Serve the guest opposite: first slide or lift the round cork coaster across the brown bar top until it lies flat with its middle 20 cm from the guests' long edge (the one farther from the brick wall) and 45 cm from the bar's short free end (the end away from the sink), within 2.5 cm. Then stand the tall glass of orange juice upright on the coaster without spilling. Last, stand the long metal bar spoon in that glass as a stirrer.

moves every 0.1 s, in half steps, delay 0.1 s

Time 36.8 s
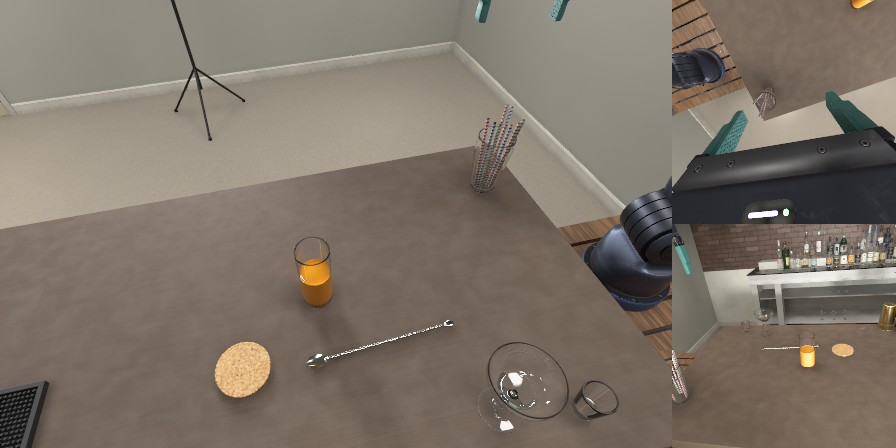C549 R569566408495600493401494489110e692540395

hold
R492504492498502501500
R480512480497506503500
R459526458493514504500
R438540436488522507500
R418552419485530510500
R407562407482532512500
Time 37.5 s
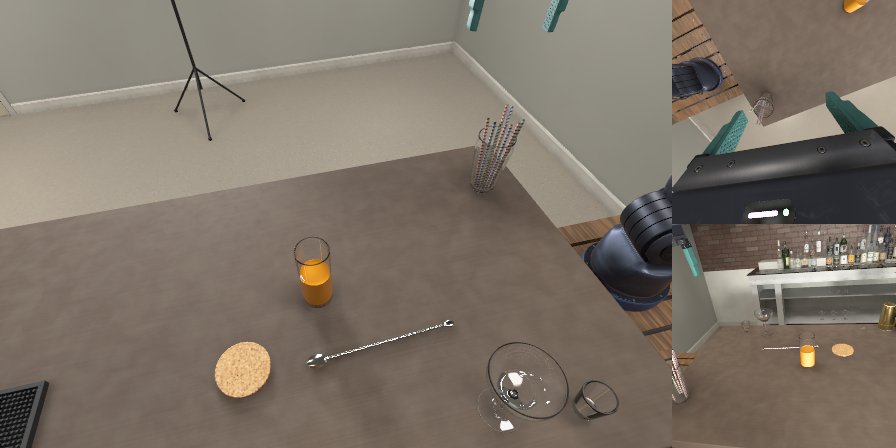C549 R564569403492599491400492495110e689540395

R401568406482534512500
R399570403480534511500
R400574408480536513500
R400576408480536513500
R400576410480536513500
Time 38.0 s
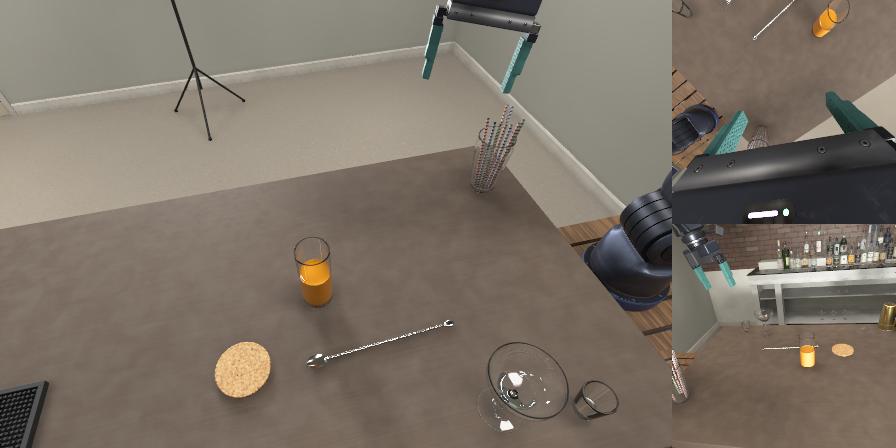C549 R545582385482597482403485519110e680540394

R400578410480536513500
R400578410480536513500
R400576410480536513500
R398574407480536513500
R398572407480536513500
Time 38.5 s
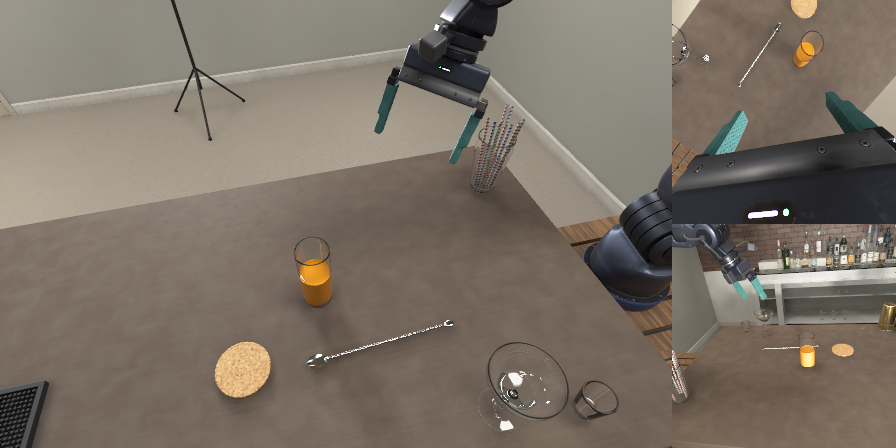C549 R525597368469592476412482544110e669540393

R398568407482536514500
R397566403482536514500
R397562403482536514500
R396562400480534513500
R397560403482534514500
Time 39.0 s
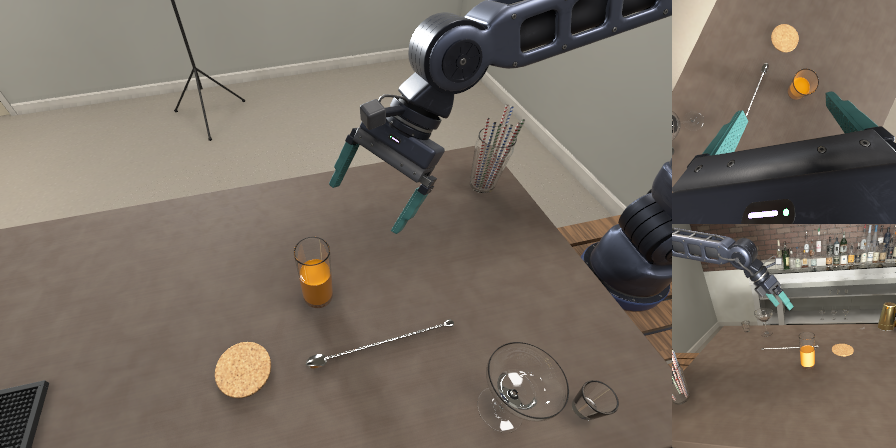C549 R505611349455585474427482566110e653542390

R397562403482534514500
R398564407482534514500
R398568409482534514500
R407568420482532514500
R418566433484528512500
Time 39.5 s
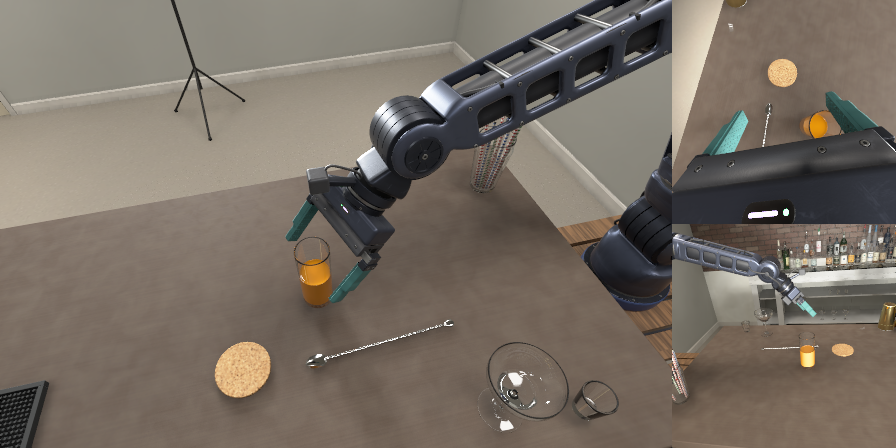C549 R485623331442578476446486583110e635548382

R429560446487526511500e445534428
R436560454487524509500e456536408
R435568456487524509500e462544387
R433576457485526510500e463552372
R429588463485528510500e459562365
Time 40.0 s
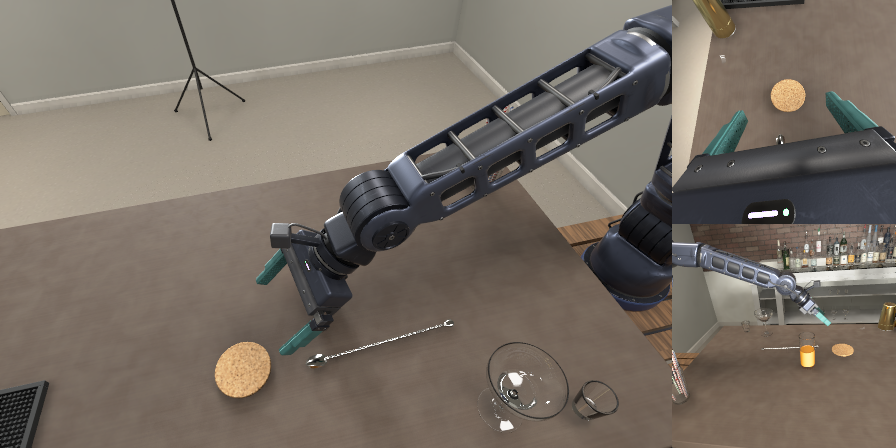C549 R471636319433572480463492592110e624555366

R428598469484530512500e457572365
R438594477487526511500e458570384
R450582485490522508500
R469552494
R484528498
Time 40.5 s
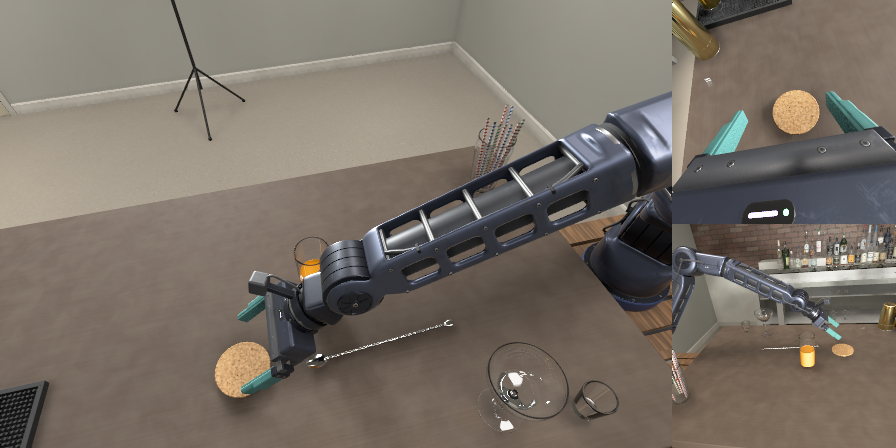C549 R458654314426565486480499598110e616568343

R494508498499502502500
R500502500
hold
hold
R495518505500502500500
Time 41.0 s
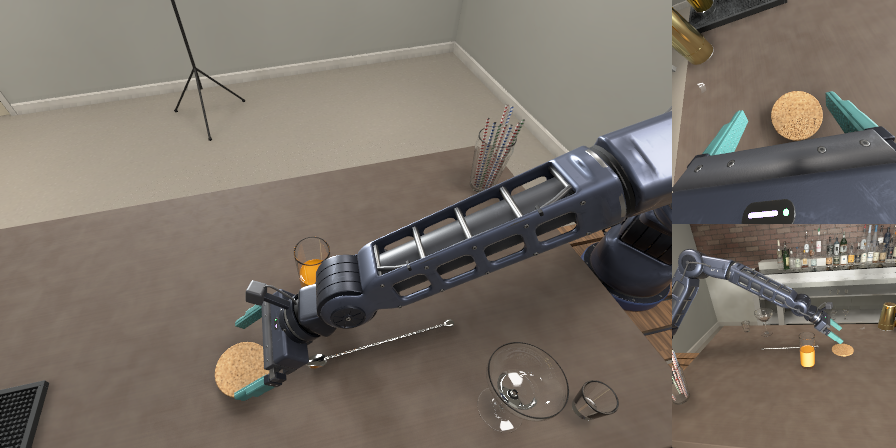C549 R456657313425564487483500599110e614570340

R487536509e485520479
R480558513500504500500e474532473
R478568513e470536472
R480568511e469534477
R483562508500502500500e471530484
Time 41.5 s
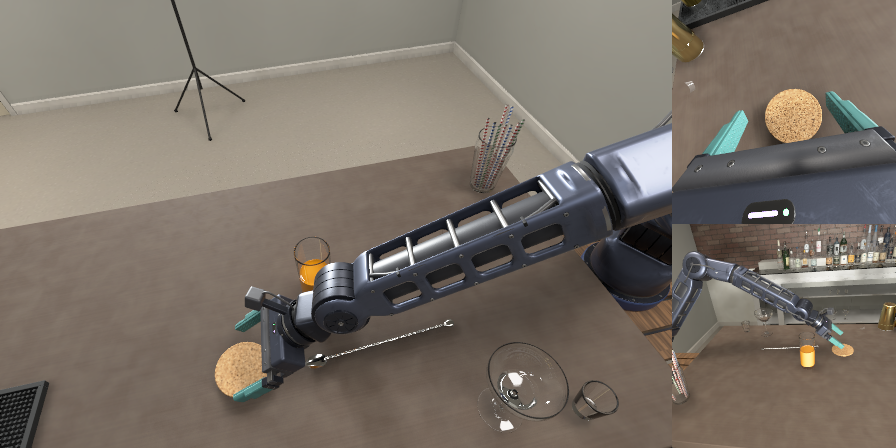C549 R453664315424564488485500599110e611574337

R488548505
R492534500
R496518501
R498510499
hold
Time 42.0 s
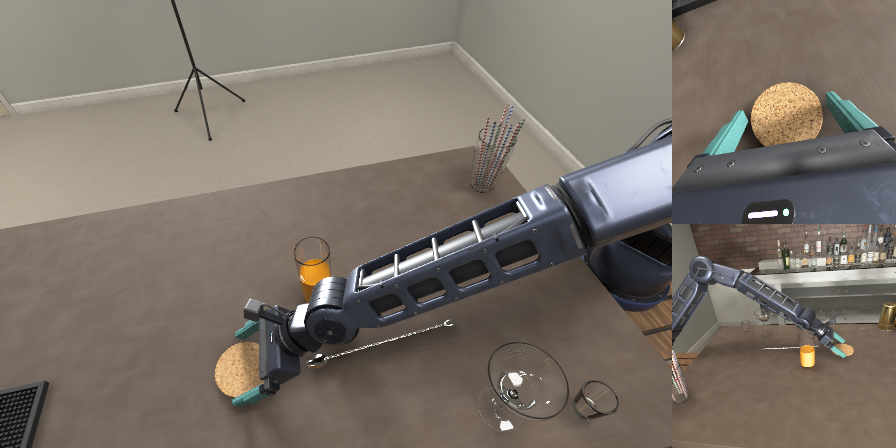C549 R451673316424564489486500599110e606578335

R500504500500500500500
hold
hold
R500502500500500500497
R500500500e504506486
R500500500500500500486e504506486
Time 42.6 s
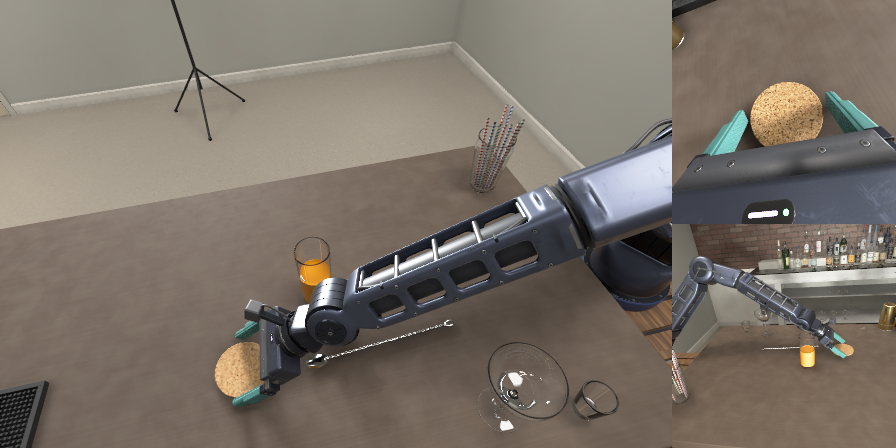C549 R451673316424564489486500599110e606578335

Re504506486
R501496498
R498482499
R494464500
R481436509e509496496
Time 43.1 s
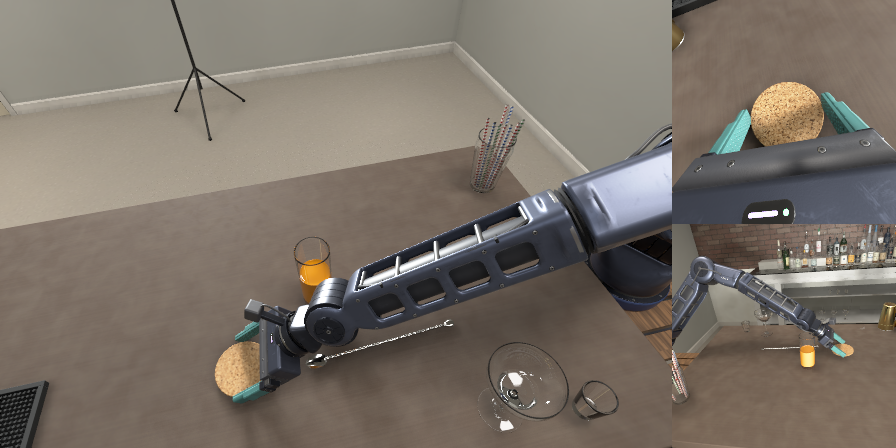C549 R451673316424564489486500599098e607579333

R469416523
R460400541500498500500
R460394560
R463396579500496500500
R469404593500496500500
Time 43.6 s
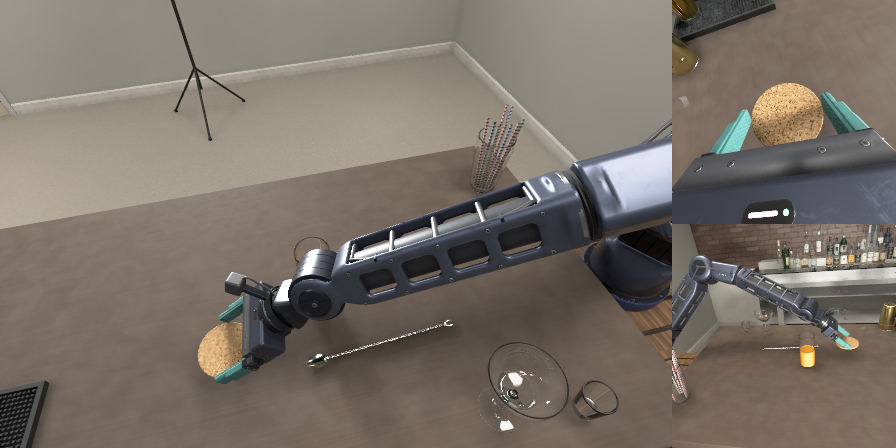C549 R445658321424564489485500599095e608578334

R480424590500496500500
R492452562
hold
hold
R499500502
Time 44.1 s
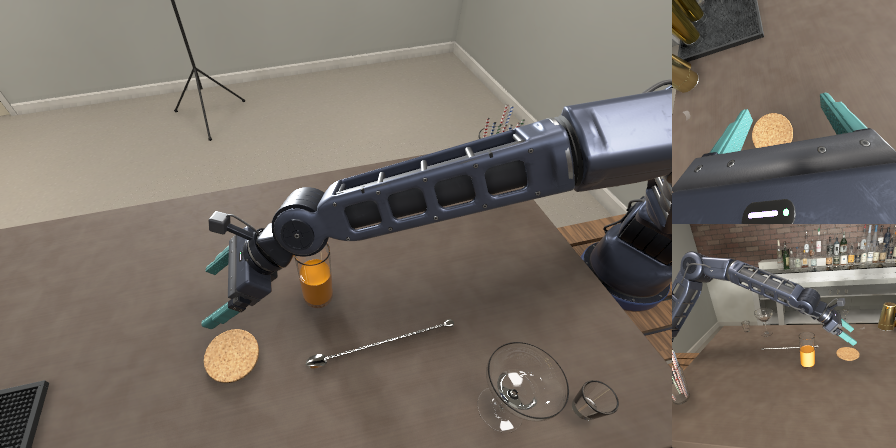C549 R442644335424564487483500599096e607573344

R500500500500500500504
R505506483500504500500
R510516461501510498512
R521532437501520496500
R529548423502528494500
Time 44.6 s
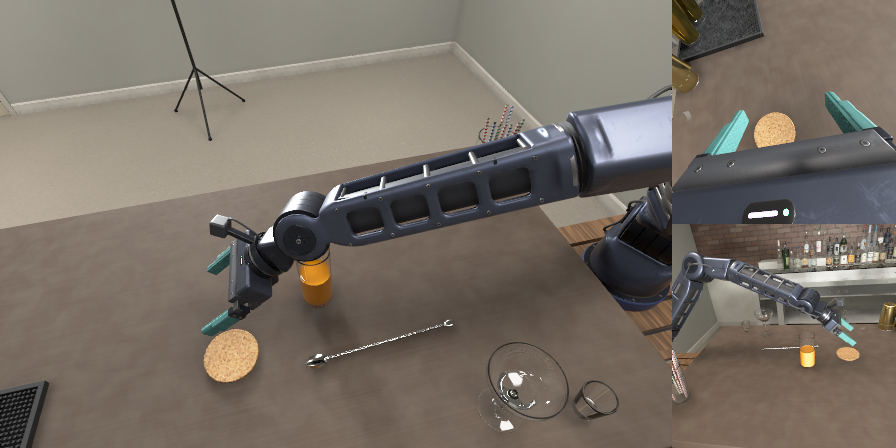C549 R442645332424565489486500599108e607573342

R542556435501532496500e545576344
R555560457501530496500e556574351
R552556483501522498500e550564381
R536548497e532552417
R518534503500506500500e513536450
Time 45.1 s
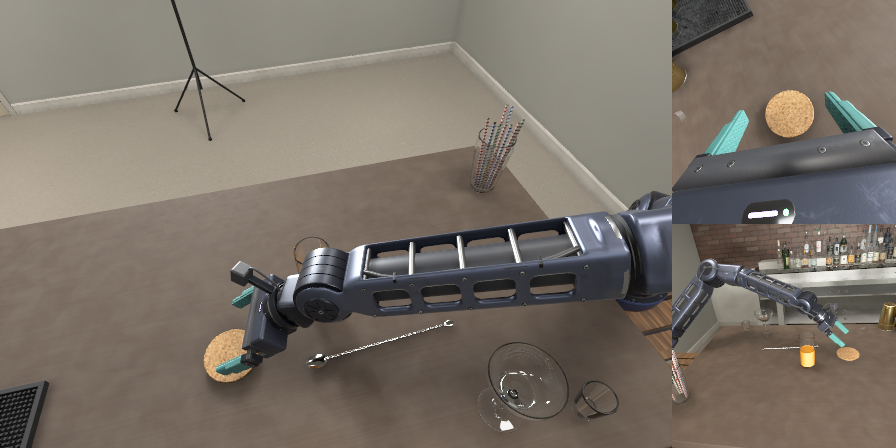C549 R451656323426567503504500600108e615586316

R505520503
hold
hold
hold
hold
R488512499e488520489
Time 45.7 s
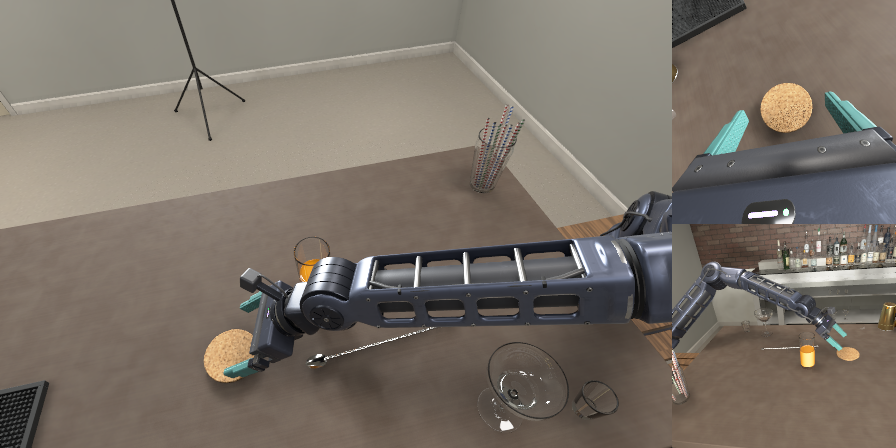C549 R452660323426567504505500600108e617590310

R476526498e476538481
R464544497e463548482
R461554498500498500500e458544493
R468554502e462530502
R477550500500496500500
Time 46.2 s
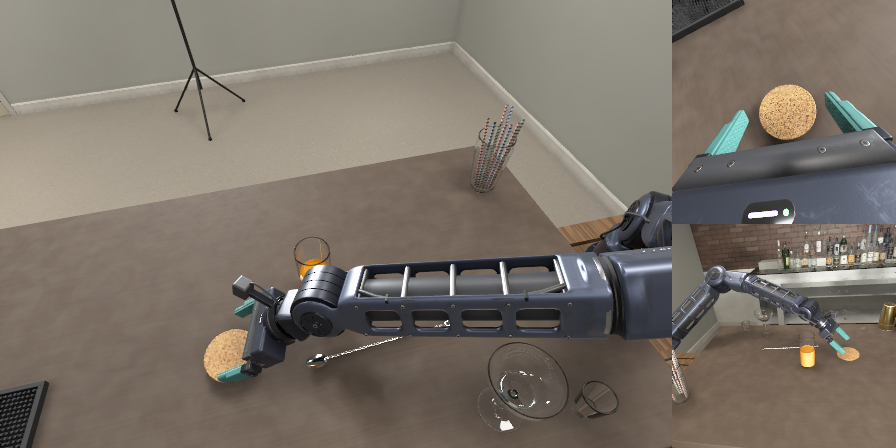C549 R448665323426567504505500600108e612596307

R487542501
R491532502
R496520499
hold
hold
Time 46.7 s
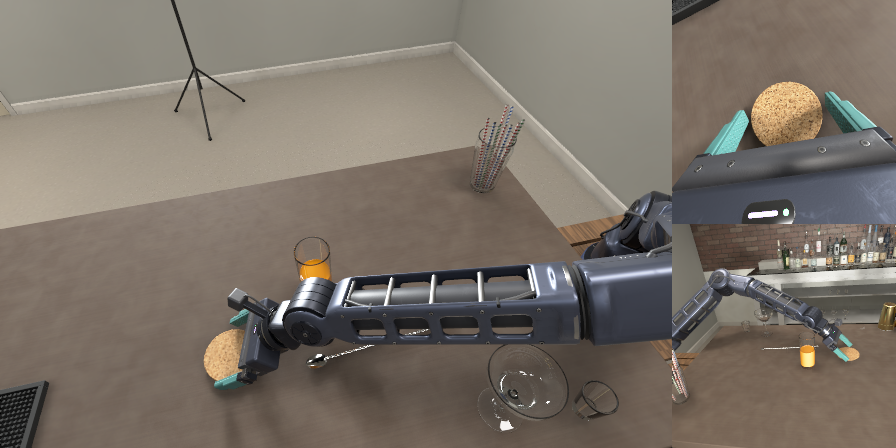C549 R445673323426567503504500600108e608599308

hold
hold
hold
hold
R500500500500500500488
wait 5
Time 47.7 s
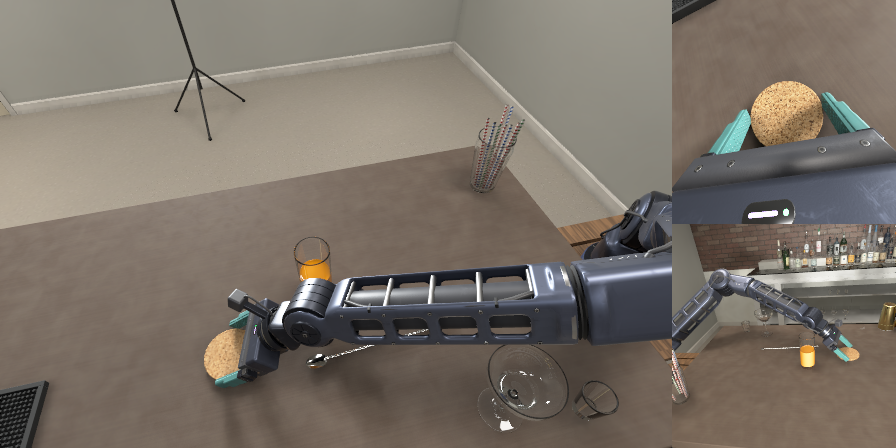C549 R444674323426567503504500600098e608599309

R500486500
R499464502
R491436512500498500500
R480412528500496500500
R469400548500494500500
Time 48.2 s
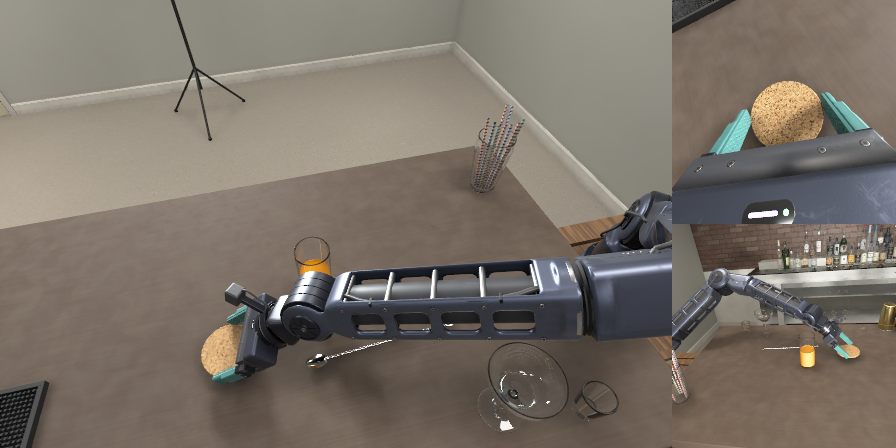C549 R444668324426567502503500600098e608598309

R466396568500492500500
R471400586500490500500
R482410601500488500500
R494420610500486500500
R508432618500486500500
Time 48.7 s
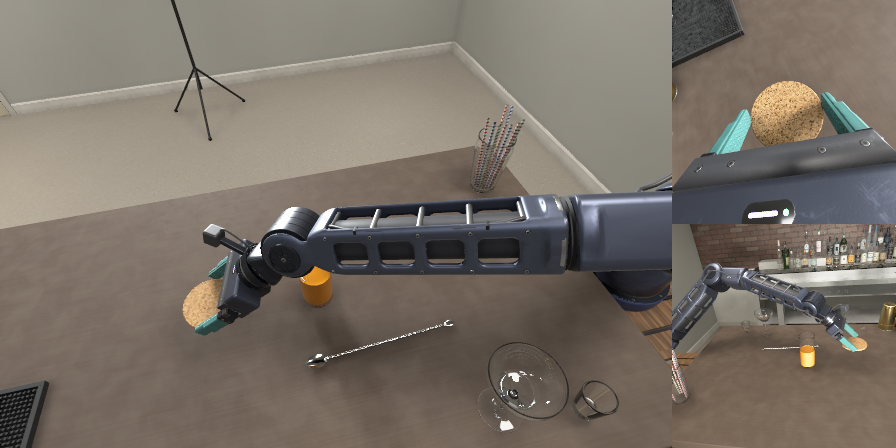C549 R439649338426567498497500600098e605590321

R524446622500488500500
R540458624500488500500e521424592
R554472624500488500500e532424591
R566486621500488500500
R577498617500490500500
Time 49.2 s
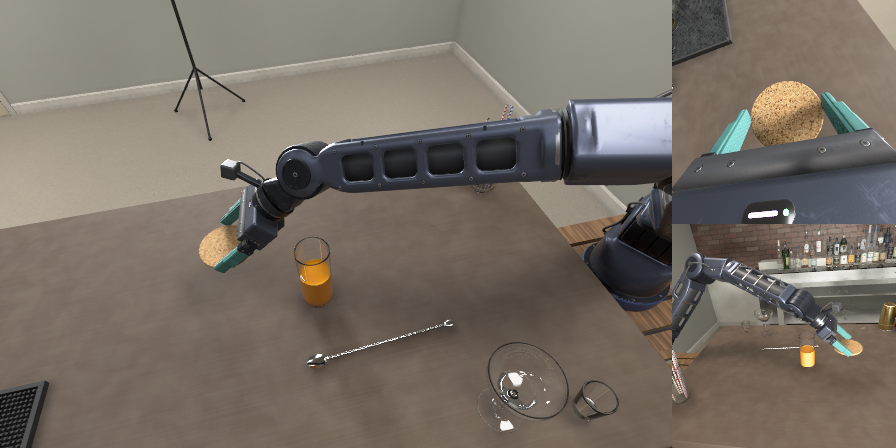C549 R445640362426567492488500599098e607575340

R586512612500490500500
R595524603500490500500
R601534597500490500500
R607544590500490500500
R611552583501492498500e556452577
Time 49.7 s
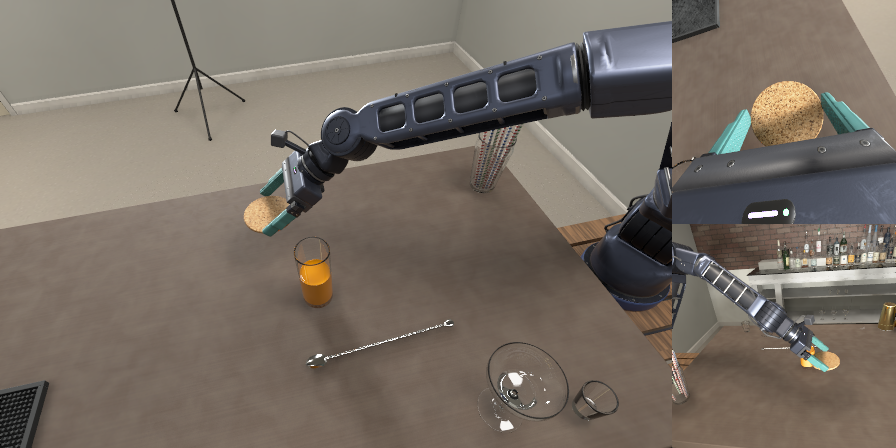C549 R462643383427567487482500598098e617561358

R613560575501492498500e554458568
R613566565501492498500e551464559
R615572559498492499500e545470555
R614576553498492499500
R606576544500492500500
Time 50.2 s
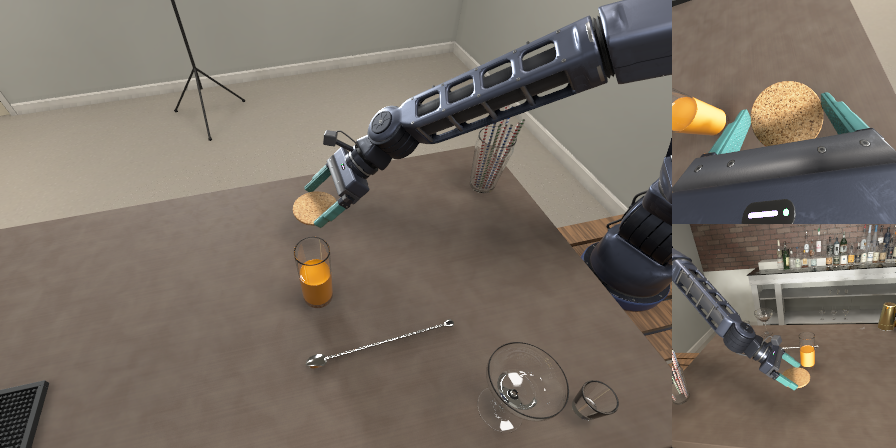C549 R484655397428567482476500597098e628552373

R596574536501492498500
R580566525
R561558518501494498500
R541546509
R522540504
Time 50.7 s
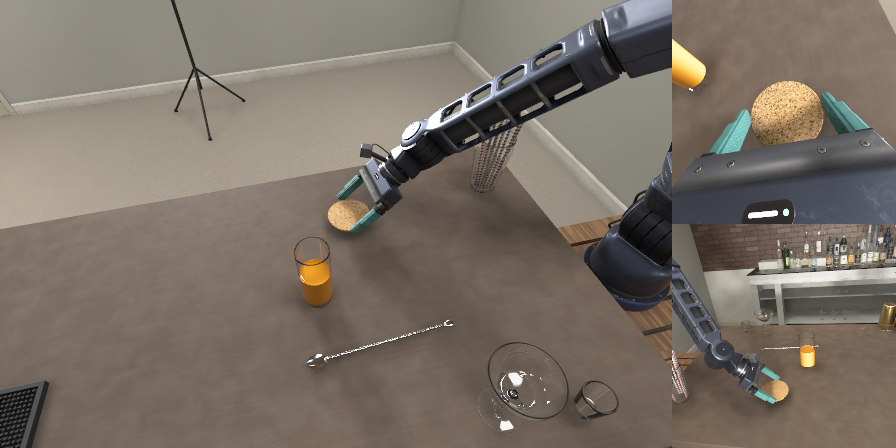C549 R501669403429567479472500596098e632549379

R510530503
hold
hold
R500502500
hold
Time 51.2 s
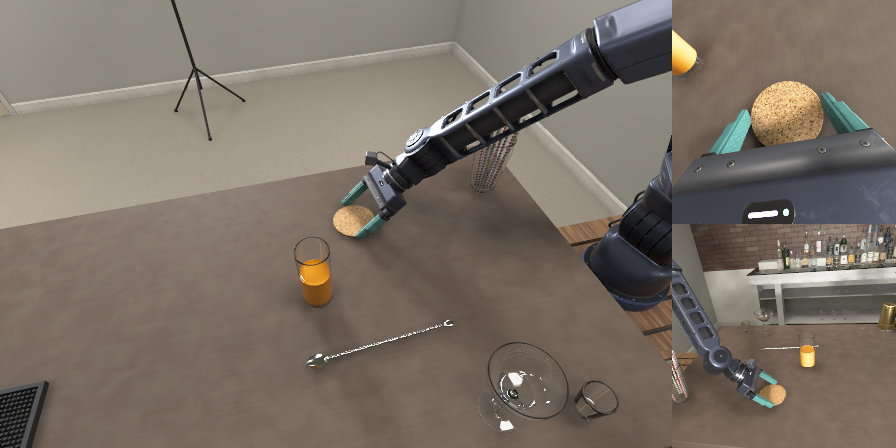C549 R503673403429567479471500596098e630550378

hold
R500500500500500500512
hold
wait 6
R502486499500498500500
R503472495499496502500
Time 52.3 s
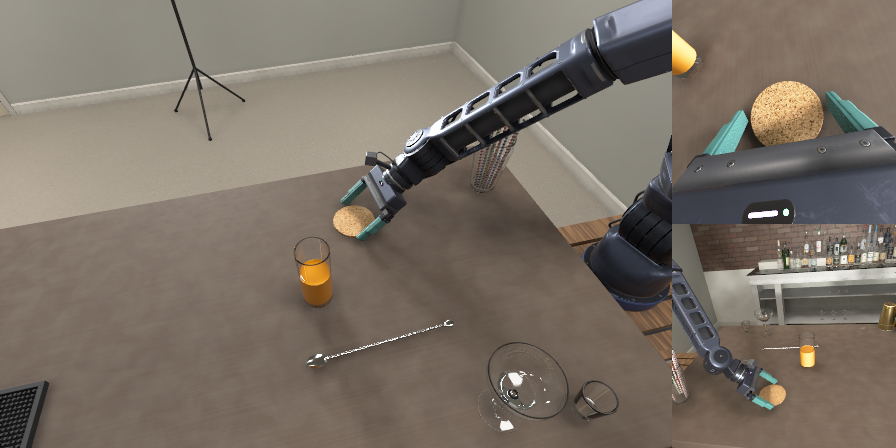C549 R503673403429567479471500596110e630550378

R502454476499494504500
R498444454499490504500
R492432428497488503500
R490424411497486503500
R490418398497484505500
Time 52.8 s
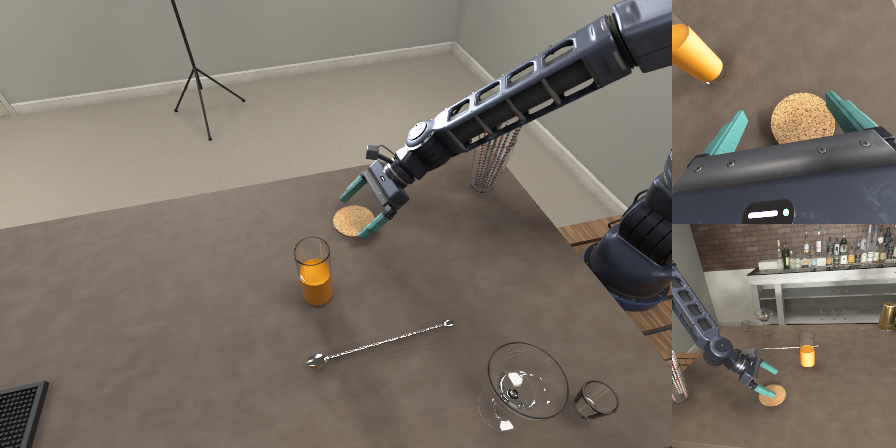C549 R503664396429566474466500594110e636548380

R489414394498484506500
R487414391498482508500
R487416391496480507500
R488420396496480507500
R490428404497482505500
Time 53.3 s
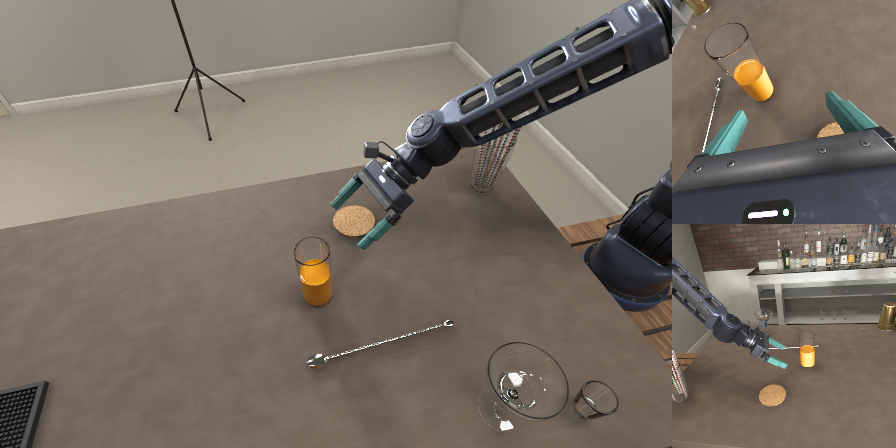C549 R500648375430562465455500589110e646545381

R492440421497484505500
R493454440499488504500
R495472465
hold
hold
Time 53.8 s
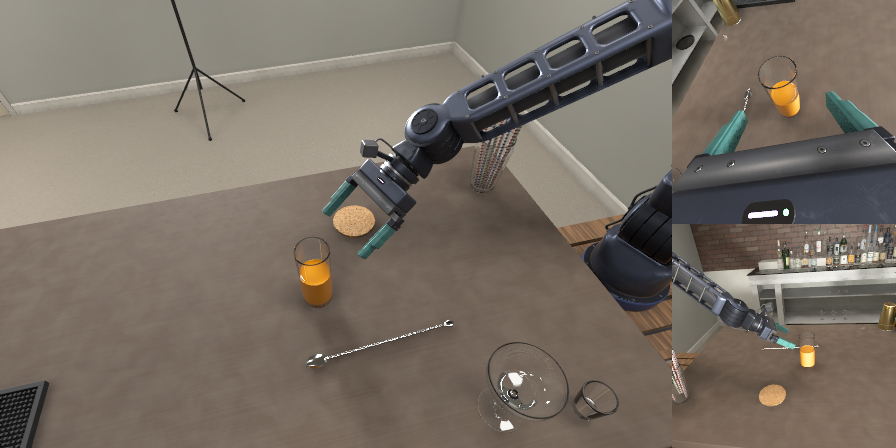C549 R499638362432560458447500585110e649544381

R501498498
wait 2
R486512492498500499496e482506481
R472526482498500499490
R450546468
R438556461500500500484
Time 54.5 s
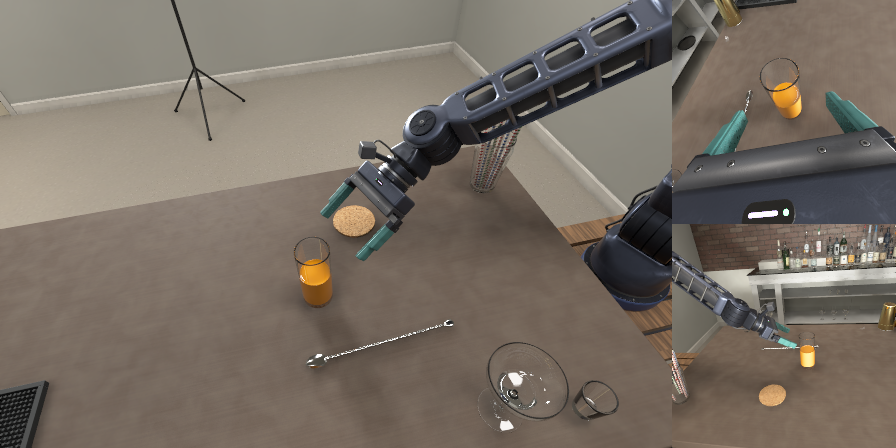C549 R497639361432560458447500585110e647544379

R433560457
R436558458
R449546466
R462536473
R477522486
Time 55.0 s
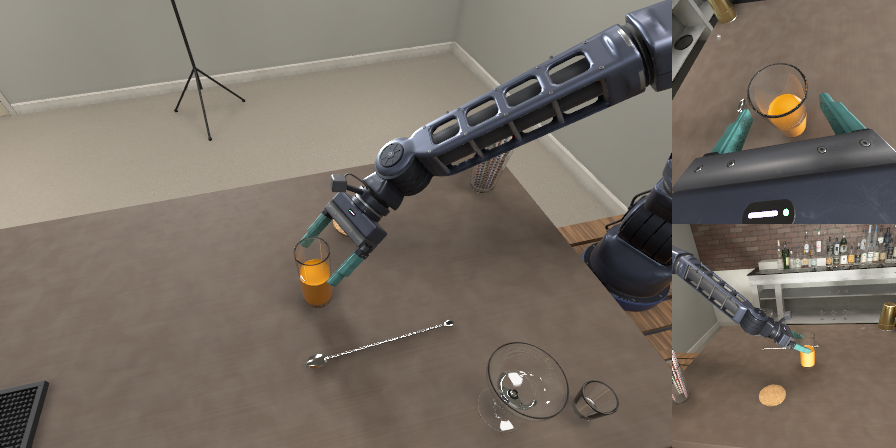C549 R485650353432560458447500585094e633551370

R487510493499500502497
hold
hold
hold
hold
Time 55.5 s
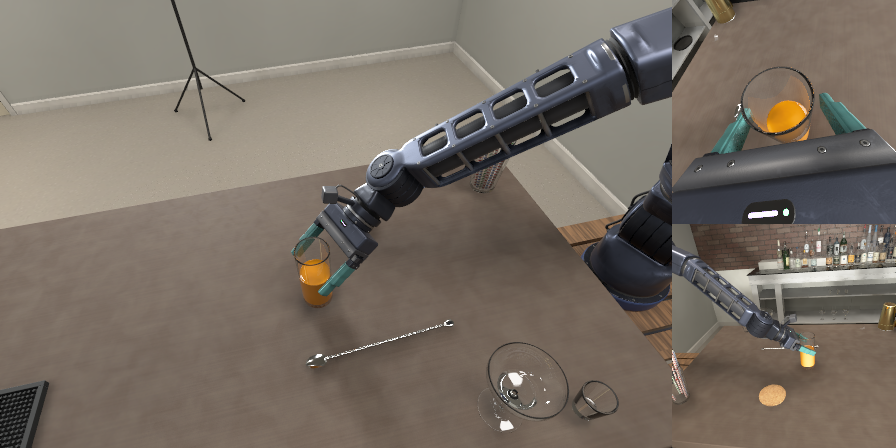C549 R482652351432559457447500585091e629552368

hold
hold
R500500500500500500460
R500500500500500500460
R500500500500500500478
hold
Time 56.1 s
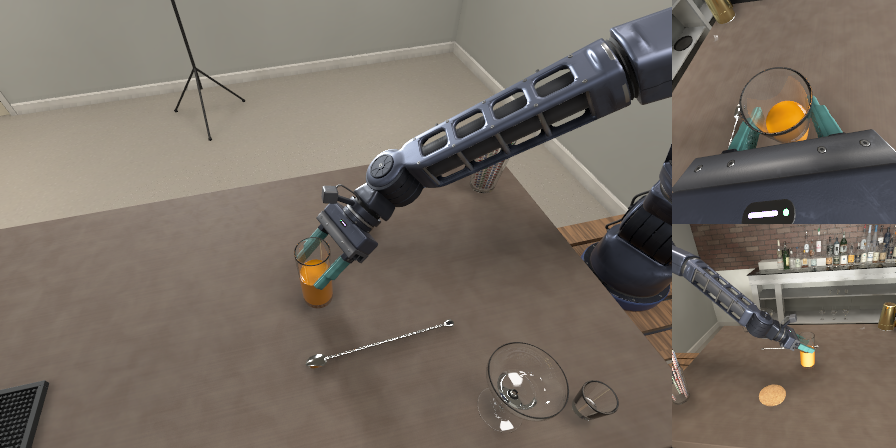C549 R482652351432559457447500585062e629552368

R500494500
R500482500
R502472507500502500500
R506464518500504500500
R515466539500508500500
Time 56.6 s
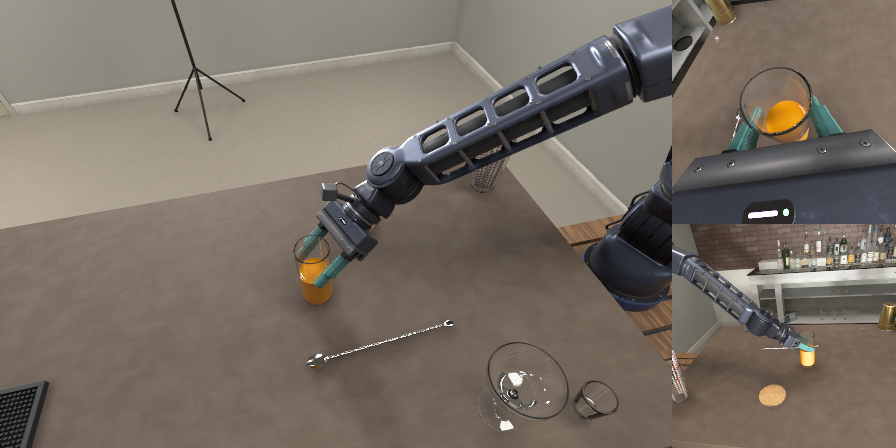C549 R482650352432559458447500585062e630552369

R524464560500510500500
R532462583500512500500
R538460601500512500500
R541464610500514500500e551476540
R542470615500516500500
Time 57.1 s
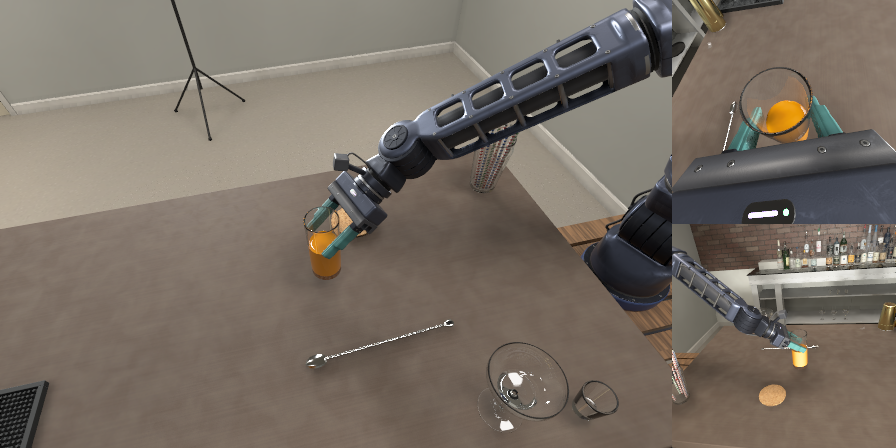C549 R487644365429560463453500589062e637548374

R544480615500516500500
R544492615500516500500
R544504617500516500500
R543514613500514500500
R539518603500514500500
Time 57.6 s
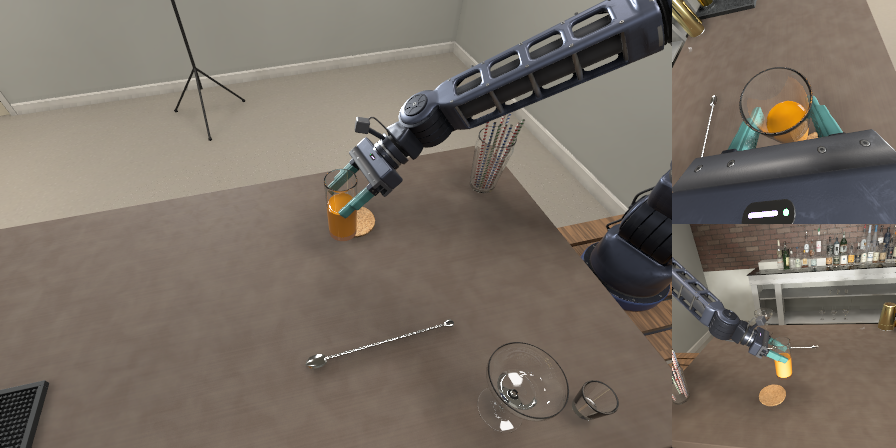C549 R496641388425560470463500593062e646545382

R533520587500512500500
R526520567500510500500
R516520541500508500500
R508518523
hold
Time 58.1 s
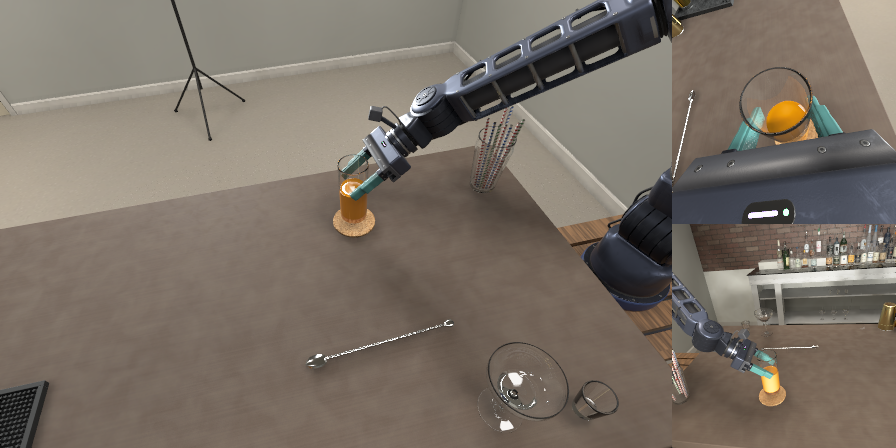C549 R501646402423560476470500595062e648544386

hold
hold
hold
R501508498
R501518498
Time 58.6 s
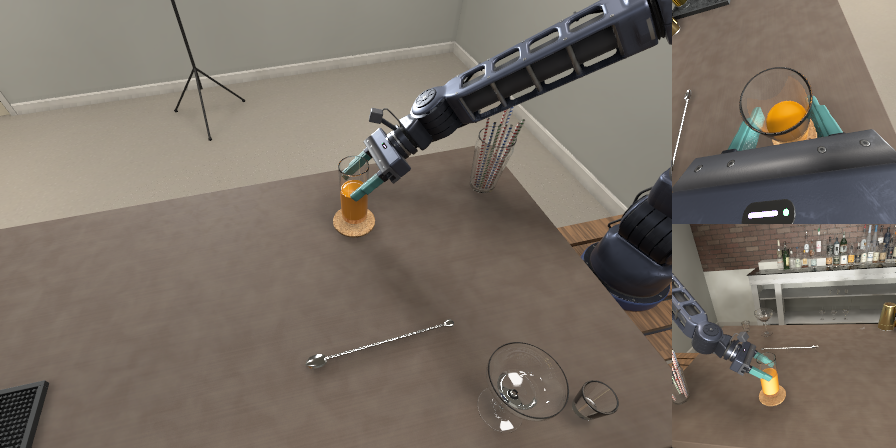C549 R501647403423560476471500596062e647544386

R501524498
R500522500500500500528
R500514500
R502508501
R502502501
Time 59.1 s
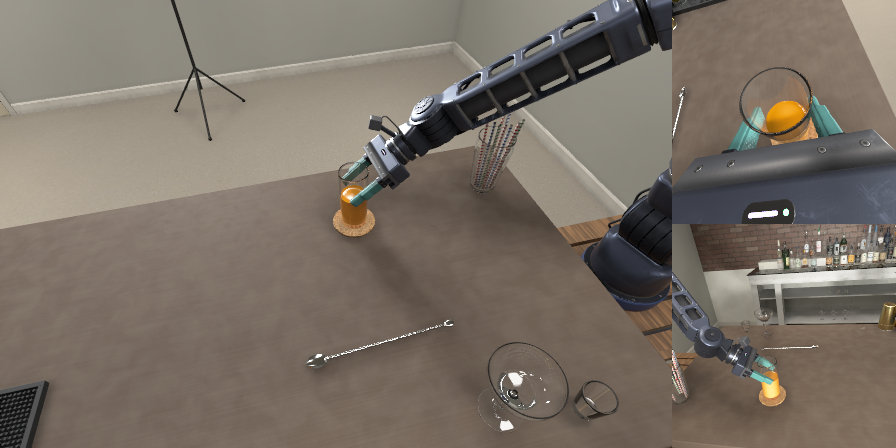C549 R501651403423560476471500596062e645545385

hold
hold
hold
hold
R514484504
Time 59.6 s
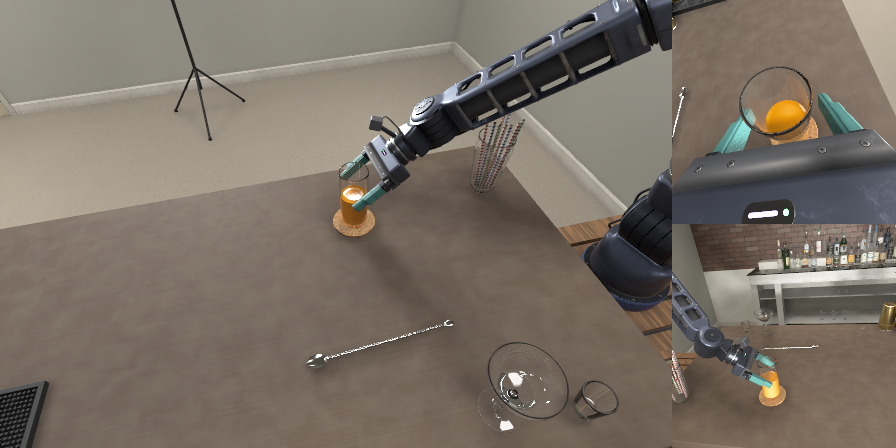C549 R501651403423560476471500596090e644545385

R529466508
R544446514
R556438517500500500491
R566452515502500494500
R576474510503500488483
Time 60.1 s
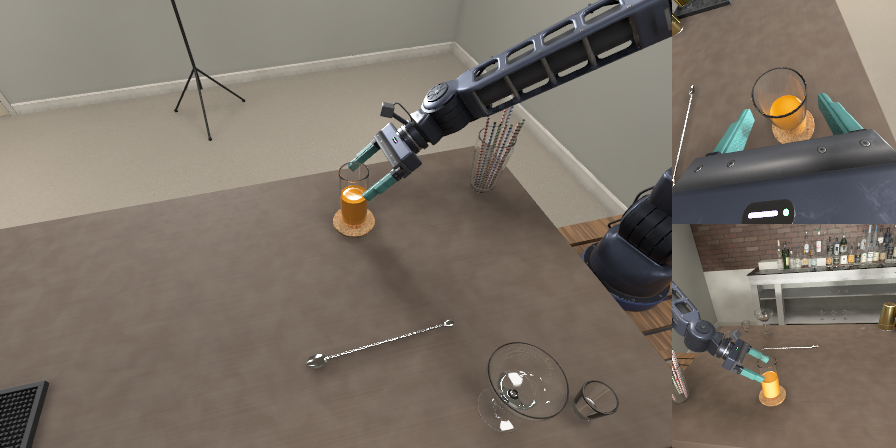C549 R508644405423560477471500596090e653542389

R582498495507498483500
R580512478507498481489
R569518450507498483500
R553522423505500483495
R535524398504500485500
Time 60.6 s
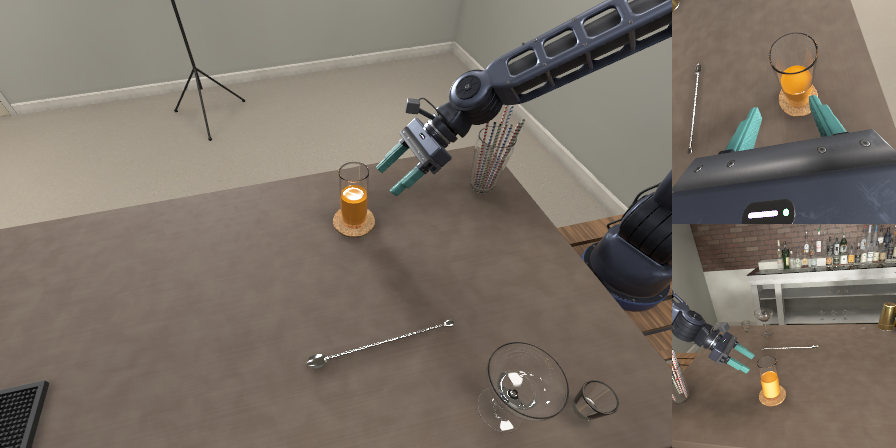C549 R523643401430568478470500595062e670540397

R520526377504498486495
R506524367505498489500
R499524361503498488500
R494524358503500488500
R492526357503500490500
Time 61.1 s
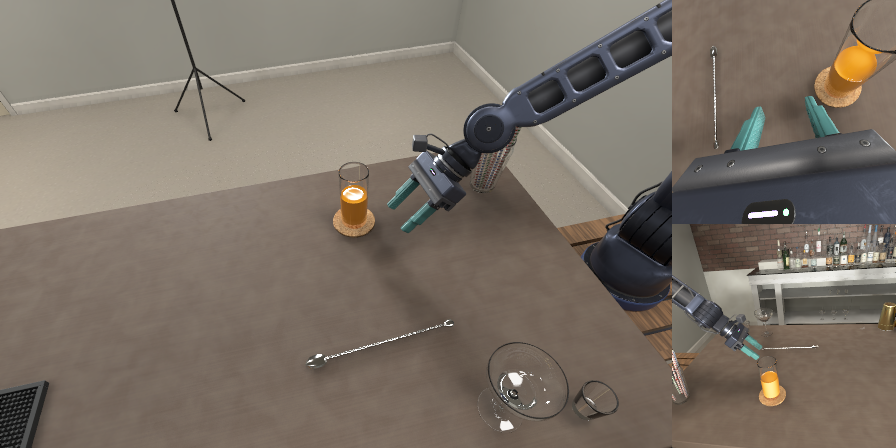C549 R526648377437575480469500595057e671540395

R491528359503500490500
R493528360502498492500
R493528360503500490500
R497528363503500490500e460510432
R498528375503500490500e466512423
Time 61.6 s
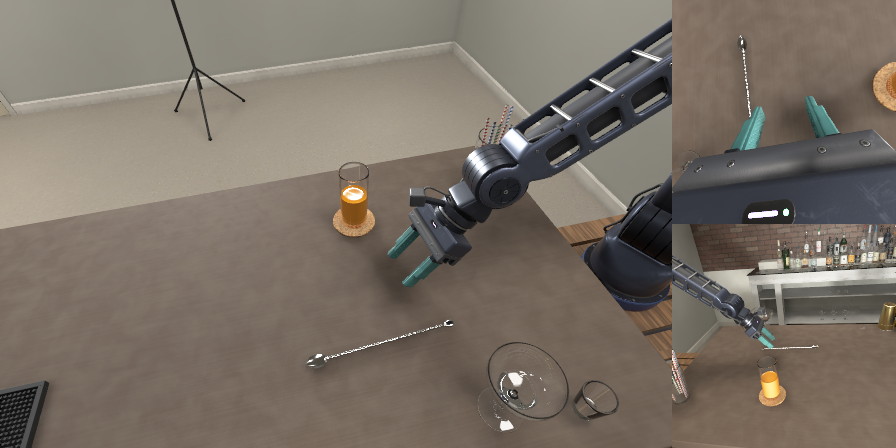C549 R524654350442579481469500595057e663541387

R499526392502498492500e476514417
R499524417502498494500e482514425
R501524442502500494500
R503522466
hold
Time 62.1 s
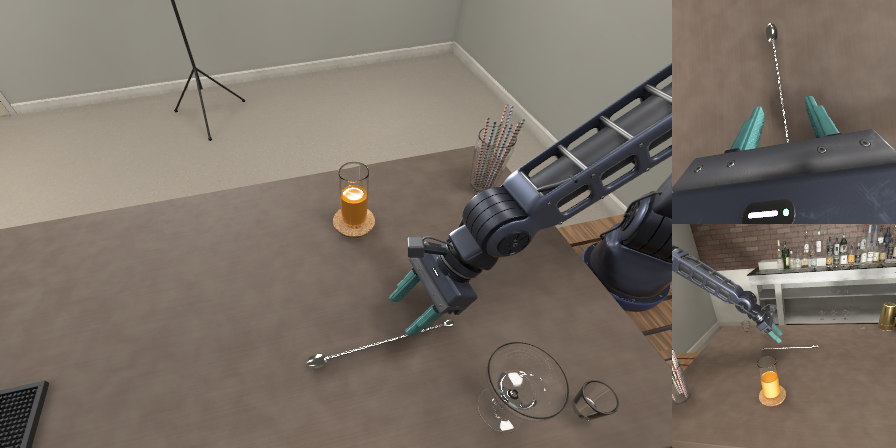C549 R524659331446582482469500595057e658543372

R500506494501500498500
hold
hold
hold
R497522503501504496474e492506477
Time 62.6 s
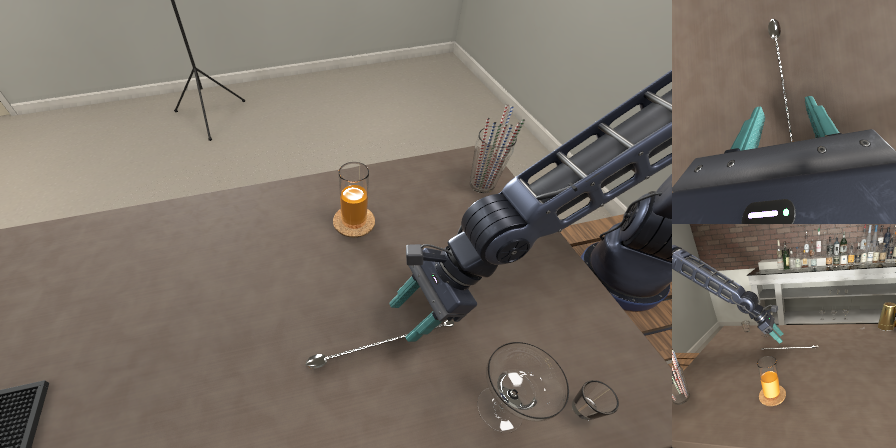C549 R524660330447583482469500595057e657544369

R497546503502508492471e482514452
R498566499503510490500e475520429
R504570493505510489500e477524422
R506558493502508492500e482522435
R506546493
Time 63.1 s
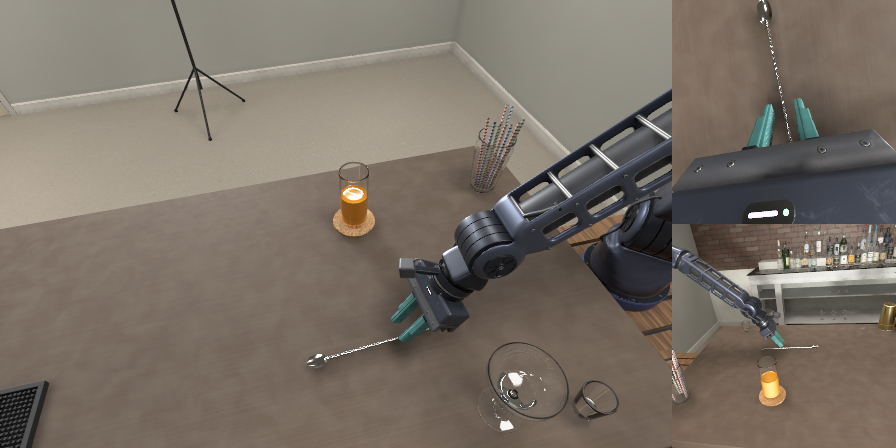C549 R524670330451586486473500596028e653546361

R502528499
hold
hold
hold
R500500500502500501472
hold
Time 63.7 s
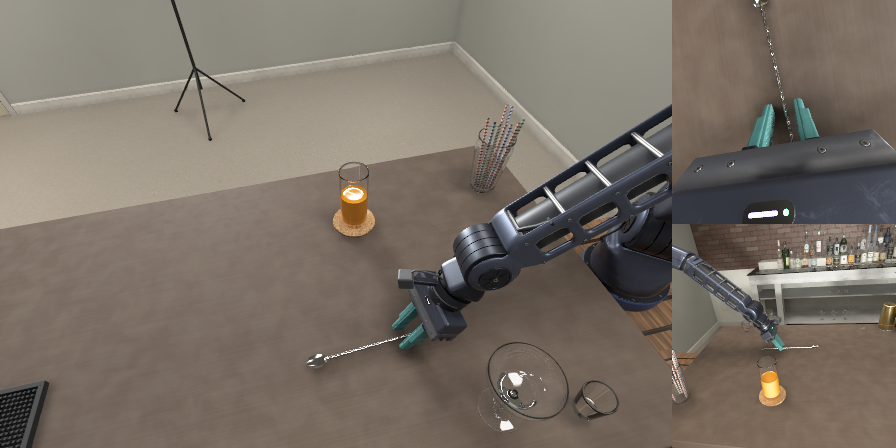C549 R524674330451586487475500597028e652548356

hold
hold
hold
hold
R500498500
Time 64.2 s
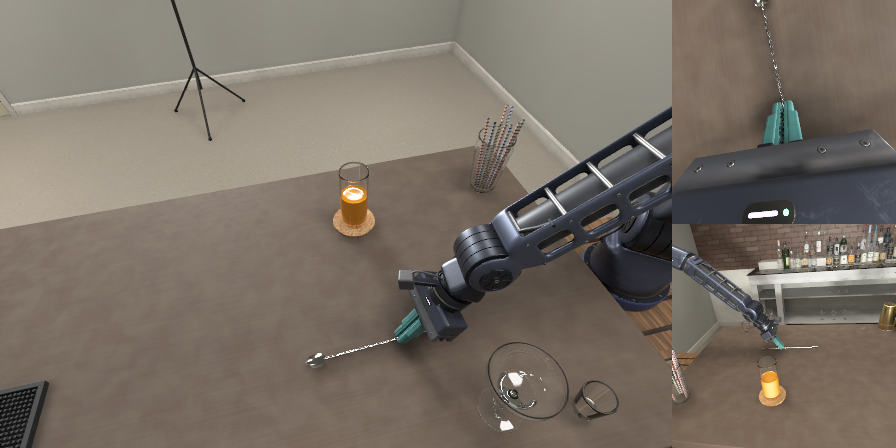C549 R524674329451586488475500597003e652549355

R500486500501498498500e510500494
R499470504502496499500e519500491
R494454515511488497500e522500487
R488446530520478495500e520500487
R479436550529470493500e511498497
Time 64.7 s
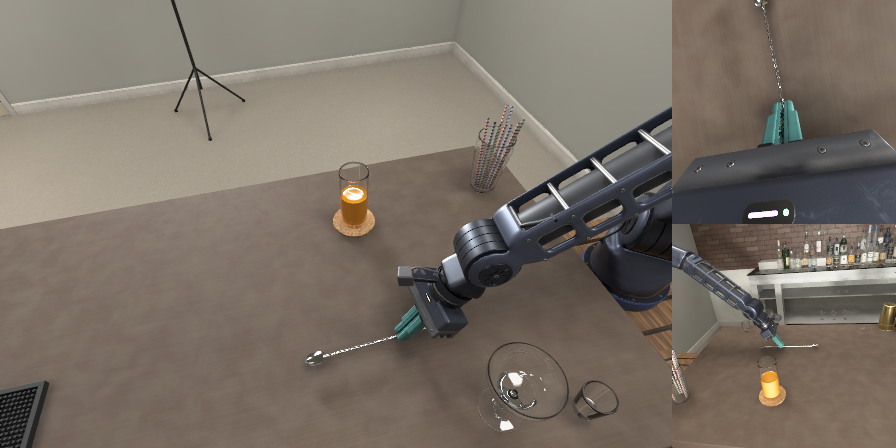C549 R524671330452587488473499596003e654548354

R473426565531464492500e504496509
R468418576533462492500e499494520
R467416580535462493500e493494525
R464416582535462493500
R467418580536462491500
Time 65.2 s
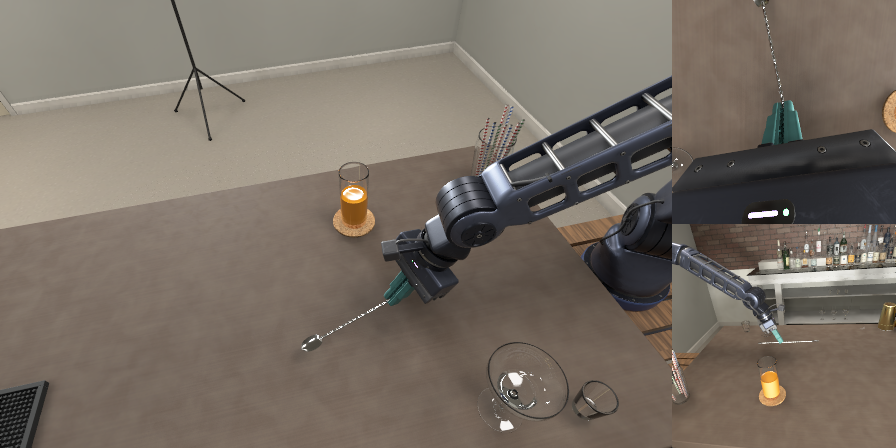C549 R519657342459591496451482586003e655548356

R467418580536462491500
R467418578536462491500
R467420578536462491500e484498523
R468420576535460493500
R468420576535460493500
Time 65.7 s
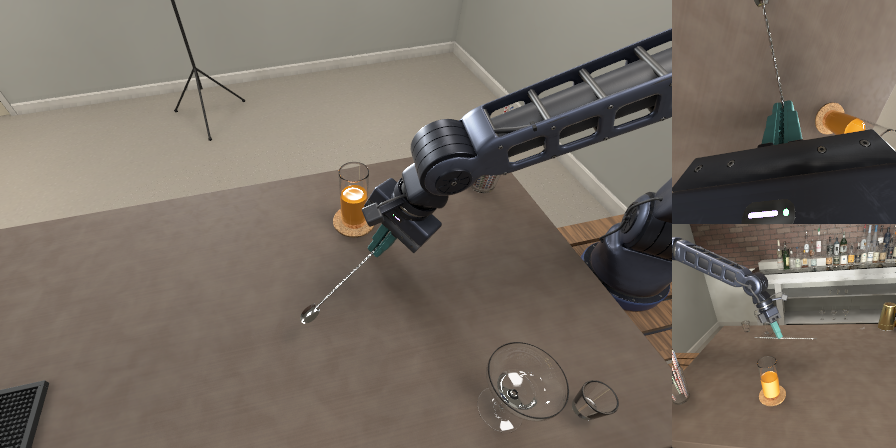C549 R512641357464593508430468564003e652547360

R468420576535462493500
R466422574536462491500
R466422576536462491500
R465420578536462491500
R465418580535462493500
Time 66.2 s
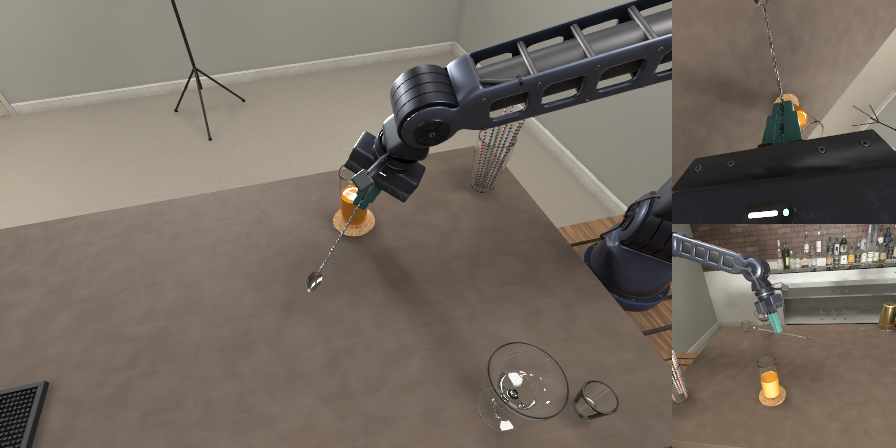C549 R506625372466592520415461534003e649547363

R465416580535462493500
R467416580535462493500
R468416581536462491500
R471418579535462493500
R478428569531466494500
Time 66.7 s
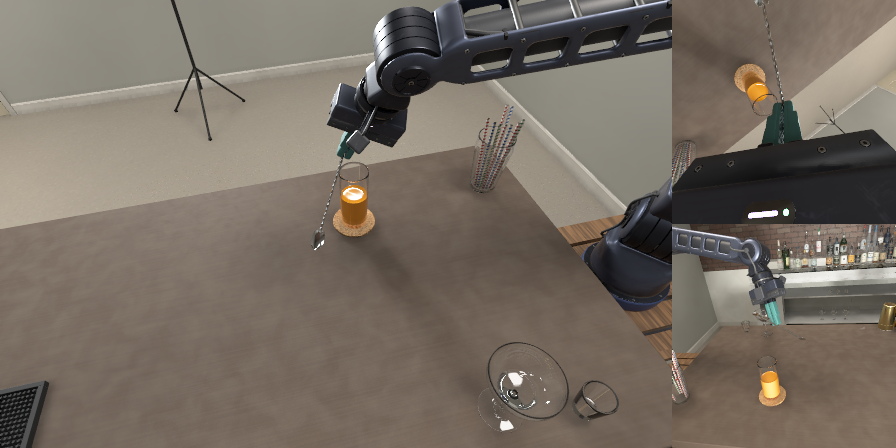C549 R499609388464587533408462501003e645547365

R485440556524474494500
R492460537516484496500
hold
R498492506
hold
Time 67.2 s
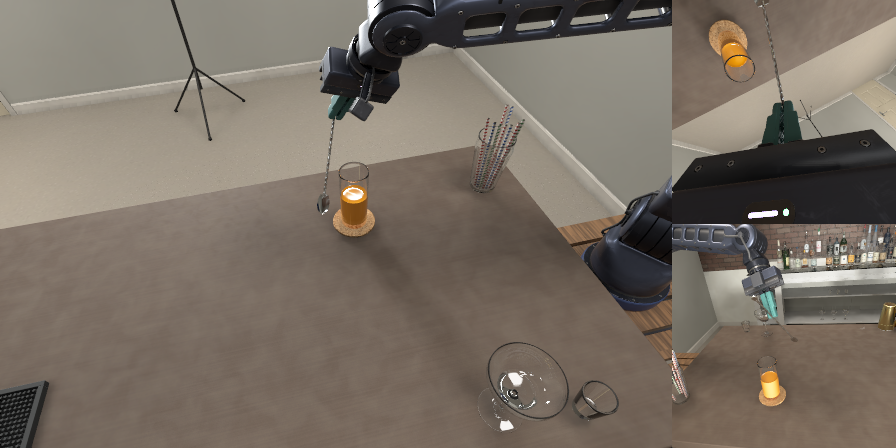C549 R496598398462583539408467480003e644547368

hold
hold
R500492506504494499500
R502486515511486499500
R506474526520476495500
R509466536526470494500
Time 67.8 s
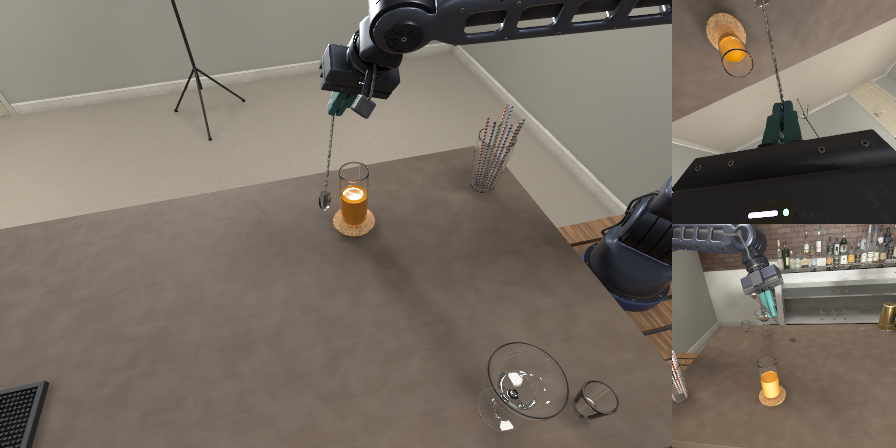C549 R496597400460582541409468475003e644547368

R510462540531466492500
R510460542533464492500
R506464539535462493500
R504468532535462493500
R504474524535462493500
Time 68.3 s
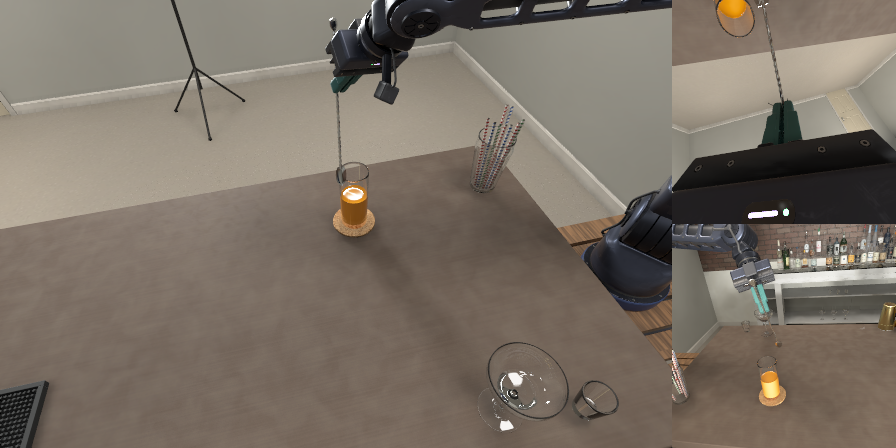C549 R498590407454575547416481449003e650545373

R502486515534462490500
R500508506529468491500
R501532502524474494500
R502568499516484496500
R505594497
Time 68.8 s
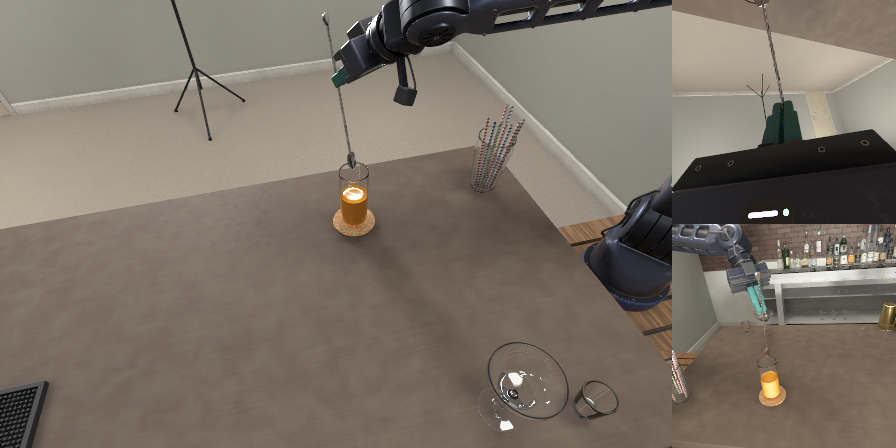C549 R498590410447568551430498429003e654543378

R505612495
R506620493500498500500
R508618494e485508471
R508614494
R508598494
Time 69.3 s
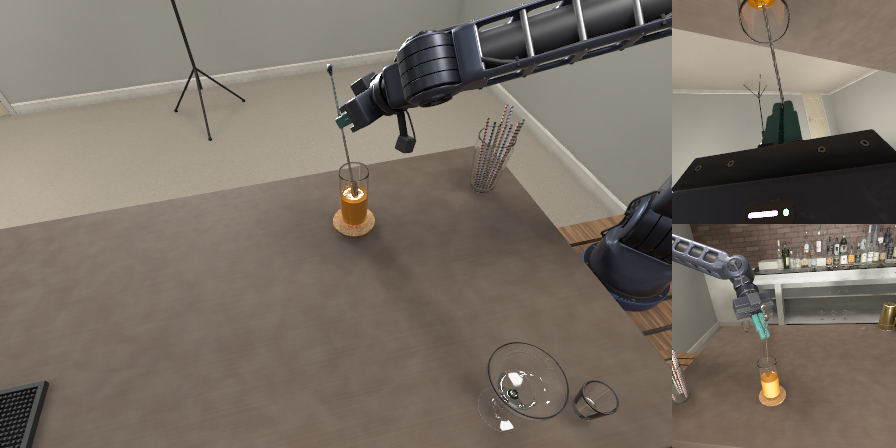C549 R499612409446567551432500427003e653544375

R505582495
R503562497
R502544499500500500527
R502524501
hold
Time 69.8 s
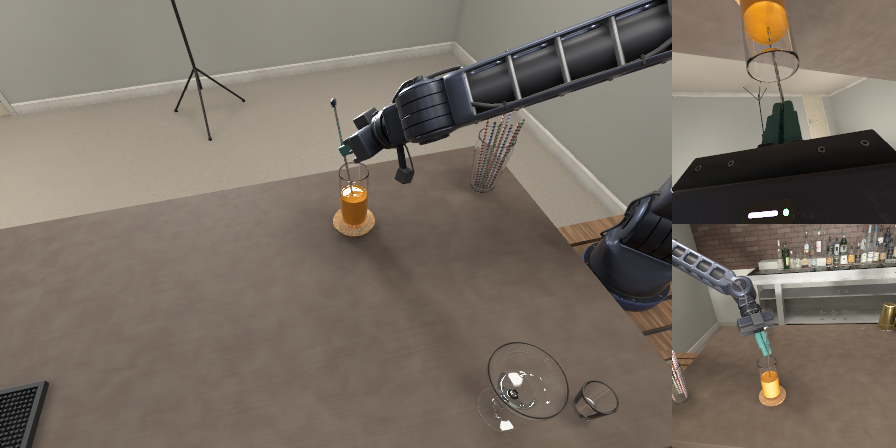C549 R500626408445567551432500427003e650545370

hold
hold
hold
hold
hold
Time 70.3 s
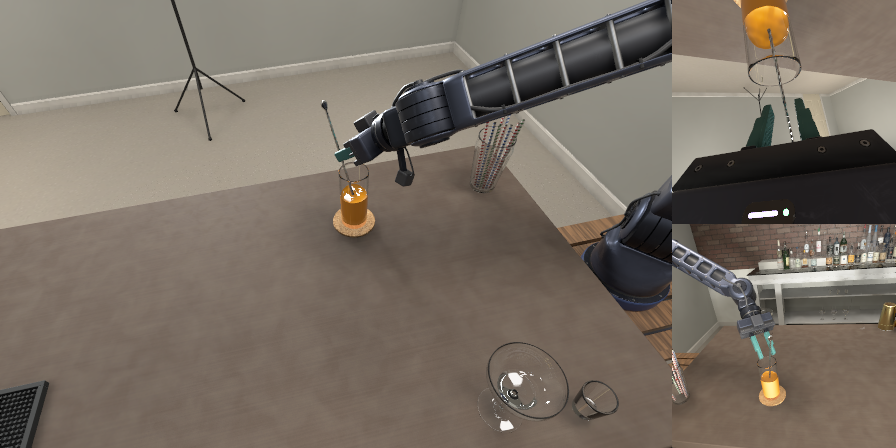C549 R500627408445567551432500427030e650545369

R506484493500500500508
R516466486500500500524
R528438472501500502500
R539418463503500503540
R547402456503500503538
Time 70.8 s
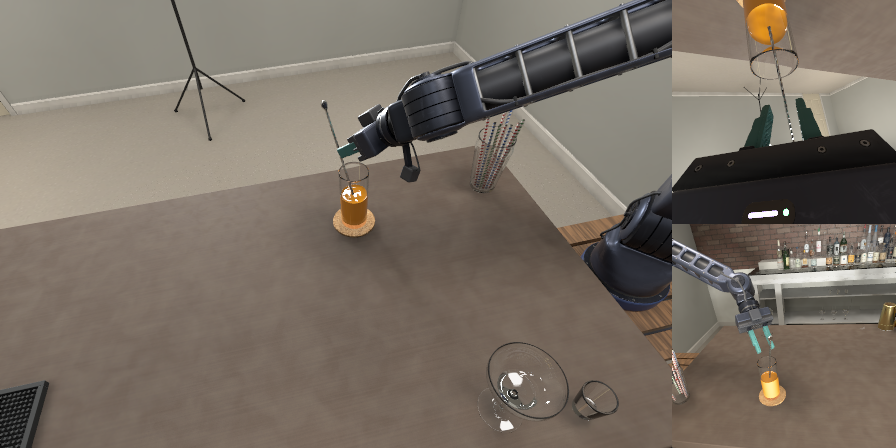C549 R503622406445566551432500427044e653544372

R549398455503500503525
R544406460
R535424468503500503500
R522450481
hold
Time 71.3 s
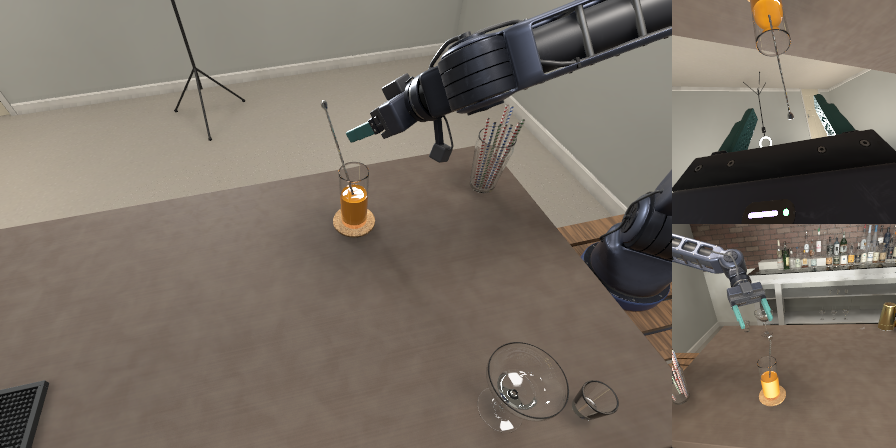C549 R511604398444564552432500427080e665541385

hold
R501498498
hold
hold
hold
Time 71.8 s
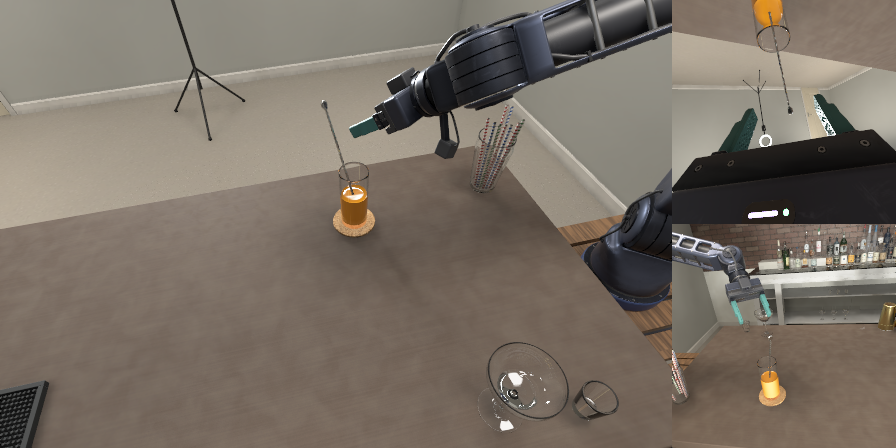C549 R512602397444564552432500427080e666540387

hold
hold
hold
hold
hold
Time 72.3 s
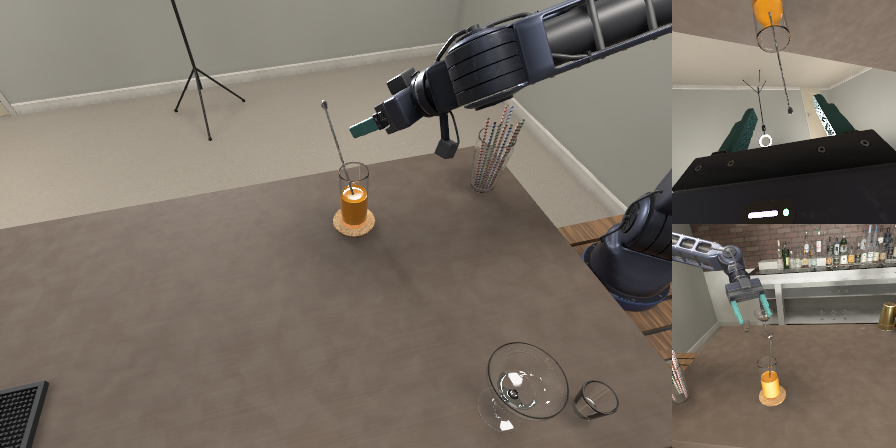C549 R512602397444564553432500427080e666540387

hold
hold
hold
hold
hold
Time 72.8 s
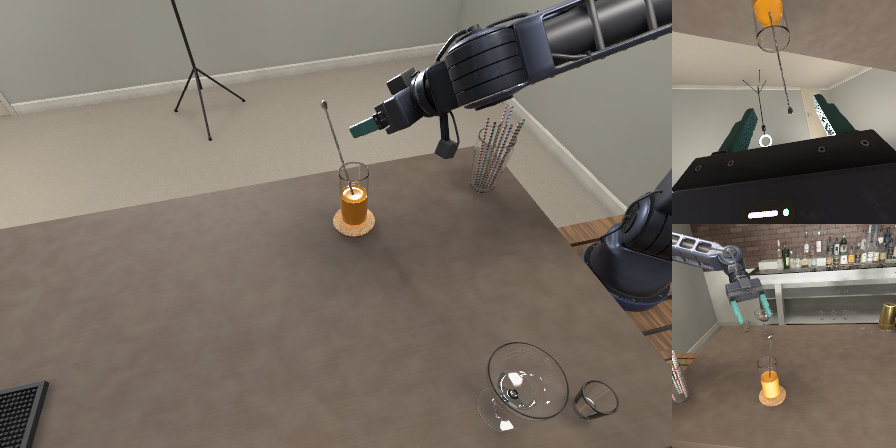C549 R512602397444564553432500427080e666540387

hold
hold
hold
hold
hold
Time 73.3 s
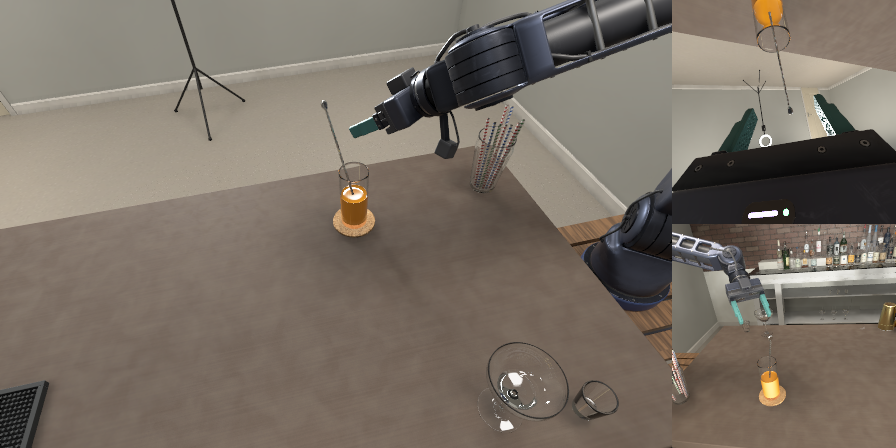C549 R512602397444564553432500427080e666540387

done
